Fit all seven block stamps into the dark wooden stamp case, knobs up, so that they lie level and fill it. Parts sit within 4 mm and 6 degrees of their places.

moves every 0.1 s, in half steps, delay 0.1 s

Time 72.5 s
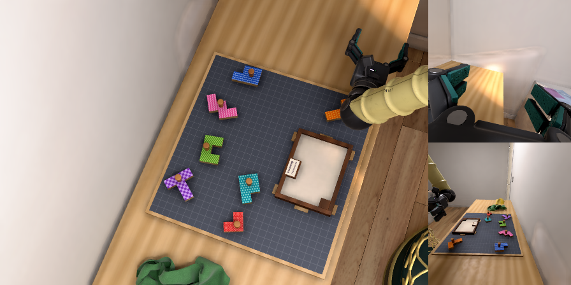C569 R585829442534513593594504465112e619716366

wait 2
R498504500498500502500
R496510498496502508500
R494518498493502512500
R492524498491502516500
R490530495487504519500
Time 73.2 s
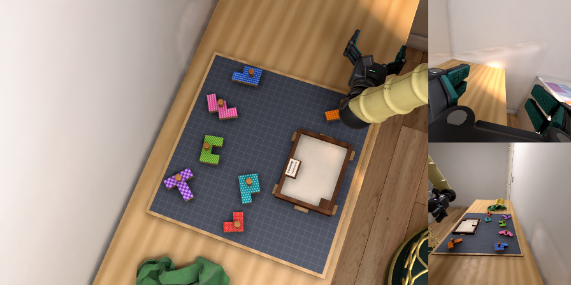C569 R584832442534519592593509464112e619716367

R486536491485506523500
R481542489482508529500e504500526
R477548487480512535500
R471552480478514539500
R465554476474514541500
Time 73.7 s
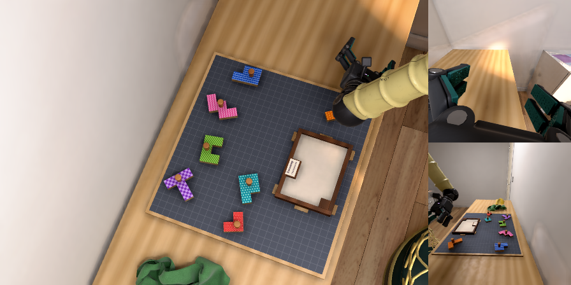C569 R578845438533546583582529451112e621716377

R460554472471518544500
R454552465469522548500
R444550459467528552500e515502555
R437548452465532554500
R427540448461534554500
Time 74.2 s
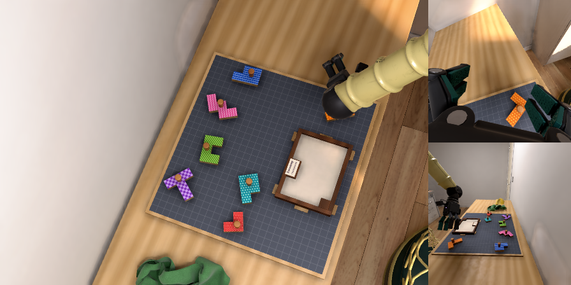C569 R564860428520579558550543425112e623717391

R421532445457538554500
R419526445455540551500
R419520445455536547500
R421516447453534543500
R423512453450532539500
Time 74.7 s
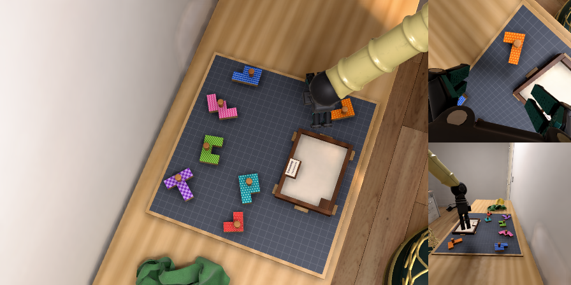C569 R542867413493598519501519402112e627722410

R426508462450530537500e519540589
R428502470454528537500e517540579
R425494476454530535500e519546585
R424486492454532535500e521552587
R425478510456536536500e525554588
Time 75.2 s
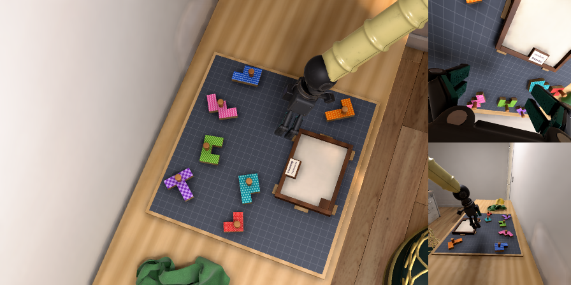C569 R521867406461590483473471408112e631734432

R428472524456540536500e527558586
R430466540458542536500e529560582
R435464558460544536500e531564580
R442464575460546534500
R449464591460550534500
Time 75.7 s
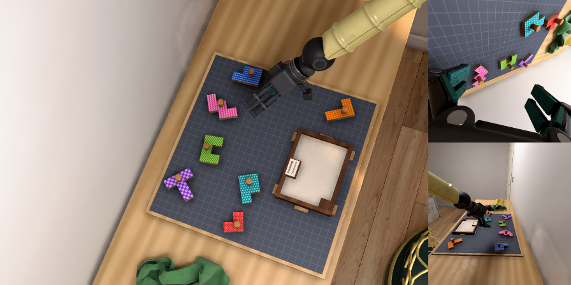C569 R503859417430567476458433439112e637746449

R448460603456558534500e534570568
R448454599446566531500e523568555
R447452581438570528500e506558538
R449452557434570526500e489548523
R456458539432566524500e479542513
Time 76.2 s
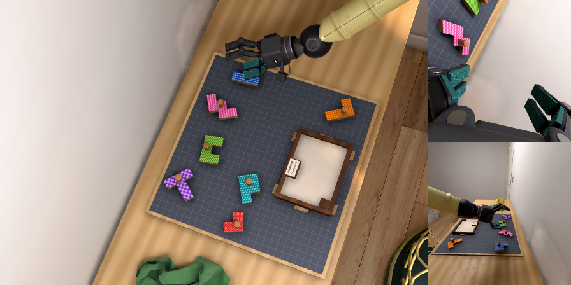C569 R487846443406535504466407515112e642765465

R466468532433562522500e476538507
R478480533435560518500e476536505
R488490533437560516500
R498500530441556515500
R506508526445556513500e478534503
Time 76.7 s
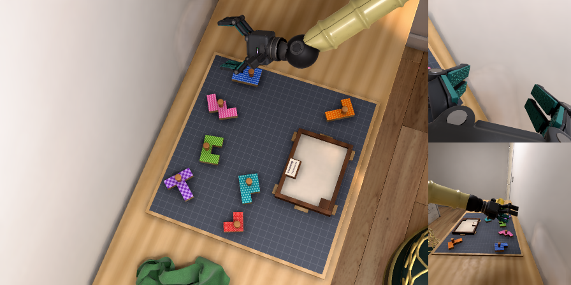C569 R482841453413532537508435576112e636774466

R513516523449554511500e480534503
R517522517453550509500e480528501
R523524511456548505500e482528501
R526524505460546504500e484524499
R528526502464544502500e484524499
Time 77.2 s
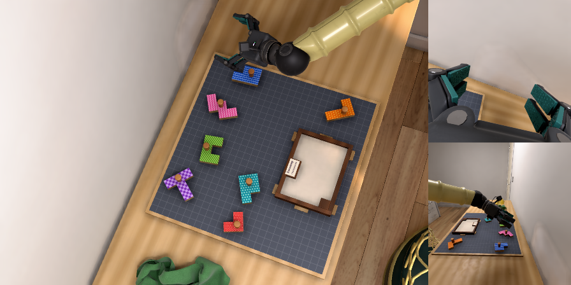C569 R487847458433548557551474582112e632782467

R528526498468540500500
R528526496470536500500
R526520494474532498500e490518499
R525518491480528497500e492520502
R523516491482524497500
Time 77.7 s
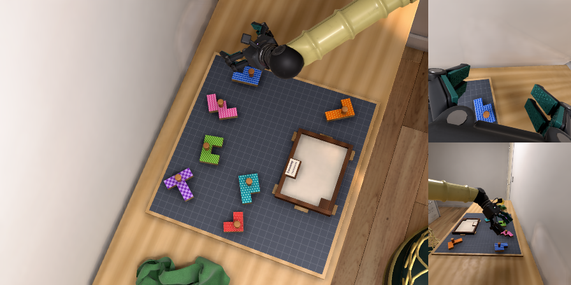C569 R494853458451562561575494566112e629786467

R519514491484520497500
R517510491488516497500
R512506493492512498500e496508500
R508504496494508500500e498510502
R504502498
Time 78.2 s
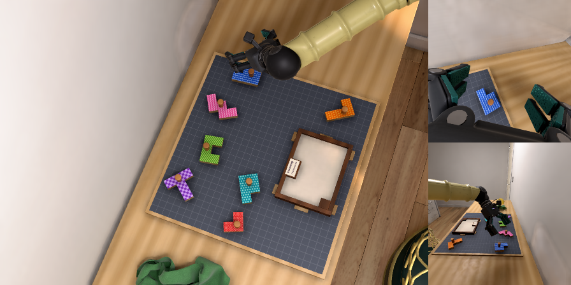C569 R499856456462571560585500553112e628789467

hold
hold
hold
hold
R500500498500502500460
R500502498500500500460
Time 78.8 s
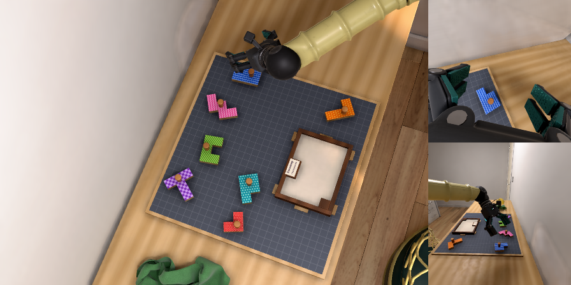C569 R499856456463571560585500553112e628789467

R500512496500500500460
R502526494500500500460
R500544492500498500474
R500558492
R502564492
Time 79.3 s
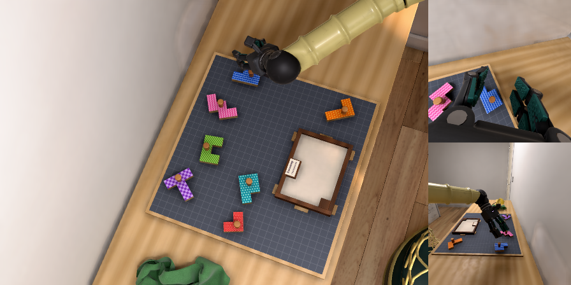C569 R499864454462571560585500553050e626793467

R502568494
R500560496
R500550498
R500530498
R500516498
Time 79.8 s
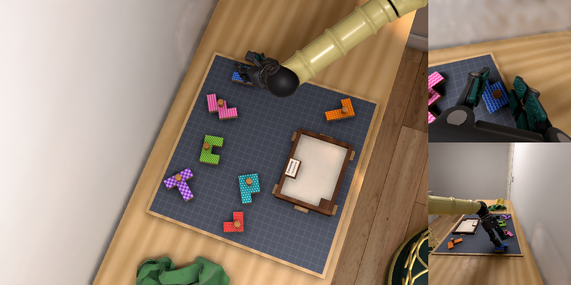C569 R499880454462571560585500553050e623799467

hold
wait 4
R500498498
hold
hold
hold
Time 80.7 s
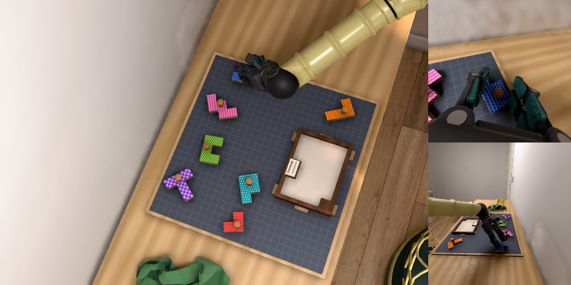C569 R499881453462571559585500553050e623799467

R502498500500500498490
R504498500500500498480
hold
hold
hold
R500498500500500500470
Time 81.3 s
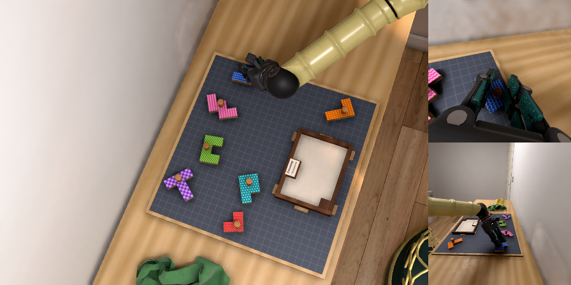C569 R500881454463571559585500553030e623799467

hold
hold
R500500498
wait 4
R500494498
R502484498
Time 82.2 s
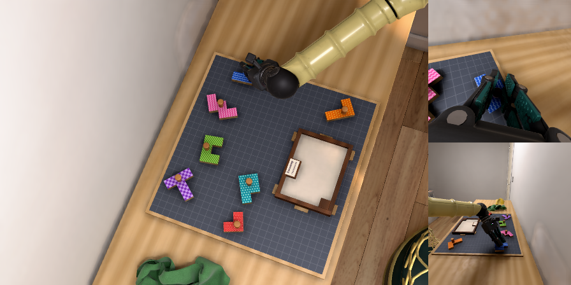C569 R500881454463571559585500553017e623798467

R507468490500496500500
R513454479500490500500e521488511
R524452459500480500500e535484518
R533462442500470500500
R540478430500466500500
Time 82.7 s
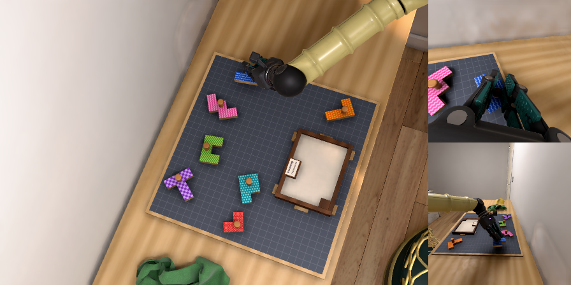C569 R503872449458571556580500560017e628795469

R542492428500466500500
R542500426500464500500
R542500426498464500500
R544500424498464498500
R544502424500462498500
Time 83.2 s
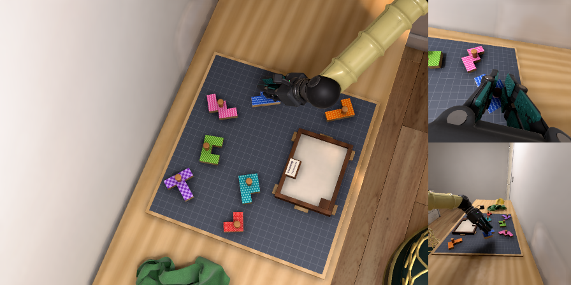C569 R514869429442571539556500583017e639793475

R542502426500462500500
R542502424498462500500
R544500424498462498500
R544500424500462498500
R544502424500464500500
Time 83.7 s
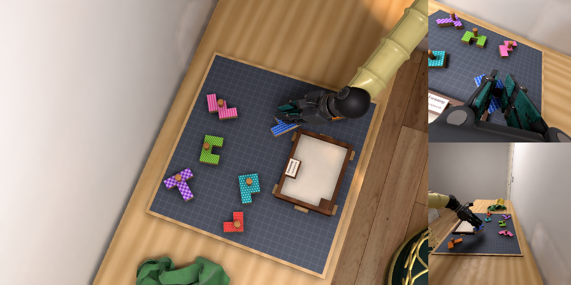C569 R526869408432571517523499597017e647793478

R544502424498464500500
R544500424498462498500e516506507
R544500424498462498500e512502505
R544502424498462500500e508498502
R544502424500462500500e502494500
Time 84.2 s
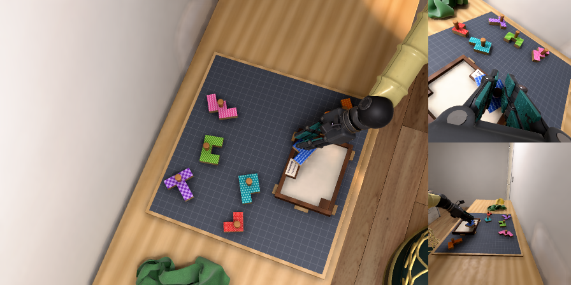C569 R539869385431572490485499599017e651793480

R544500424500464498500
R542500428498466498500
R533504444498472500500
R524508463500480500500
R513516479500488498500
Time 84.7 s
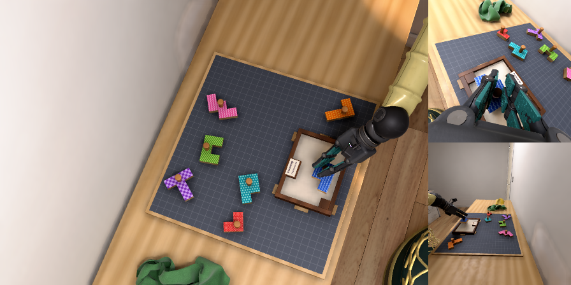C569 R549870368436572471458499591016e650791479

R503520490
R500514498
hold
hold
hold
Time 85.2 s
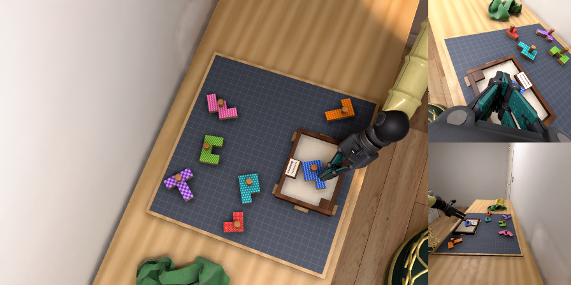C569 R551873365439572468454500589000e648792479

hold
R500482500500500500540
R500462498500500500540
R502456498500500500540
R500460498500500500531
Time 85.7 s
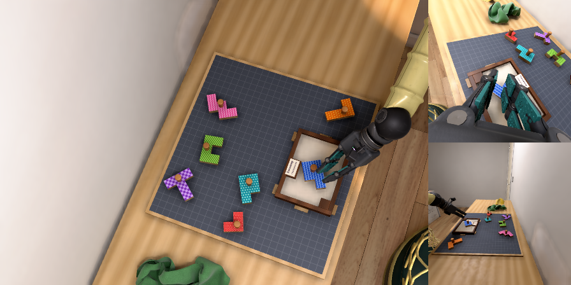C569 R551868365438572468454500589032e650789478

R500476500
hold
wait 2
R500498498
hold
hold
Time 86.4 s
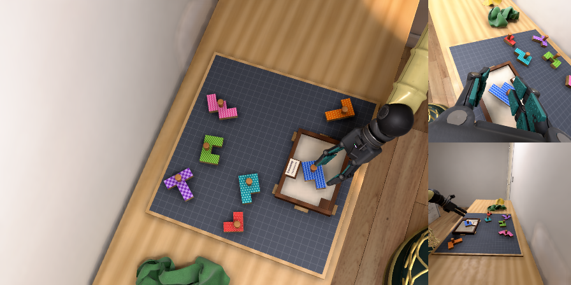C569 R551863365439572468454500589050e651786478

hold
R494500504500502500500
R487502509500508500500
R473508518500516500500
R462516526500522500500
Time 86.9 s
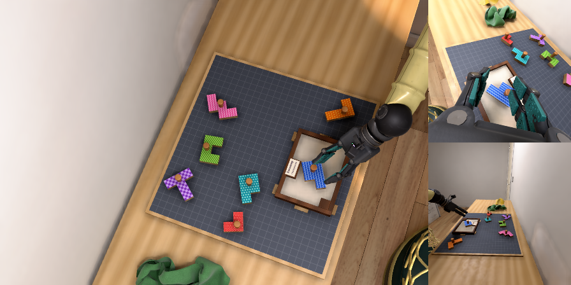C569 R548864368437572472459500591050e650786478

R462534528500522498500
R469546522500520500500
R481552513500512500500
R494546504500504500500
R500532500
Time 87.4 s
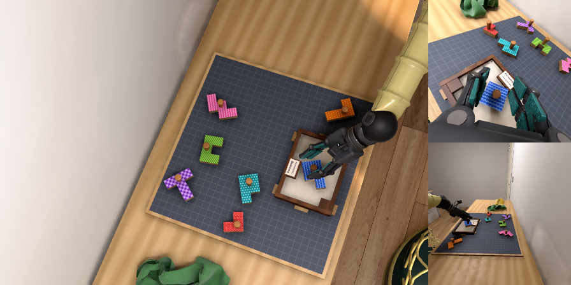C569 R541876373434573480472501596050e643793477

R502516500
hold
R500502498
hold
hold
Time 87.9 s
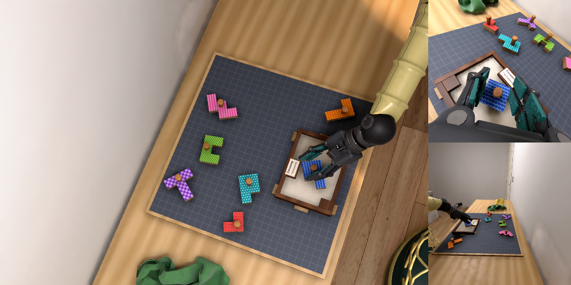C569 R541878373434572481473501596050e643795477

hold
R500498498502500496484
R498496498504500492460
R498496498502500494460
R500496498500500498466
R500498500
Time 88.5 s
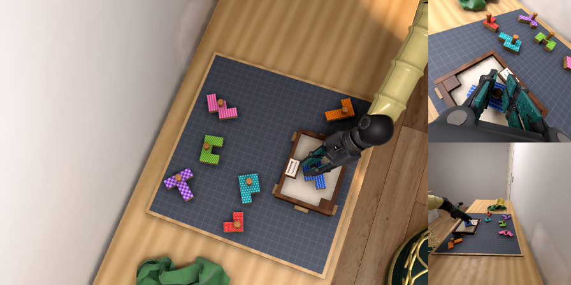C569 R541878373437575482473500596017e641792475

hold
hold
hold
hold
hold
hold
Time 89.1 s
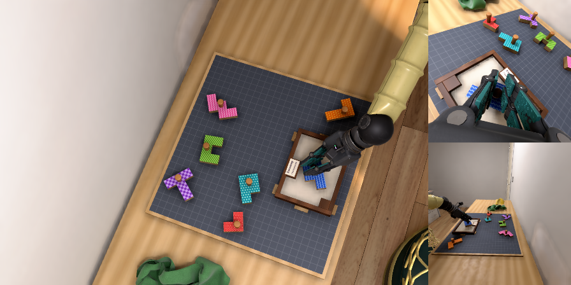C569 R541878373437575482472500596017e641792475

R500494498
R502488498e504502502
R504474498500504500500
R506466496500510500500
R512468493502520500500
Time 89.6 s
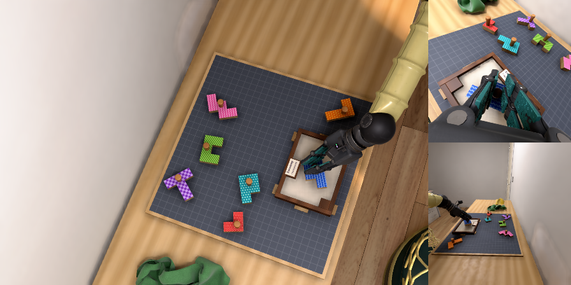C569 R542874373436575483475500597017e642791476

R519476489502530500500
R523488487502534500500
R523496485502536500500
R523500485502536502500
R523500487502534502500
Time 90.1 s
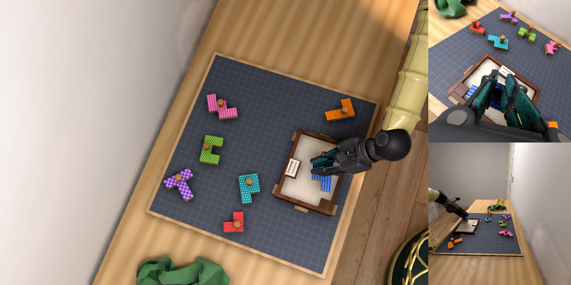C569 R548869369434575505507500600017e632787469

R519504489500526500500
R512508493500518500500
R506514496502510500500
R502518498
R502516498
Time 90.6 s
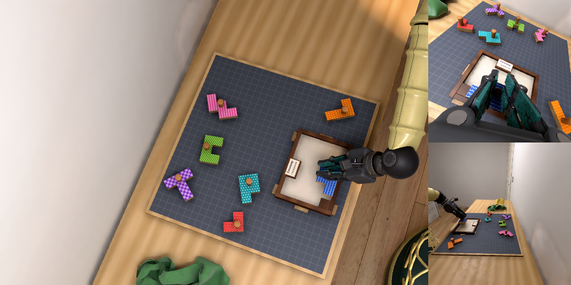C569 R551872368435574515522499598017e625787465

R500508498
R500502500
hold
hold
R500500498
hold
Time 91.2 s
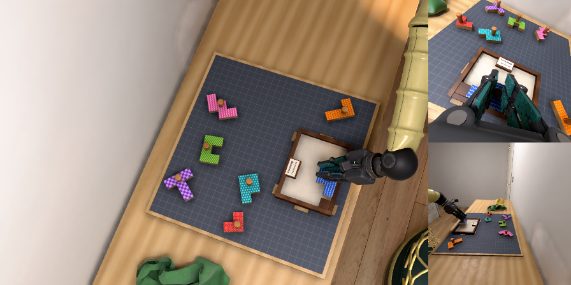C569 R551873368435574515522499598017e624788465

hold
hold
R500500498498500500500
R498502496
R498506498
R500508500
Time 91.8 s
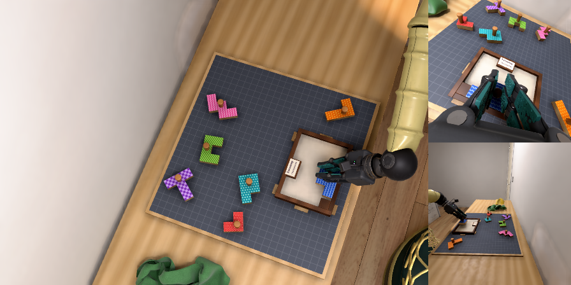C569 R551874367435575514522500598017e624788465

R500508500
R500508498
R502510498
R502508498e498512502
R502504498
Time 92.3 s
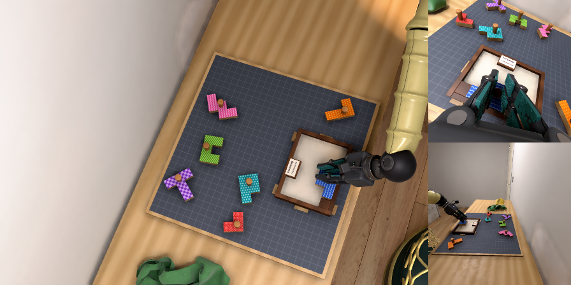C569 R551877367435575515522500598017e623790465

hold
hold
R502502498
R502504500
R502504500500500498500
R502502498500500498511
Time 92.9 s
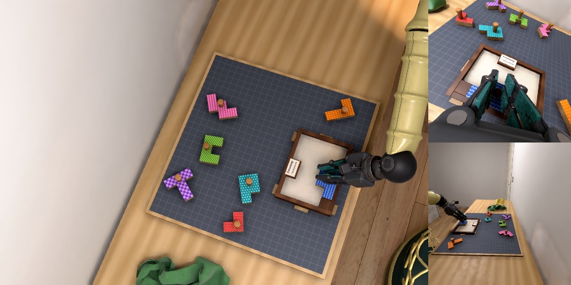C569 R551877367435574514522500598017e623791465

hold
hold
hold
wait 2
R498494500
R498486500
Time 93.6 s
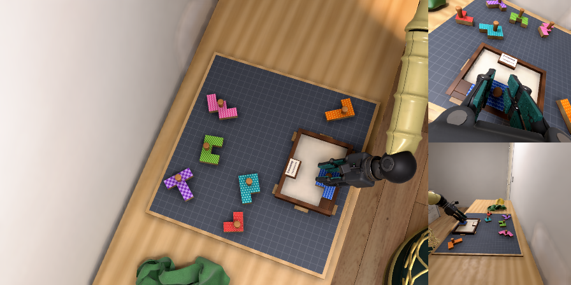C569 R551878367435575515522500598028e623791465

R498472500500502500500
R494462500500504500522
R474466498500508502500
R452478497500516502500
R428492496502526502500
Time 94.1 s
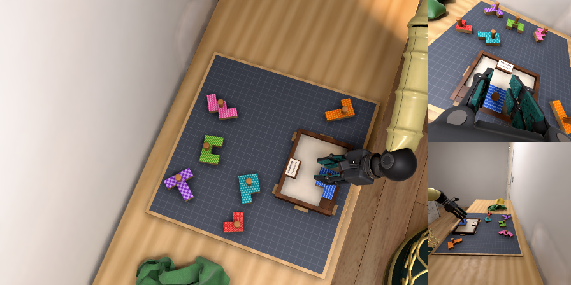C569 R548870367435574517525500597047e623787463

R410498497502534502500
R400500496502536502500
R398498496502536504500
R398498496502536504500e428512428
R398500494502538504500e430518428
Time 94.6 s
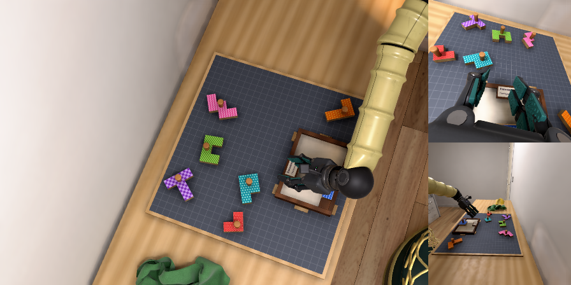C569 R521869367443573538556500583050e601786444

R402502494504536504500e434518426
R410506497504532504500
R432520496502524502500
R456534497502516502500
R478542501502508502500
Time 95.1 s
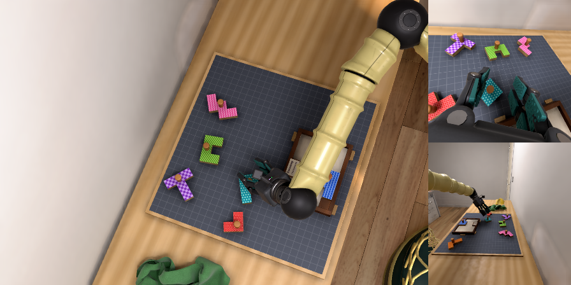C569 R498873366456571554577499563050e586792427

R492542500
R500532500
R500516500
hold
hold
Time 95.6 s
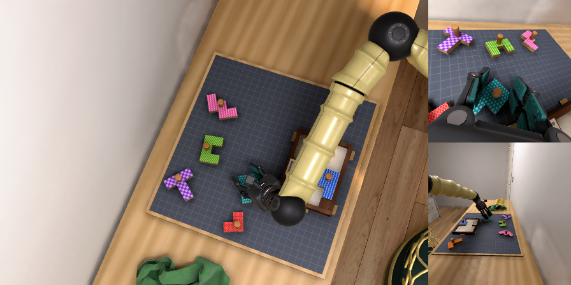C569 R496881366457571556579500562050e584796425

hold
R500500502500500502483
R498500502500500502460
R500500502500500500460
R500500500500500500473
hold
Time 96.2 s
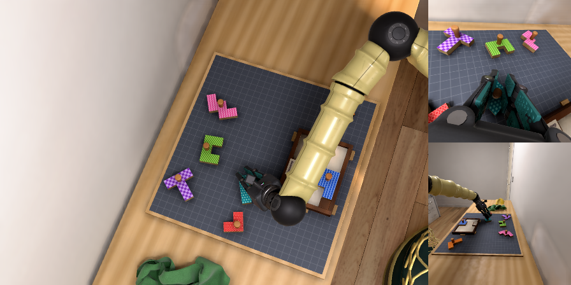C569 R496881367456570556579500562017e585796426

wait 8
R500496500
R500486500
R504468498500496500500
R512454499500488500500
R522454497500480500500
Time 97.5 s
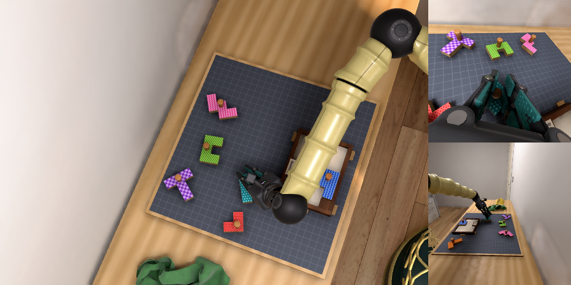C569 R496876366454570555577500564017e586794426

R528464496500472500500
R532480494500466500500
R534494494500464500500
R534498494500464500500
R534500494500464498500
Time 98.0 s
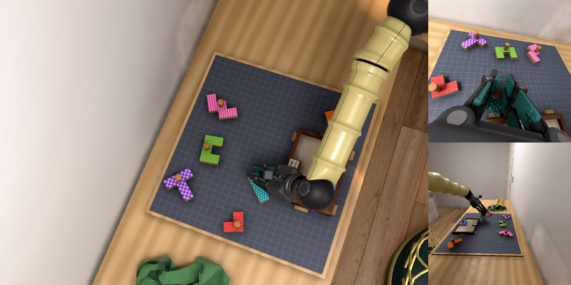C569 R506870365439570537552500585017e597787440

R536500494500462498500
R536500494498462500500
R536500494498464500500
R537500492500464500500
R537500492500464500500
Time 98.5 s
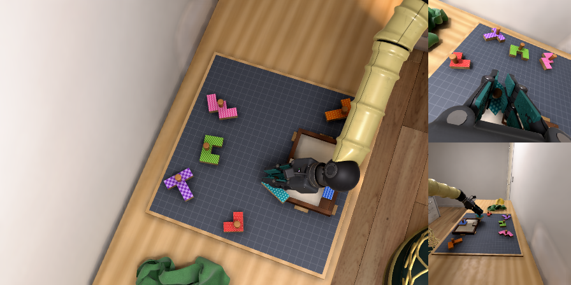C569 R516870363430570514520500598017e609787452

R537500492500462498500
R534500494500464498500
R532500494498466500500
R528502494498472500500
R520506497500480500500
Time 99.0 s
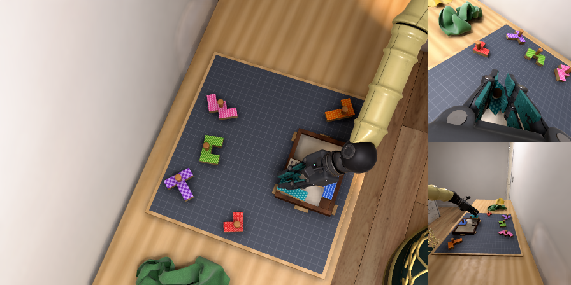C569 R525870361429570491488500599017e621787462

R510514499
R502520500
R498516500
R498508500
R500502498
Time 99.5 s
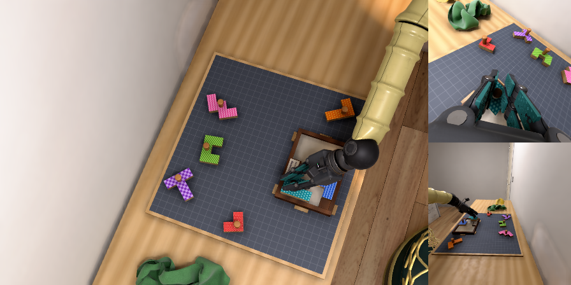C569 R526874361430570489484500599017e622789464

R500500498500498500500
hold
hold
hold
R502500500
R502502500
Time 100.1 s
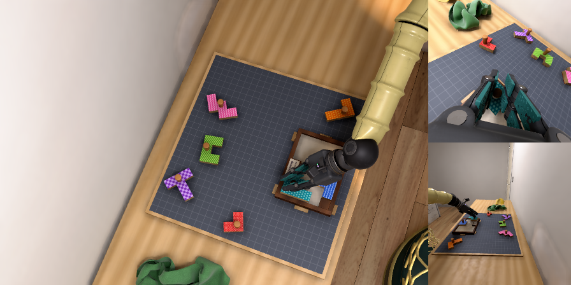C569 R526874360430570488483500599017e622789464

R502504500
hold
R500502498
R500504498
R500506500e500510502
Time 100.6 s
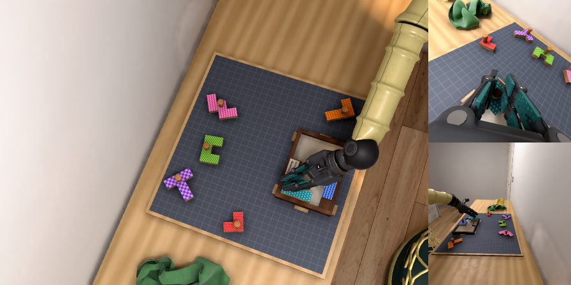C569 R527875360430570488483500599017e622790464

R500508500e500514504
R500508500
R500508500
R500506498
hold
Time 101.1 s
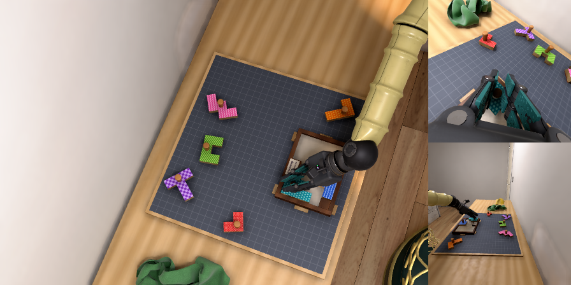C569 R527877361430570488483500599017e622793464

hold
R500502500
hold
R500502502
R500502500500500498511
hold
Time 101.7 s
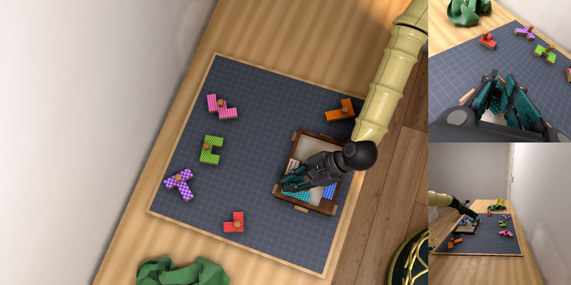C569 R526878361430570488483500599018e622793464

hold
hold
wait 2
R500494500
R500486500
R498472500500502500500
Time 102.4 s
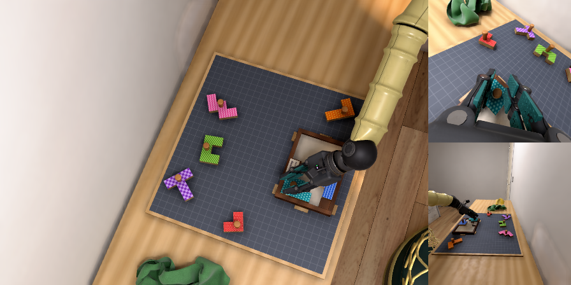C569 R526877361430571488483500599028e622792464

R496462504500504500522
R487466517500512500500
R476476531500520500500
R468488542500528500500
R461496552500534500500
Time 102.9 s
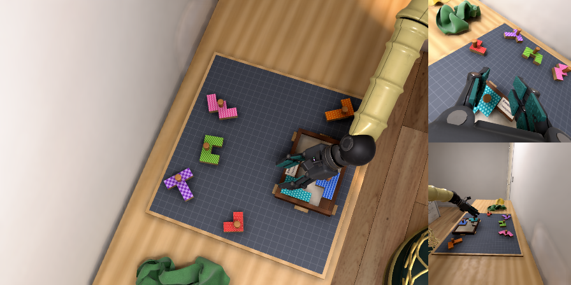C569 R523869366430571496494500600050e623787464

R459500554502538500500
R459500554502538502500
R459500554502538502500
R461500554500538500500
R459498554500538500500
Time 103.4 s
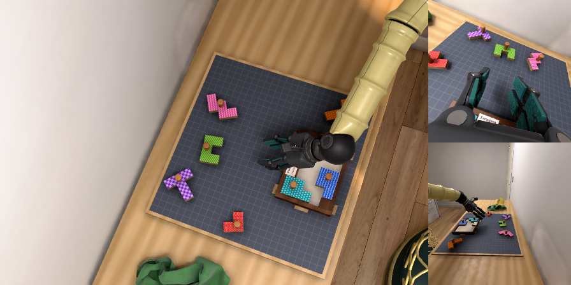C569 R510870383433571523533500595050e617788459

R459498554502536500500
R459500554502538500500
R461500554502538502500e471510478
R461500554502538502500e471512478
R461500554502536500500
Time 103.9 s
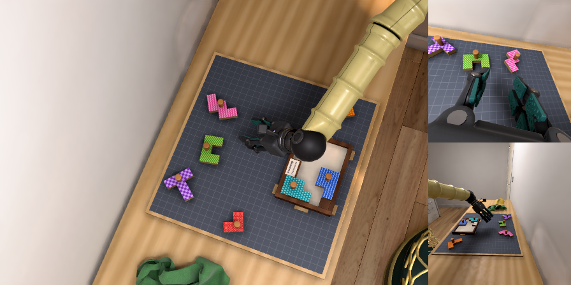C569 R499870398445570545563500577050e609789453

R459498554502538500500
R459498552500538500500
R461500552500538500500
R461500554502536500500
R461500552502536500500
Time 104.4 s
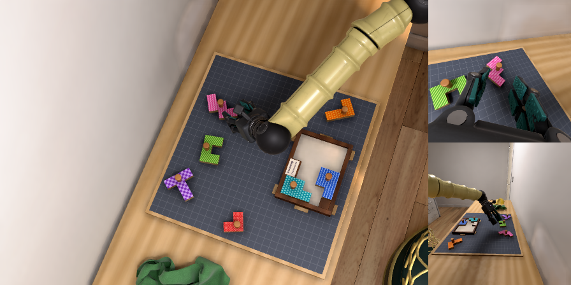C569 R488870414464570561586500550050e600792445

R461500552502536502500
R461502550502536502500
R463508550502534500500
R470522538502528500500
R479536525502520500500
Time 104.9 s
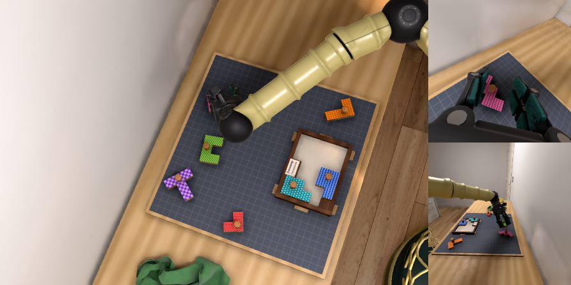C569 R478872427486570570598499520050e591798435

R489540513
R498540506500502502500
R500528502
R500516500
hold
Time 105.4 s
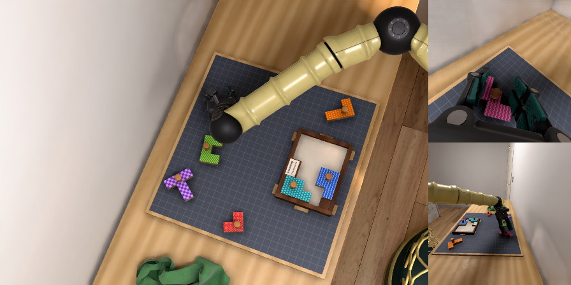C569 R477881430489570571599500516050e588803433

hold
hold
hold
R500498500500500500483
R498498500500500500460
R498498500500500500460
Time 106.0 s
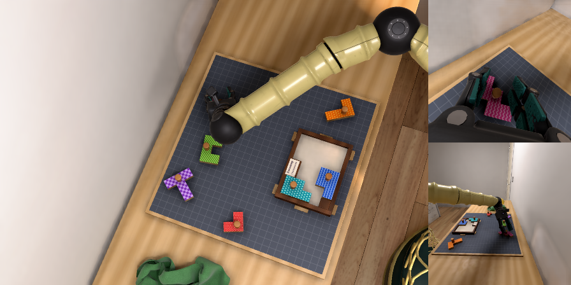C569 R477881430489570571599500516029e588803433

R500500498500500500471
hold
hold
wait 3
R502492496500498500500
R506482492500494500500
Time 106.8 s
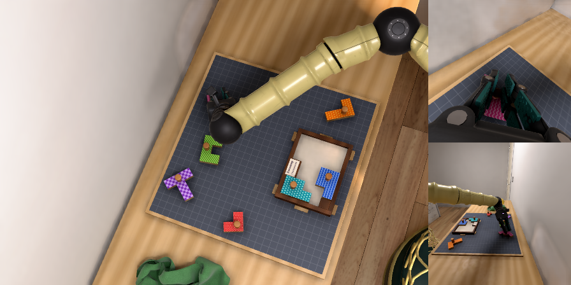C569 R477881429488570571599500516017e588803433

R513462487500484500500
R521444477500474500500
R528432470500466500500e545454545
R530434468500464498500
R528454468500464498500
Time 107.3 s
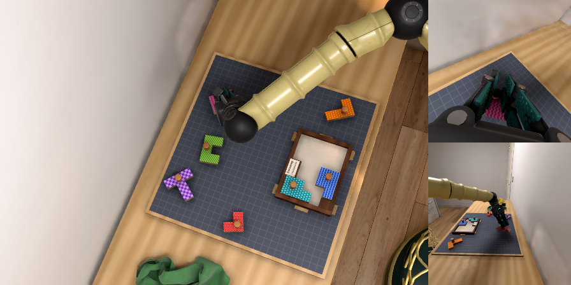C569 R481869424475569568594500534017e596794441

R528470468500464500500
R528486466500464500500
R530496466498462498500
R530502466498462498500
R528500466500462500500
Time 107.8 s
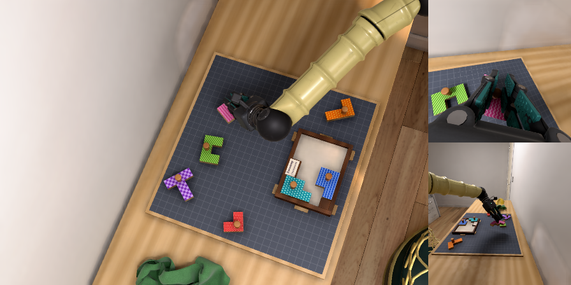C569 R490862414452570553574499568017e610787453

R528500468500462500500
R530500468498464500500
R530500466498464500500
R528500466500462500500
R528502466500462500500
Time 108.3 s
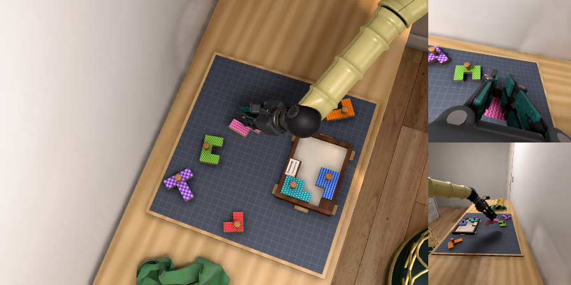C569 R498862404436569533546500589017e621787462

R530500464498462500500
R530500464498462498500
R530500466500462498500
R528498466500462500500
R530498466498462500500
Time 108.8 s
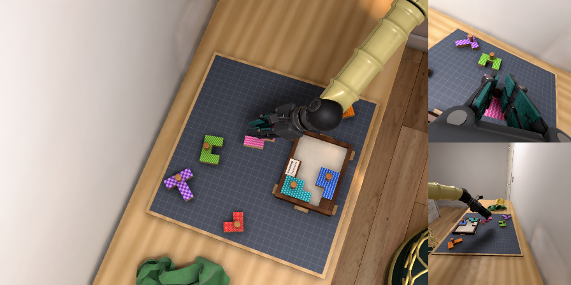C569 R506862394429570509511499599017e631787469

R532500464498462500500
R530500466500462500500
R530500466500462500500
R530500464498462500500e525500513
R532500464498462498500e520498509
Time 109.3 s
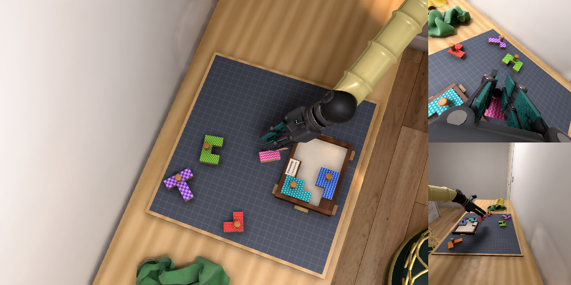C569 R514862386430570486479499598017e638787472

R530500466500462498500e518492507
R530500466500462500500e514482501
R532500466498462500500e512486501
R532500464500462498500
R530500464500462498500
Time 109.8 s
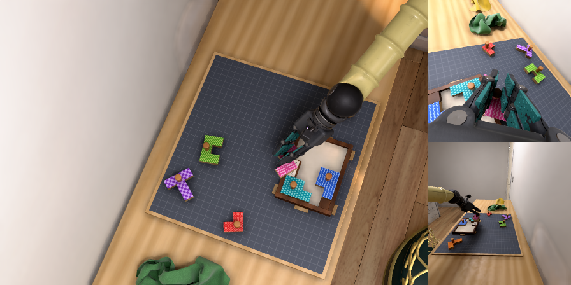C569 R524862375441570459443499582017e643784474

R530498464498462500500
R532498464498462500500
R534500466500462500500
R532500466500460500500
R532502464498462498500
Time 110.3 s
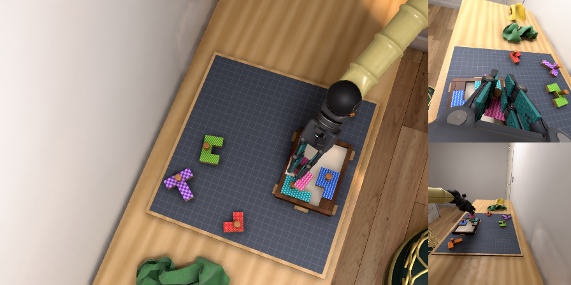C569 R533862365458570442418499557017e643794477

R530506466498464498500
R524516473498470500500
R517528481498478500500
R509538488500488500500
R502540494
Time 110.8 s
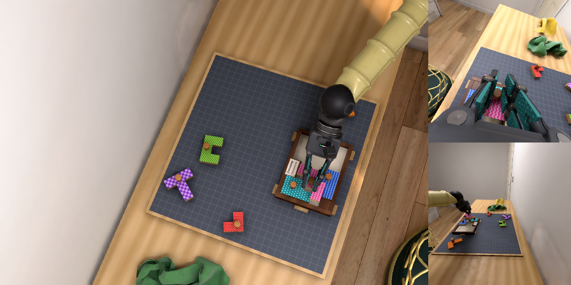C569 R539866358476570432406500533017e639803477

R500528498
R500514500
hold
hold
hold
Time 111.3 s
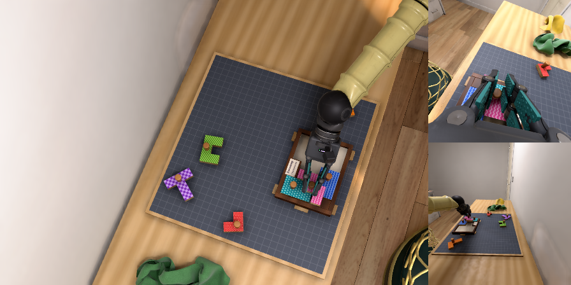C569 R539872358476570433405499532017e638805477

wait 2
R500500502
R500502506500502500500
R498504508
R500504504
R500506500
R500508498
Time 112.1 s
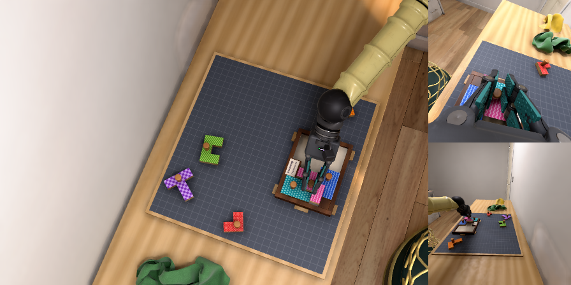C569 R539873359476570433406499533017e639806477

R500508498
R500508500
R500508500
R500508498
R500508498
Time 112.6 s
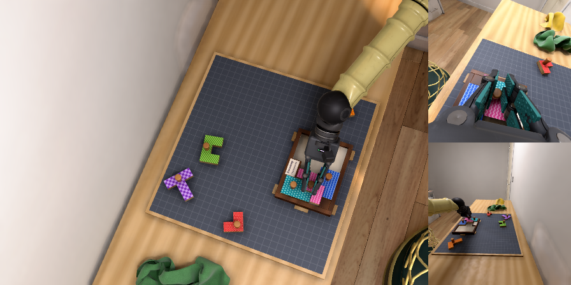C569 R539875359476570433406500533017e638807477

R498508498
R500500500
hold
hold
R500498498
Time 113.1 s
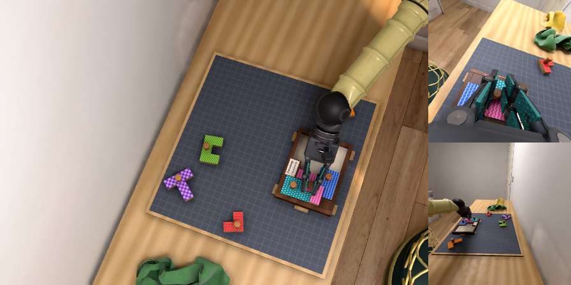C569 R539876359476570433406499533017e638807477

hold
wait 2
R500504498
R498508496502500500500
R498508496
R500504498
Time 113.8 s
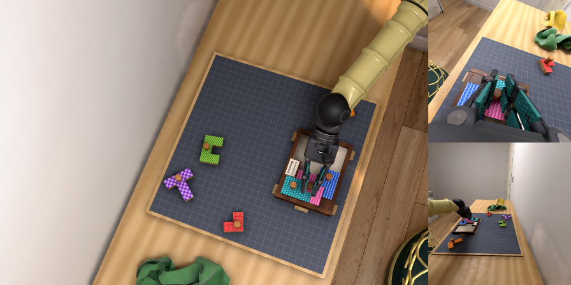C569 R539877359476571433406499533017e637807476

R500504498
R500504498498500500511
hold
hold
hold
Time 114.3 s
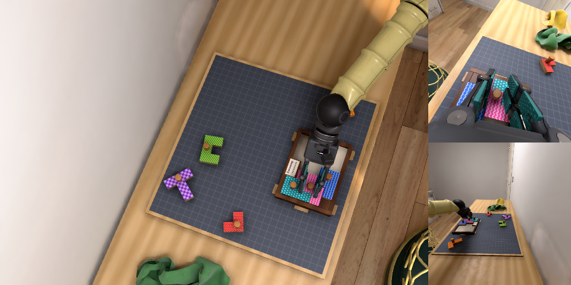C569 R539878359476570433406499533028e637807477

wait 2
R500494500
R500486500
R500472498
R496462496502504502523
R488466493502512500500
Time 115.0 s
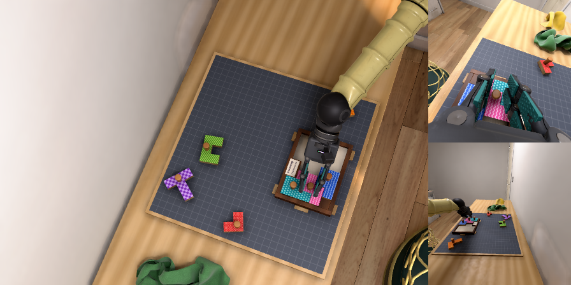C569 R539874359475570433406499534028e638804477

R481478489500520500500
R471492486500528500500
R465498484500534500500
R465500482500536500500
R467500484502534500500e464420456
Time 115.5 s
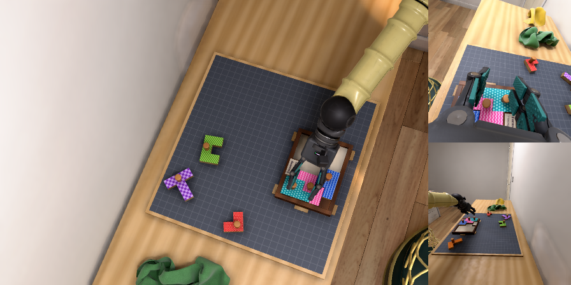C569 R533870356462570440415499552051e634794472

R469500486502532500500e468452464
R469500486500532500500e471498480
R467500486500534500500e467512482
R465500484502536500500e461514480
R463500482502538500500
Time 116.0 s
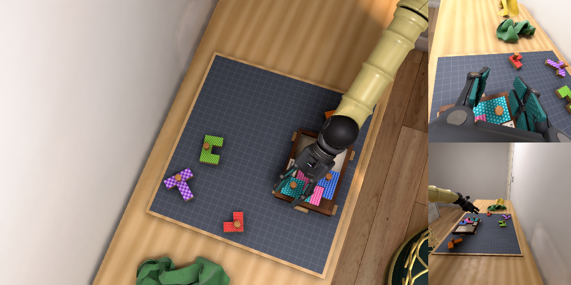C569 R524870352446570454435500576051e625785464

R463500482500538502500
R463498484500538502500
R463498484500538502500
R465500482500538500500
R465500482502538500500
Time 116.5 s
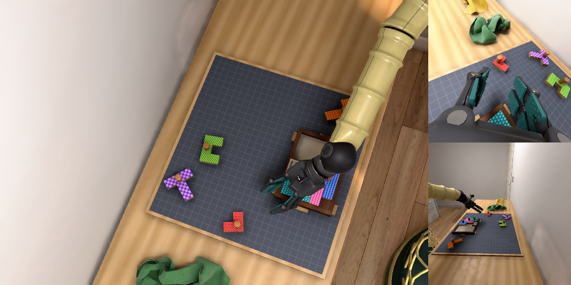C569 R512869347432570478469500595051e610791455

R465500484502538500500
R465500484500538500500
R465500482500538500500
R465502482502536500500e447508441
R467502482502536500500
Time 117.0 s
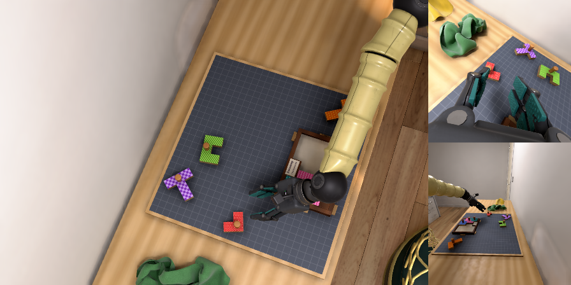C569 R503869343429570500500500600051e599791443

R467500482502538500500
R467498482502538500500
R467500482500538500500
R467502484500536500500
R467504484502536500500
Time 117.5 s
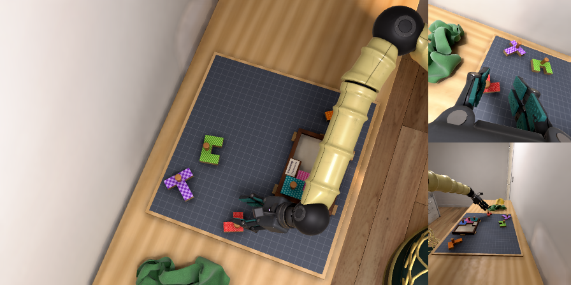C569 R493869338434570527539500592051e583793422

R473512484502532500500
R479528487500524500500
R486538493500516500500
R494542498
R500536498
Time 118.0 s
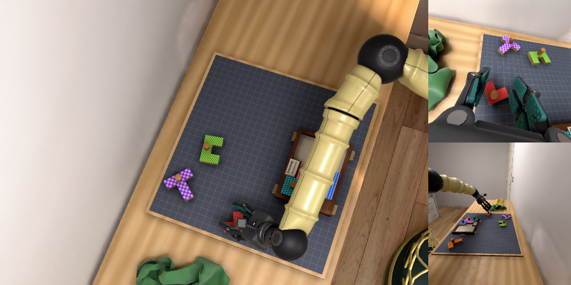C569 R487876336443571542559500581051e576799410

R500522498
R500510500
R500504500
hold
hold
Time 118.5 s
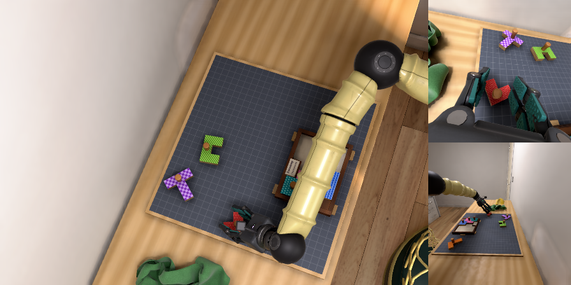C569 R486881335443570542559500581051e576801409

hold
R500498500500502500483
R500498502500502502460
R500498500500500502460
R502500500500500500465
hold
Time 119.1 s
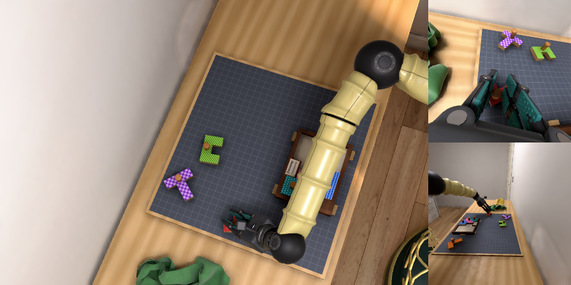C569 R486881336442570542559500581017e576801409

hold
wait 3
R500492500
R500484500500498500500
R506466506500494500500
R515448513500490500500
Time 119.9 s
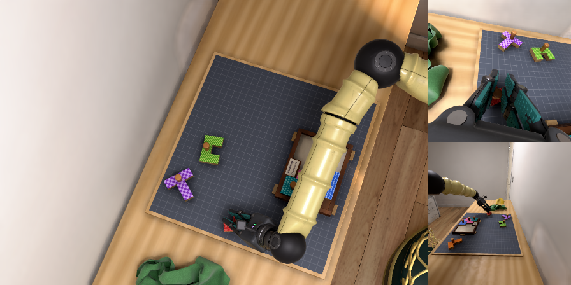C569 R486879336442570542559500581016e576800410

R531436526500482500500
R542438538500472500500e553462585
R549450547500466498500e564472600
R553466551500464498500
R551482549500464500500
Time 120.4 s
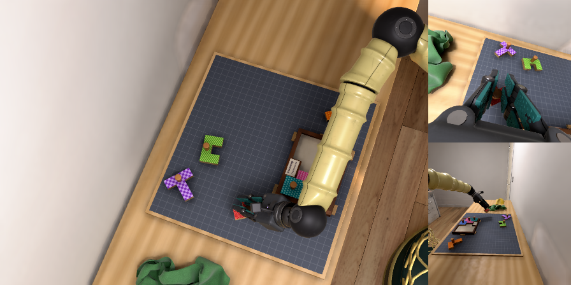C569 R496864344435570529541500591016e588790428

R553496547500464500500
R553500549500464500500
R553500549500464498500
R553500549500464498500
R553500549498464500500
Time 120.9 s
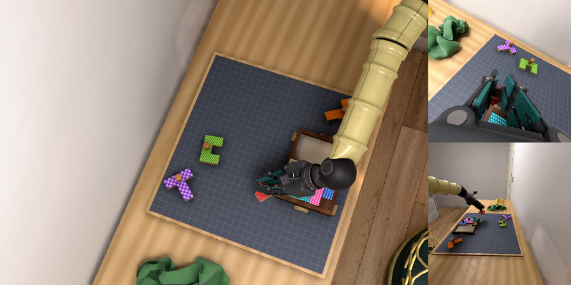C569 R510862357429570506508499600016e609789453

R553500549498464500500
R553500549500464500500
R553500547500462500500
R553502547500462498500
R551504549500464498500
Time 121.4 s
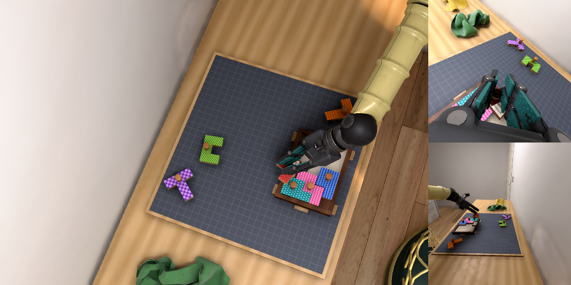C569 R526862370431570481473499596016e636791473

R549506545500466498500
R540518536500474500500
R527530526500482500500
R511538513500490498500
R502538502
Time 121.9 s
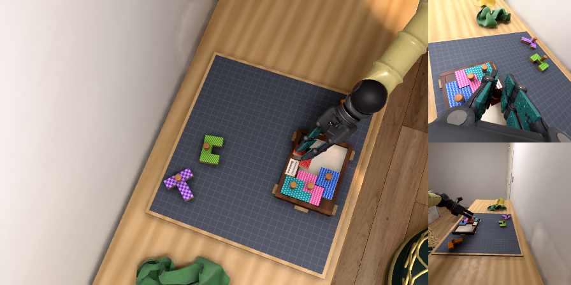C569 R538867381439570463447499585016e656794482

R500528500
R502514500
Re504510504
R500500498
hold
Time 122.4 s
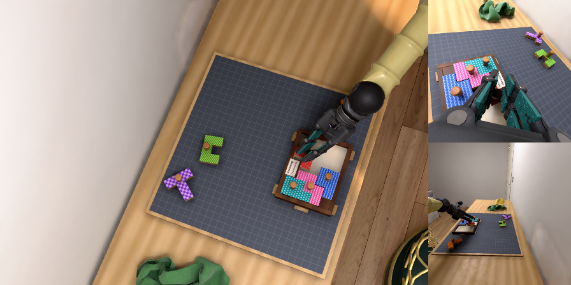C569 R538872381439570463447499585016e656796482

hold
hold
hold
R500502500500502500500
R500504500
R500506500
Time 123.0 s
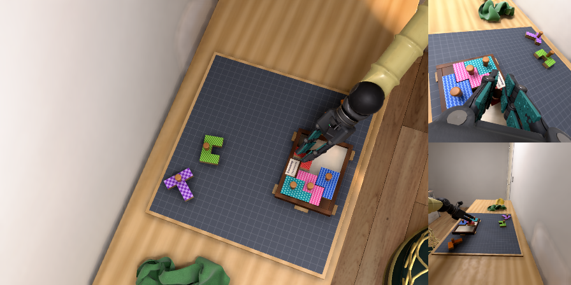C569 R538872381439570463447499585016e655797482

R500510500
R500510498
R500510498
R500510500
R498510500
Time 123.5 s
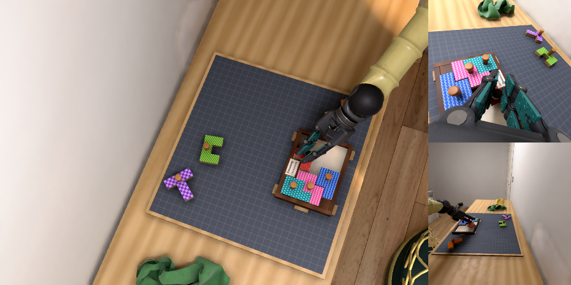C569 R538875381439570463448499585016e655798482

R496510498
R498508496
hold
R500498500
hold
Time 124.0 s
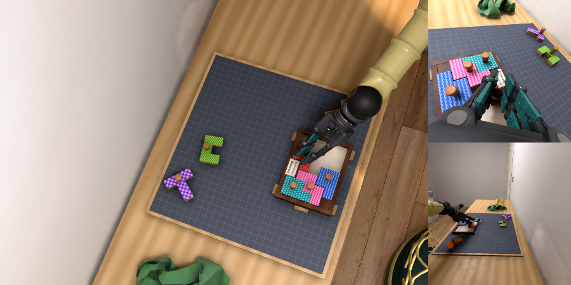C569 R538877381439570463448499585016e654799482

hold
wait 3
R498504498
R498506498500500502500
R498506498
R498502498500500500511
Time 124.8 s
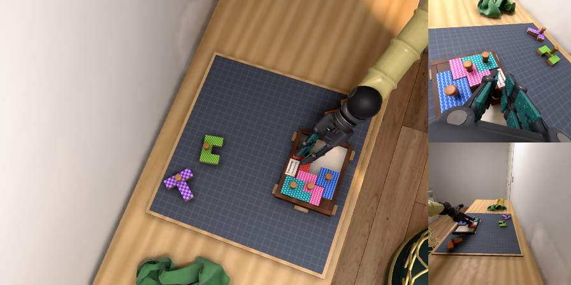C569 R538878381439570463447499585016e654799482

hold
hold
R500500500
hold
hold
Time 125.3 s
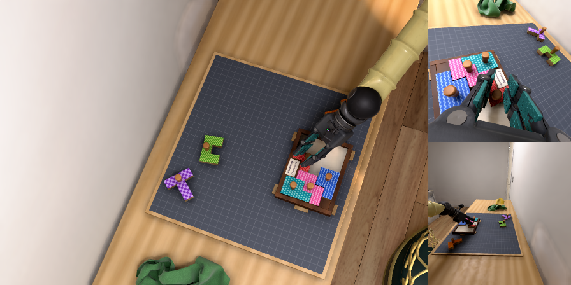C569 R538878381439570463447499585028e653799482

hold
R500492498
R500484500500500500523
R502466502500506500500
R508454506500512500500
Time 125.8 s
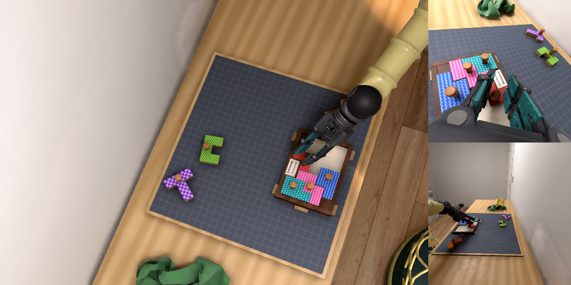C569 R538874382439570464449499586044e655798482

R511452513502520498500
R513460521502530498500
R515478523500536498500
R517492525500538498500
R517498525502536496500
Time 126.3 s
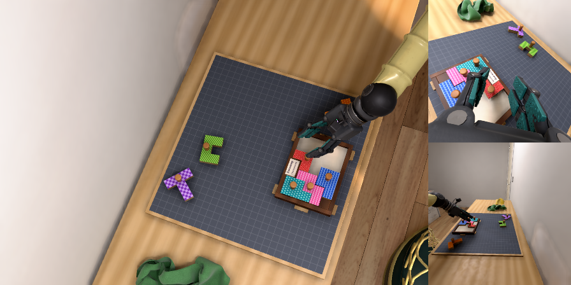C569 R542866387432571482475500597051e659796483

R517500525502536496500
R519502525502538496500e492506500
R518502527500538496500
R519502525500538496500
R517500525500538496500
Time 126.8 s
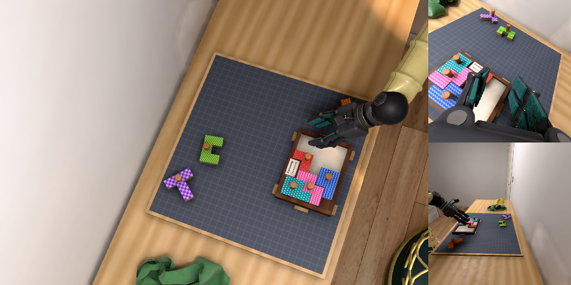C569 R547866395433574506510500600051e657797483

R517500525500538496500
R519502525500538496500
R521502525500538496500
R521502525500538496500
R521500525500538496500
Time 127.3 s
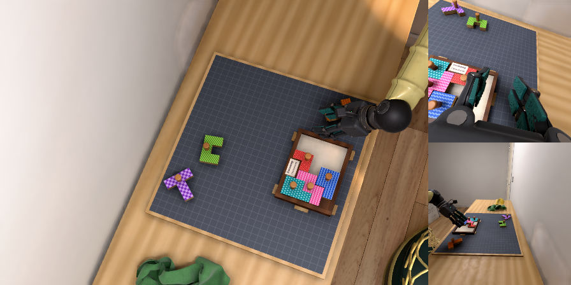C569 R552866402441576529544501590051e653794481

R519500525500538496500
R518500527500538496500e478500493
R521500525500538498500
R521502525498538498500
R521502525498538496500
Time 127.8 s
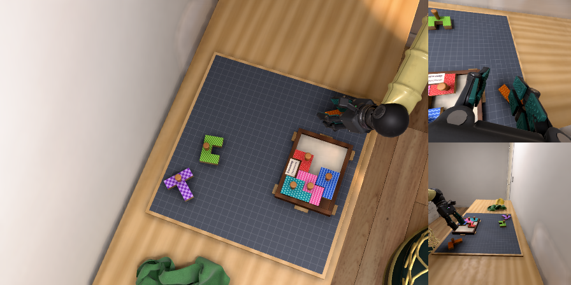C569 R558866410456577546573501569051e649794479

R521502525498538496500
R521500525498538498500
R523500525498538498500
R521502525498538498500
R521508523498538498500
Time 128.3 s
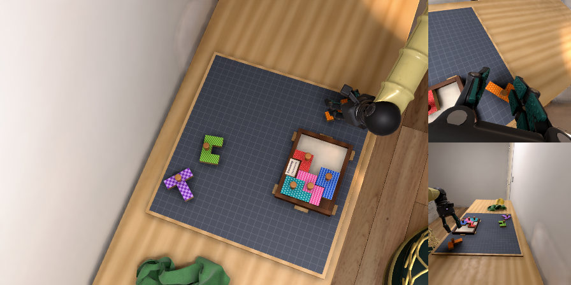C569 R563866416474579555591501542051e647793478

R521518521498536498500
R517536519498530498500
R511550513498520498500e490528501
R506554506500510498500e488530501
R502548502500504500500
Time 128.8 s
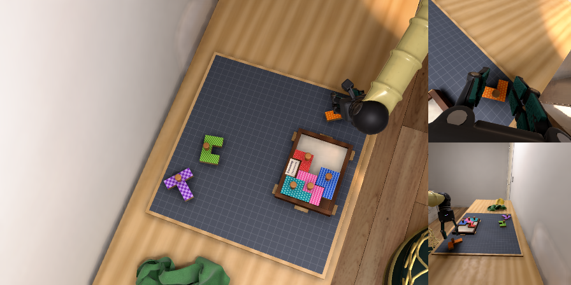C569 R567875421490581558599500516051e645797478

R500530498
R500514498
R500506498
hold
hold
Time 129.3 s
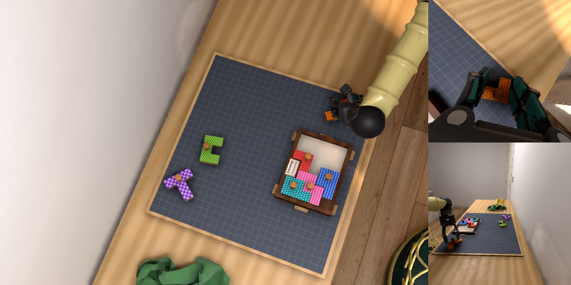C569 R568881421491581558599500515051e643801478

hold
R500498498500500500483
R500498498500500500460
R500498498500500500460
R500500498500500500473
R500500500
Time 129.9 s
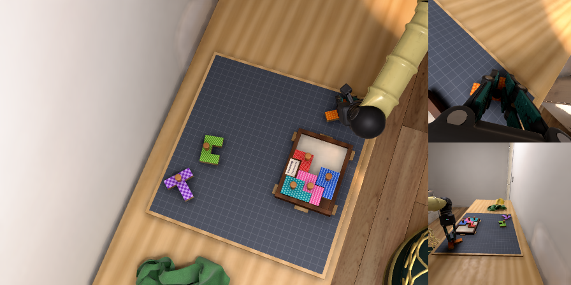C569 R568881421491581558599501515017e643800478

hold
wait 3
R500494498500498500500
R498486496500494500500
R492468494500484500500
R488454491500474500500
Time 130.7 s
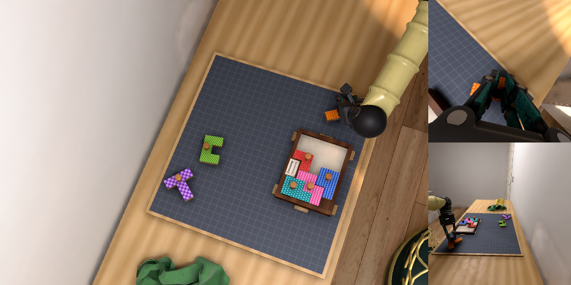C569 R567878421487581557598500522016e645799479

R487456489500468500500
R487466487500466500500
R485478487500464500500
R485492487500462500500
R485498487500462502500
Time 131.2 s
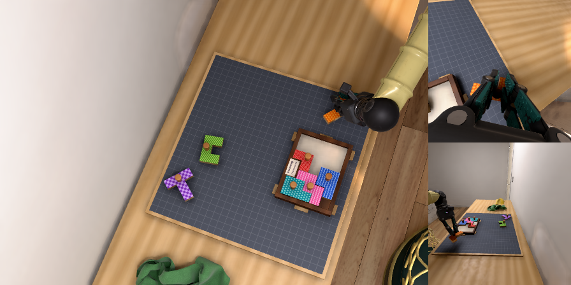C569 R563870418470581550585500552016e651795480

R485500487500464502500
R485500487500464500500
R485500485500464500500e529512514
R487500485498464500500e533514514
R487500487498464500500e529512510
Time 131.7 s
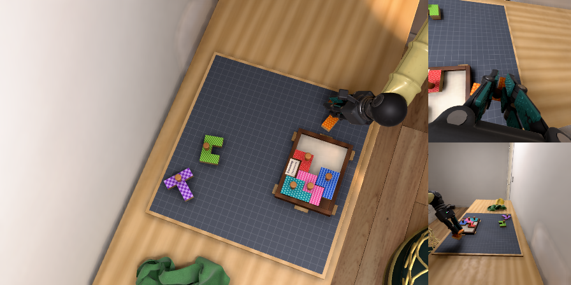C569 R559870414454581537562500578016e659797483

R487498487500464500500
R487500485500464500500
R485500485498462502500
R485500487498462502500
R487500487500464500500
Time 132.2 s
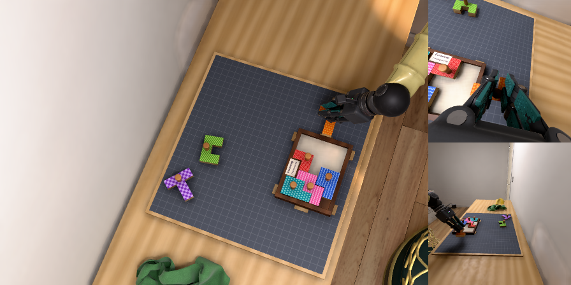C569 R554870410444581519531500595016e666800486

R487500485500464500500
R489498483498464500500
R489498485500464500500
R487498485500462500500
R487498485498464500500
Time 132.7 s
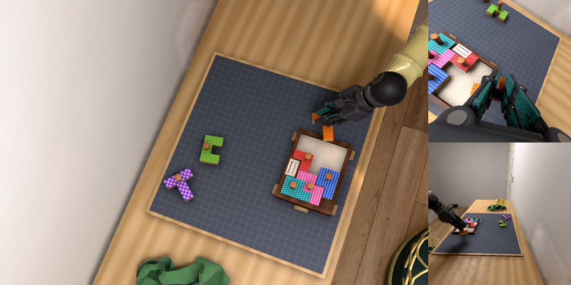C569 R551870407441581501501499600016e670800487

R489498485498464500500
R489500485500464500500
R489500485500464500500e500506500
R489500483500464500500
R489498485500464500500
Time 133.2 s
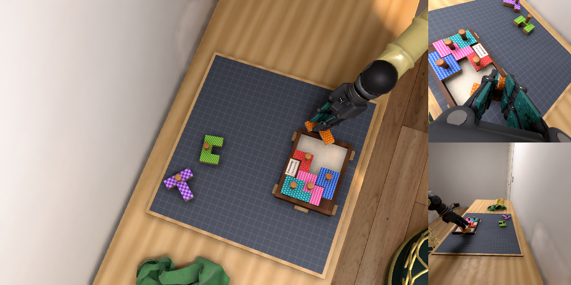C569 R548870403445581481466499594016e672801487

R491498485500464500500
R491498485500462500500
R489498487500464500500
R489498485498464500500
R491500485500464500500
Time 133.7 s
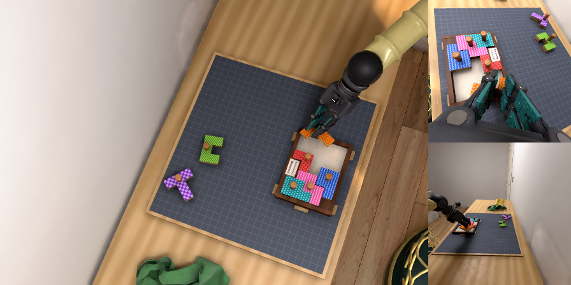C569 R545870399455581463436499577016e669800486

R491500485500464500500
R491498485500462500500
R491498485500462500500
R491500485500466500500
R493500490500474500500
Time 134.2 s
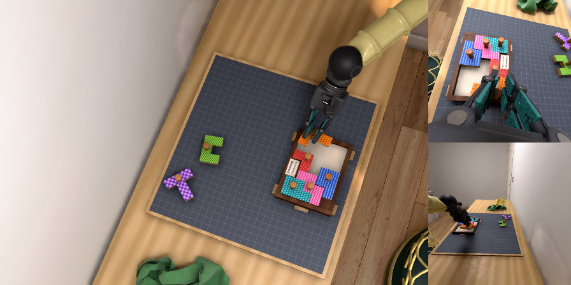C569 R542870395472581449412499547016e660803484

R494502494500482500500
R498508496500490500500
R500512498
R500508500
R500504500
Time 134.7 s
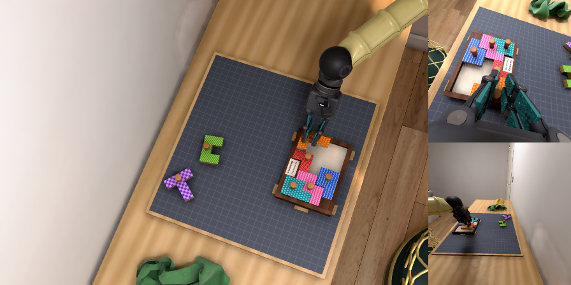C569 R542872394477581447408500540016e657804484

R500502498
hold
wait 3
R500500500
R502502502
R502502502500502500500
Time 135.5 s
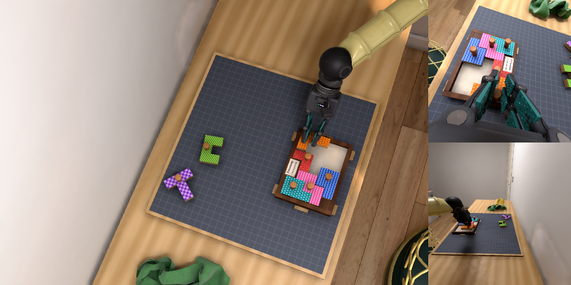C569 R542873395477581447408500540016e657804484

R500502500
R500504498
R500508498
R500508498
R500508500
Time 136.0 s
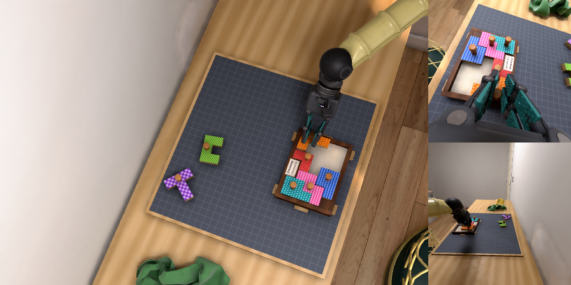C569 R542875395476581447409500541016e657805484

R500508500
R500508498
R500508498
R500508500
R498506502
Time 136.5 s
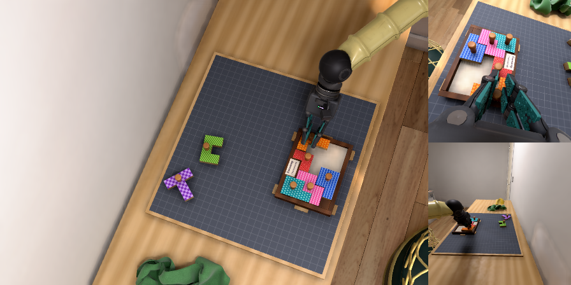C569 R542877395476581447409500541016e656806484

hold
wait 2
R500500498
hold
R500500500
R500502502500500502500
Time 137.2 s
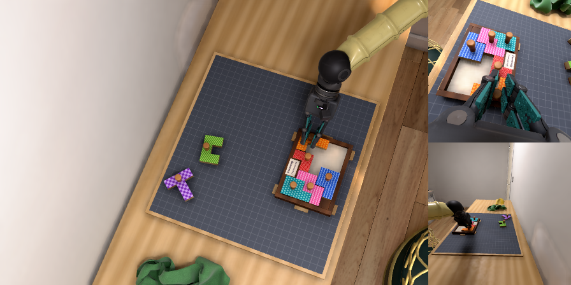C569 R541878395476581447409500541016e656806484

hold
R500500500500500500511
hold
hold
hold
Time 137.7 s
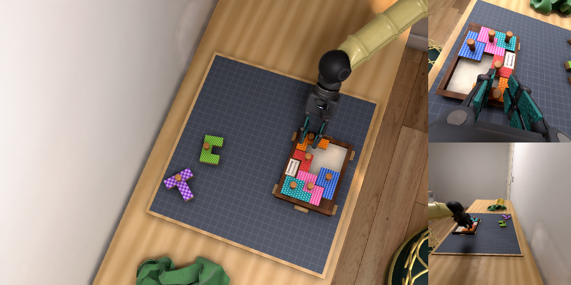C569 R541878395476581447409499540028e657806484

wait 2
R500494500
R500486500
R498472498
R492462496500502500523
R477468491498504502500
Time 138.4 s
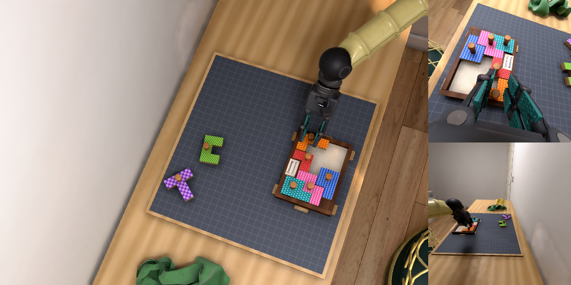C569 R541873395475581447409499541028e657804484

R457478485498508502500
R433490480498512500500
R413496473496516502500
R404500468496518504500
R400500470496520504500
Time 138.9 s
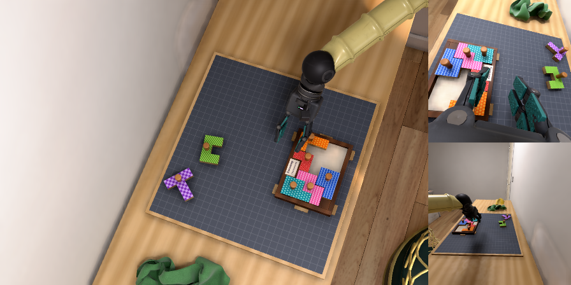C569 R524870390469579448413499550051e646802480

R400500470496520504500
R400500470496520506500
R400500470496520506500
R400498470496522506500
R400500470496522506500
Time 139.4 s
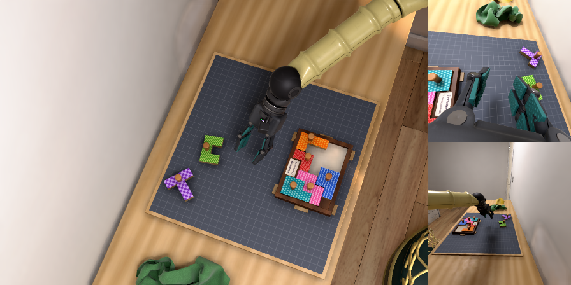C569 R493870382456576451425500567051e621799465

R400500470496520506500
R400500470498520506500
R400500470498520506500
R402498470498520506500
R404498470498520506500
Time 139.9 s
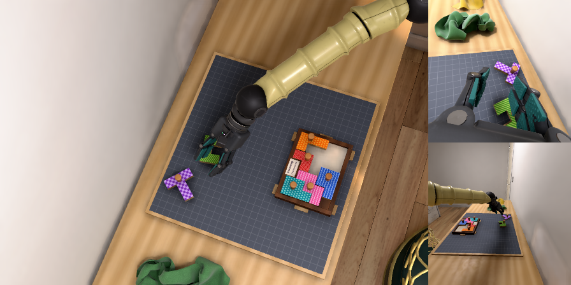C569 R465870374445572458438500579051e602799449

R405502472498520506500
R413510475498518506500
R437522482498514506500
R461534490500510504500
R480542497
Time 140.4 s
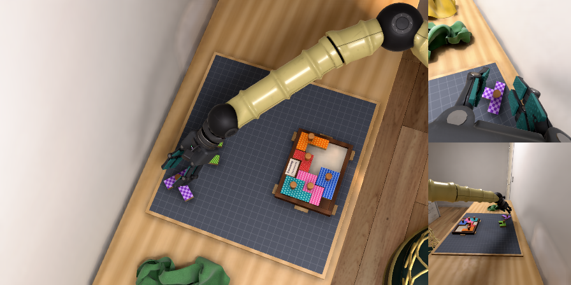C569 R446874369438569464450500586051e588803433

R494542498500502502500
R498530500
R500516500
hold
hold
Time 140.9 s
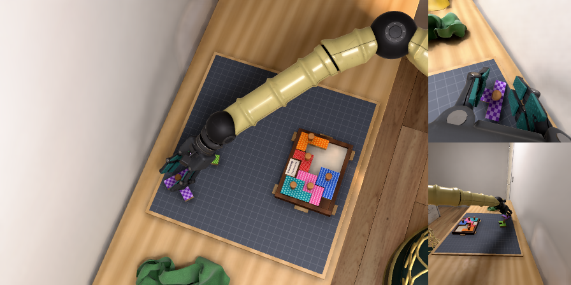C569 R445881368437569464450499587051e587807432

hold
R502502500500500500483
R502502502500500500460
R502502502500500500460
R502500500500500500473
hold
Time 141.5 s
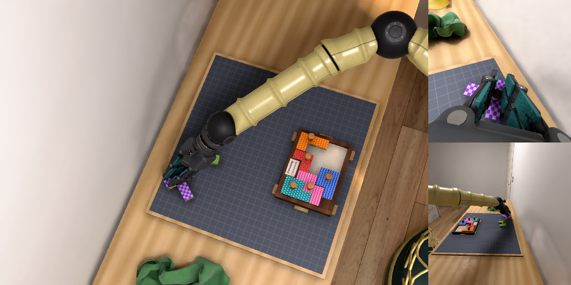C569 R445881369437569464450499587017e587806433

hold
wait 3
R500492500
R502484500
R508464500500502500500
R520446503502506500500
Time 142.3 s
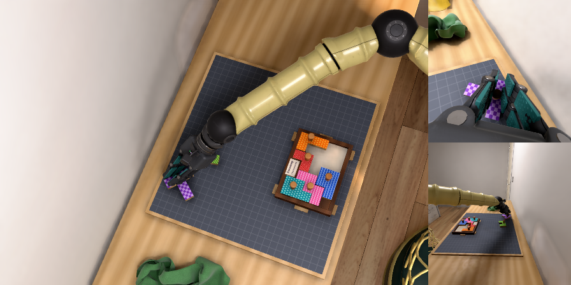C569 R445879369437569464451499587017e588806433

R544432509502510500500
R567434512500516500500
R579450515500518498500
R583470515500520498500e548380495
R581486515500520498500e546422509
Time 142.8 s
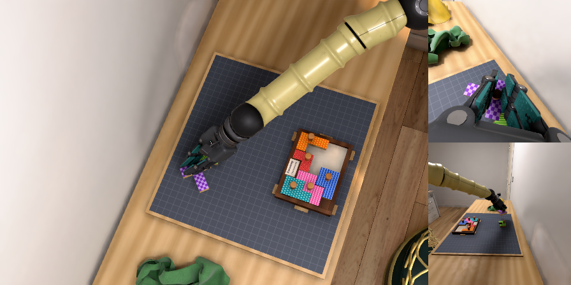C569 R463863372431568474464499593017e600773435

R581494515502520498500e546460529
R585502519500522498500e546474535
R591502517500522498500e548488543
R597500514500524498500
R601500516500524500500
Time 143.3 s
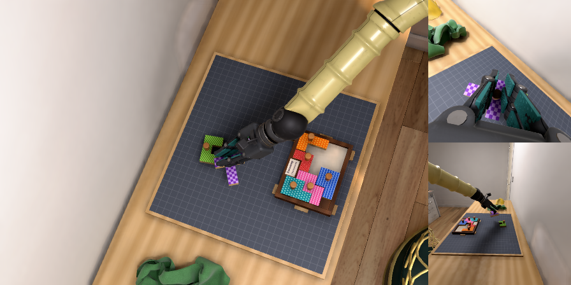C569 R485862376428568487482499598017e611767444

R599500518500524500500
R601502518500526498500
R601500516500526498500
R601500518502524498500
R599500518502524498500
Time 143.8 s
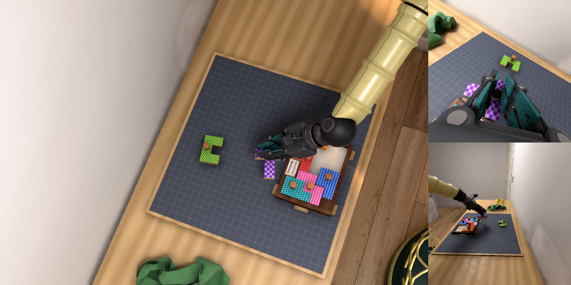C569 R516862381427568505507500600017e628768458

R601502518500526500500
R599502518500526500500
R593502517502524498500
R581508515502520498500
R560520509500516498500
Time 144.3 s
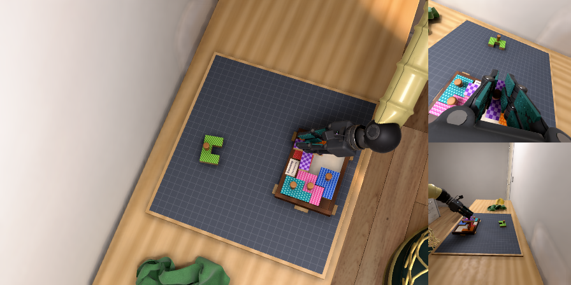C569 R542862385429568521528500596017e637768464

R536532506500512498500
R518540503
R506538500
R500526500
R500512500
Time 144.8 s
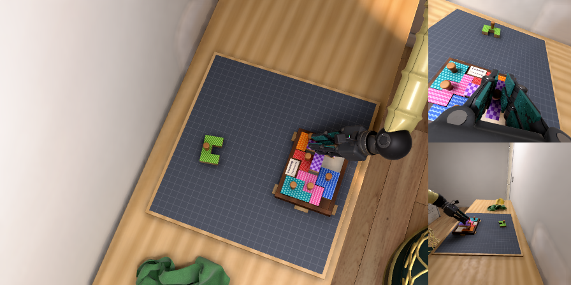C569 R547871386431568524533500594017e634773465

R500504498
hold
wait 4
R500500498
R500502498
R500506498
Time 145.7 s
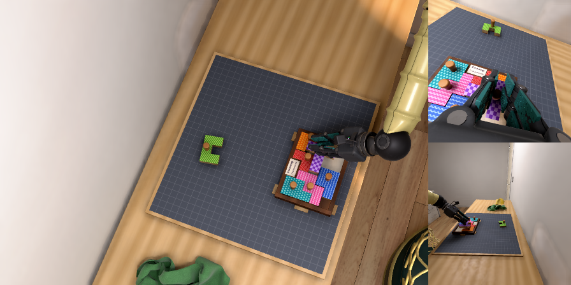C569 R547872386431568524533500594017e634773465

R500510498
R500510498
R500510500
R500508500
R500508500
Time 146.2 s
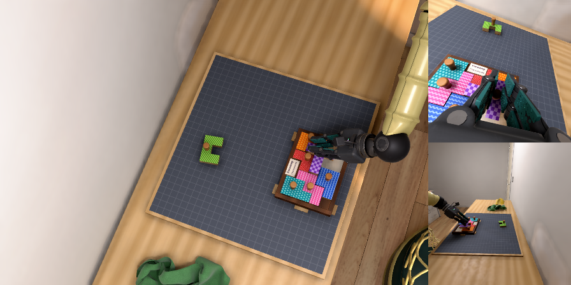C569 R547874386431568524533500594017e632774464

R500508498
R500508498
hold
R500502500
hold
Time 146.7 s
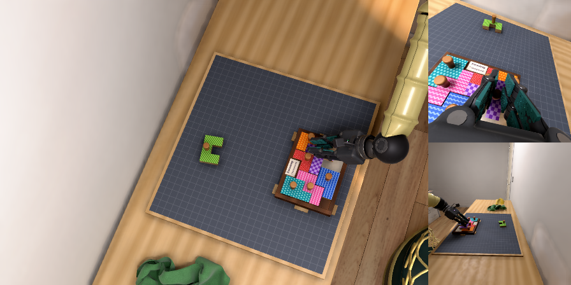C569 R546877386431568524533500594017e631776464

hold
R500500500
R500502500
R498502500
R498502500500500500511
hold
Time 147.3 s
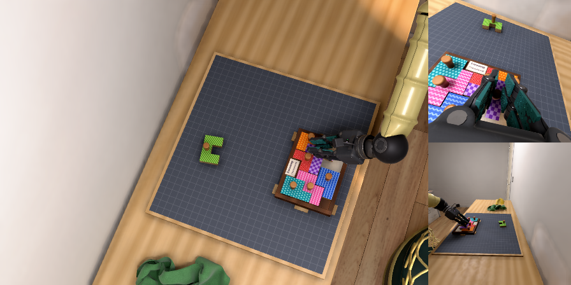C569 R546877386431568524533500594017e631776464

hold
hold
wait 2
R500494500
R500488500
R500474498
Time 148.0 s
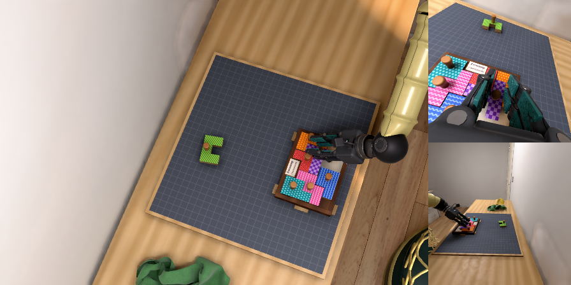C569 R546876386431568524533500594028e631776465

R494464500500502500523
R478466501500510500500
R458476502500518498500
R436488504500526496500
R423496508498534496500
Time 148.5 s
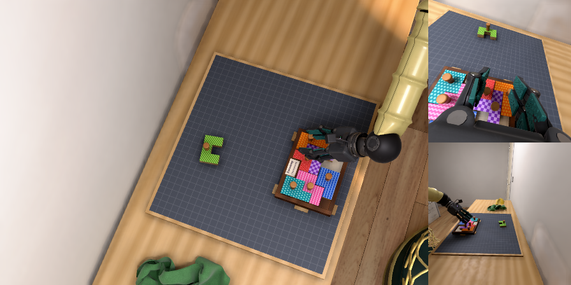C569 R539869387434569531542500591051e630771461

R421500507498536498500
R419500507498536498500
R421498507498534498500
R421498507498534498500
R421500507498534498500
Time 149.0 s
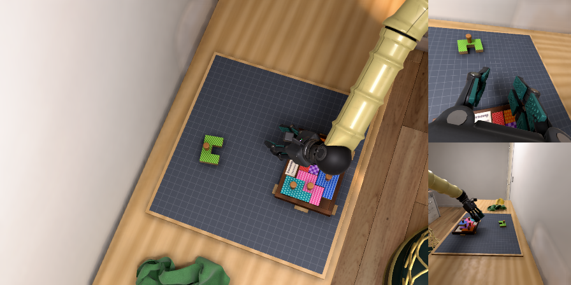C569 R515869390452572550573500569051e608771444

R419500507498536498500
R419498507498536500500
R422500505498534500500e445530447
R421500507496534500500e445538447
R421500507496534500500
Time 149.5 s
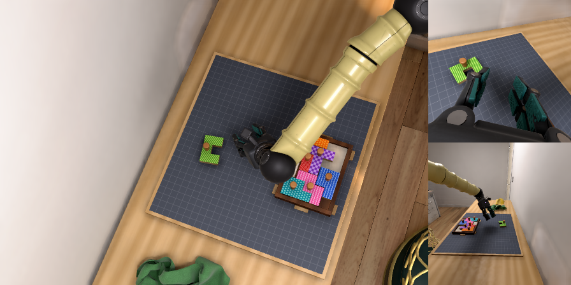C569 R493869393473575561592500540051e592778428

R419500507498534500500
R419500507498534500500
R421504507498534502500
R427510508498532502500
R444524505498524502500
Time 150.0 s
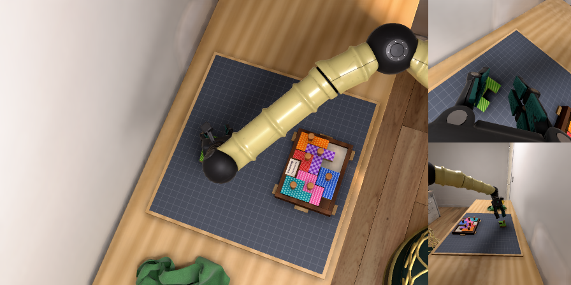C569 R472871395495577564600499508051e577791408

R462536502500516502500
R482540503
R494538502
R500526502
R500512500
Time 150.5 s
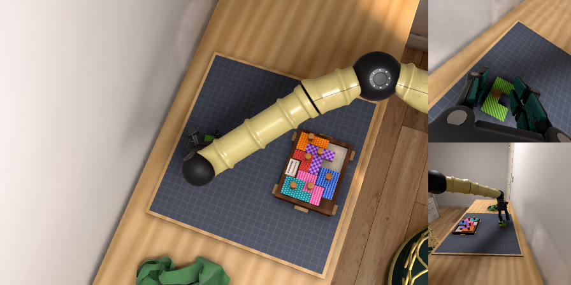C569 R466880396500577564600500500051e573801402

R500504500
hold
hold
R502500500500500500483
R502500500500502502460
R500500500500502502460
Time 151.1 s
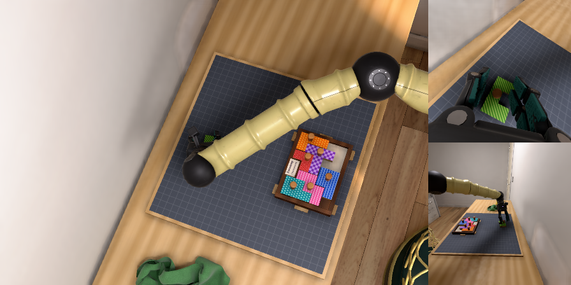C569 R466881396499577564600500500041e573801402

R500500500500500500470
R500500500
hold
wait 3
R500492500
R502482500500498500500
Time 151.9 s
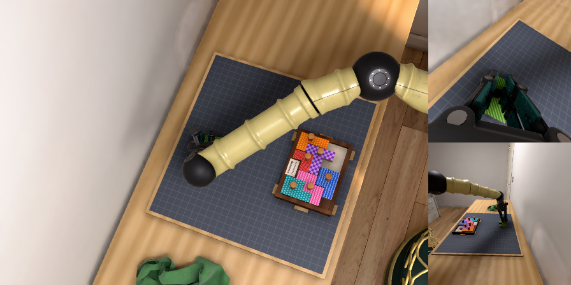C569 R466881396499577564600501500017e573801402

R506462498500494500500
R512444499500490500500
R524434497500480500500
R532436496500470500500
R538450494500466498500
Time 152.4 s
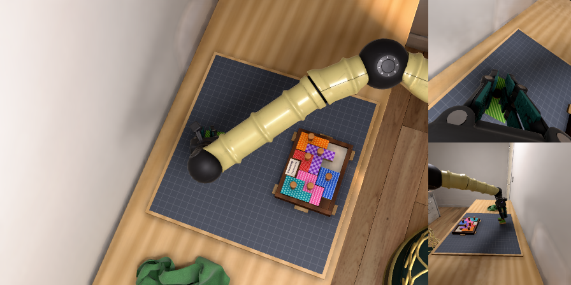C569 R470868395491577564599501513017e580787411

R538468494500464498500
R538488494498464498500
R538498496498464498500
R540500496500464500500
R540500494500462500500
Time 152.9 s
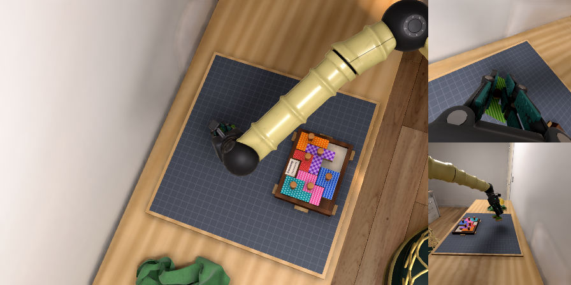C569 R480862394470577557589500546017e592777427

R538498494500462498500
R538500496500464498500
R538500494498464500500
R541500492498462500500
R540500494500462498500
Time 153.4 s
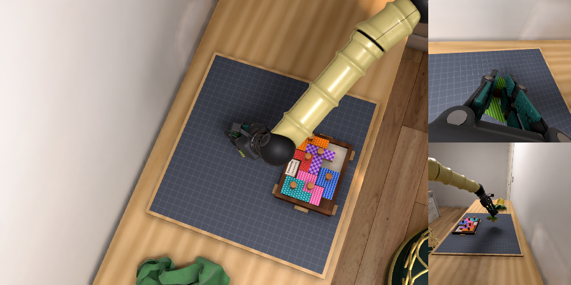C569 R491862392452577542567500574017e605774441

R538500494500464498500
R539500492500464500500
R541500492500462500500e551510553
R541500492498462498500
R541500492498462498500
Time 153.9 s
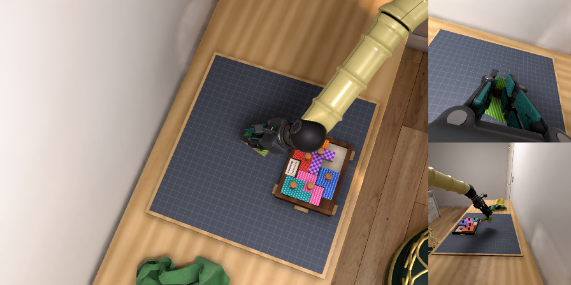C569 R503862390440577524536499593017e618775455

R541500492500462500500
R541498492500464500500
R541500492500464498500
R540502494500464498500
R540500494498462500500
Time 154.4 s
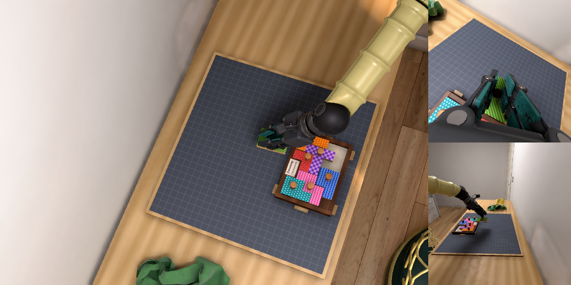C569 R514862387436577502502499600017e632776466

R543498492498462500500
R543500492500462500500
R541502492500462498500
R541500492500462498500
R543498490500464498500
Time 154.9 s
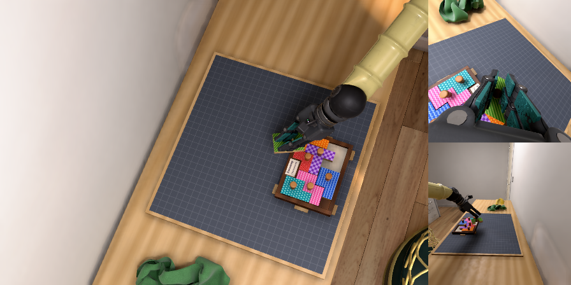C569 R525863385440577479466499594017e645778473

R545500493500464498500
R543500492500462500500
R541500492498462500500
R543500492498462498500
R545500493500462498500
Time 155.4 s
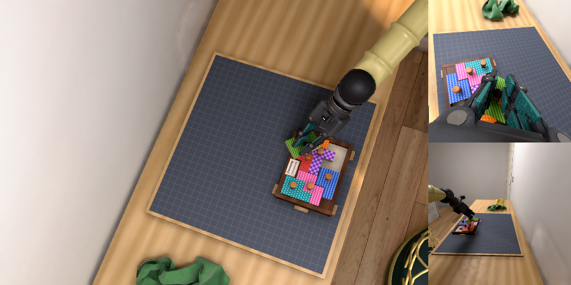C569 R538863383451577460436499576017e656783479

R545500493500462498500
R543500492500462498500
R543500492500462498500
R545500493500462498500
R547500493498462498500
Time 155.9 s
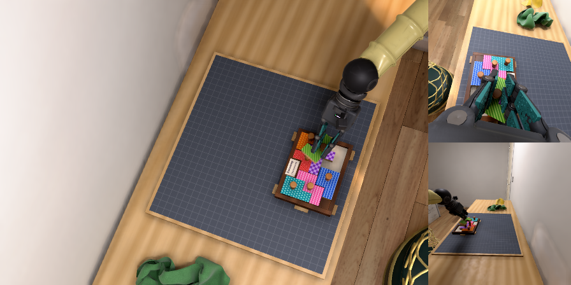C569 R548863382466578447415499552017e661791483

R545502493498462498500
R541506492500464498500
R532516494500470498500
R524528497500478498500
R514538499
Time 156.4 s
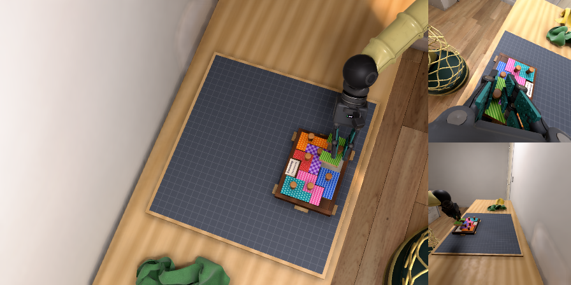C569 R561865380487578439402499520017e663799485

R504540498500496500500
R500528498
R500514500
R500504500
hold
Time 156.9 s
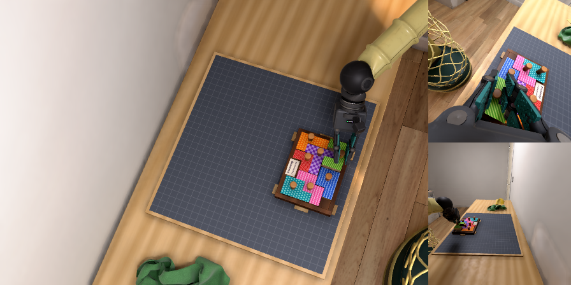C569 R562873380489578438401499516017e662801485

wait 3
R500500500
R500502500
hold
R500502500
R500504498
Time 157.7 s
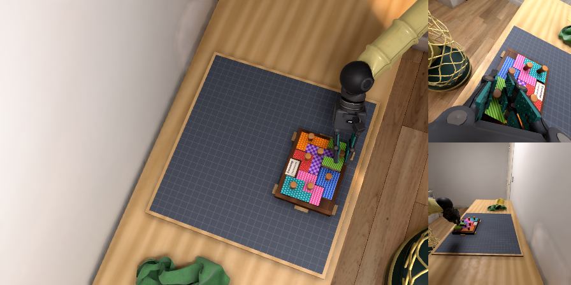C569 R562873380489578438401499516017e662801485

R500506498
R500508500
R500508500
R500508498
R500510498
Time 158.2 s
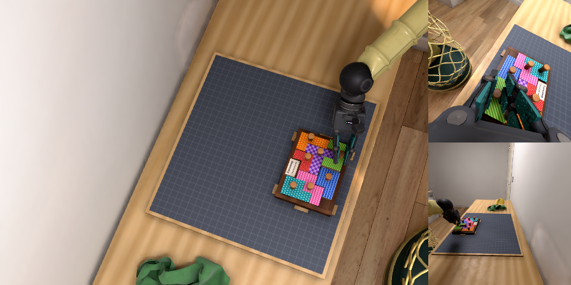C569 R562875380489578438401499516017e661802485

R500510498
R500508500
R500506500
hold
hold
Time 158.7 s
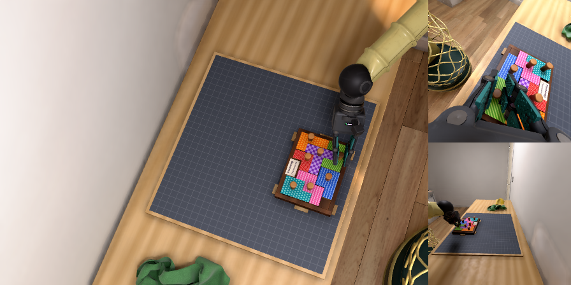C569 R562878380489578438401499516017e661803485

hold
R500500498
R500502498
R500502498500500498500
R502500498500500498511
R500500498500500500500
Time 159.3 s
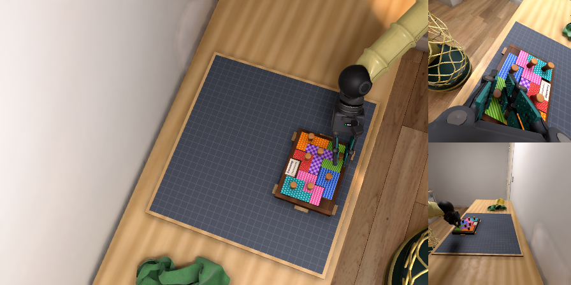C569 R562878380490578438401500516017e660803485

hold
R500500500
hold
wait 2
R500492498500502500500
R500482498500506500540
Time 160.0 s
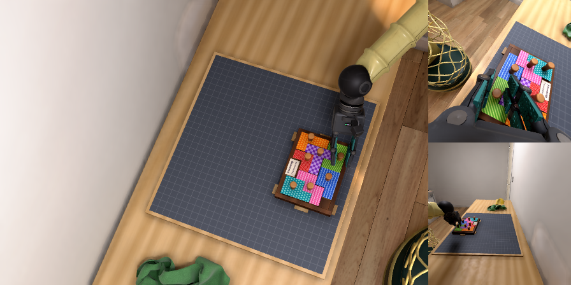C569 R562878380489578438401500517028e661803485

R500462498498514500540
R500442498496524502540
R500428498496530502540
R500426496498534502540
R498424496498536502530
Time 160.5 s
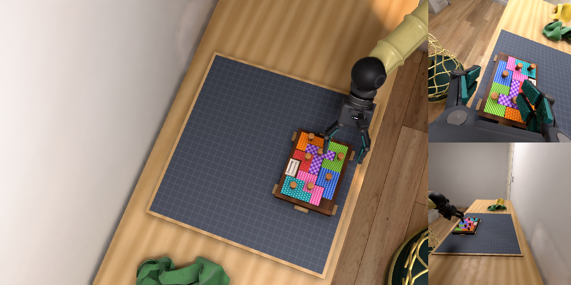C569 R562862380474576440408499539105e669797486

R500424496496534502500
R500424498496534502500
R500426498496534502500
R500432496498534504500
R498442496498532504500e518476495
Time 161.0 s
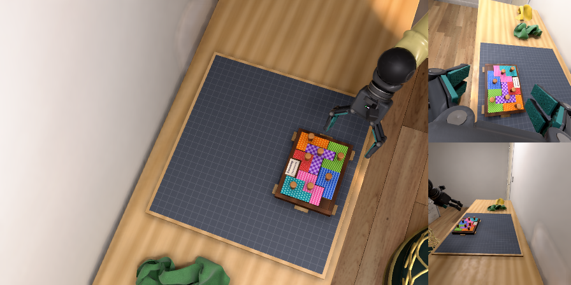C569 R561841379454573450426499567112e679788485

R500462496498524502500
R500484500498516502500
R500498500
R500504498500502500500
R498504498
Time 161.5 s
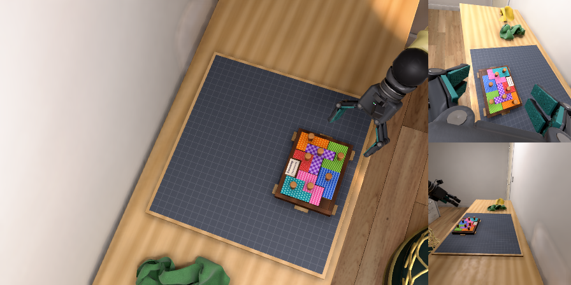C569 R561837379446572455436500577112e680785485

hold
R500502500
hold
hold
hold
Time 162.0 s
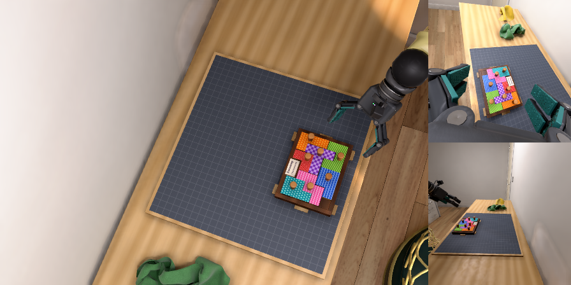C569 R561837379446572455436500577112e680786485

hold
hold
hold
hold
hold
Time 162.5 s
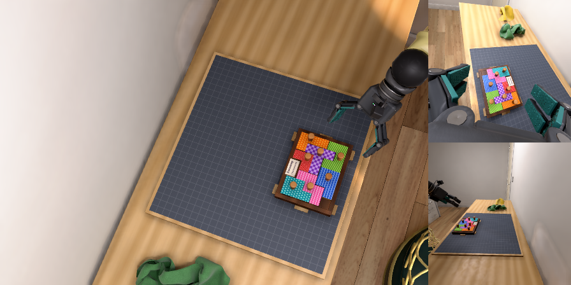C569 R561837379446572455436500577112e680786485

hold
hold
hold
hold
hold
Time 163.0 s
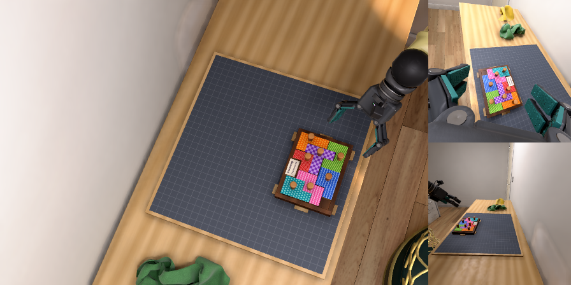C569 R561837379446572455436500577112e680786485

done
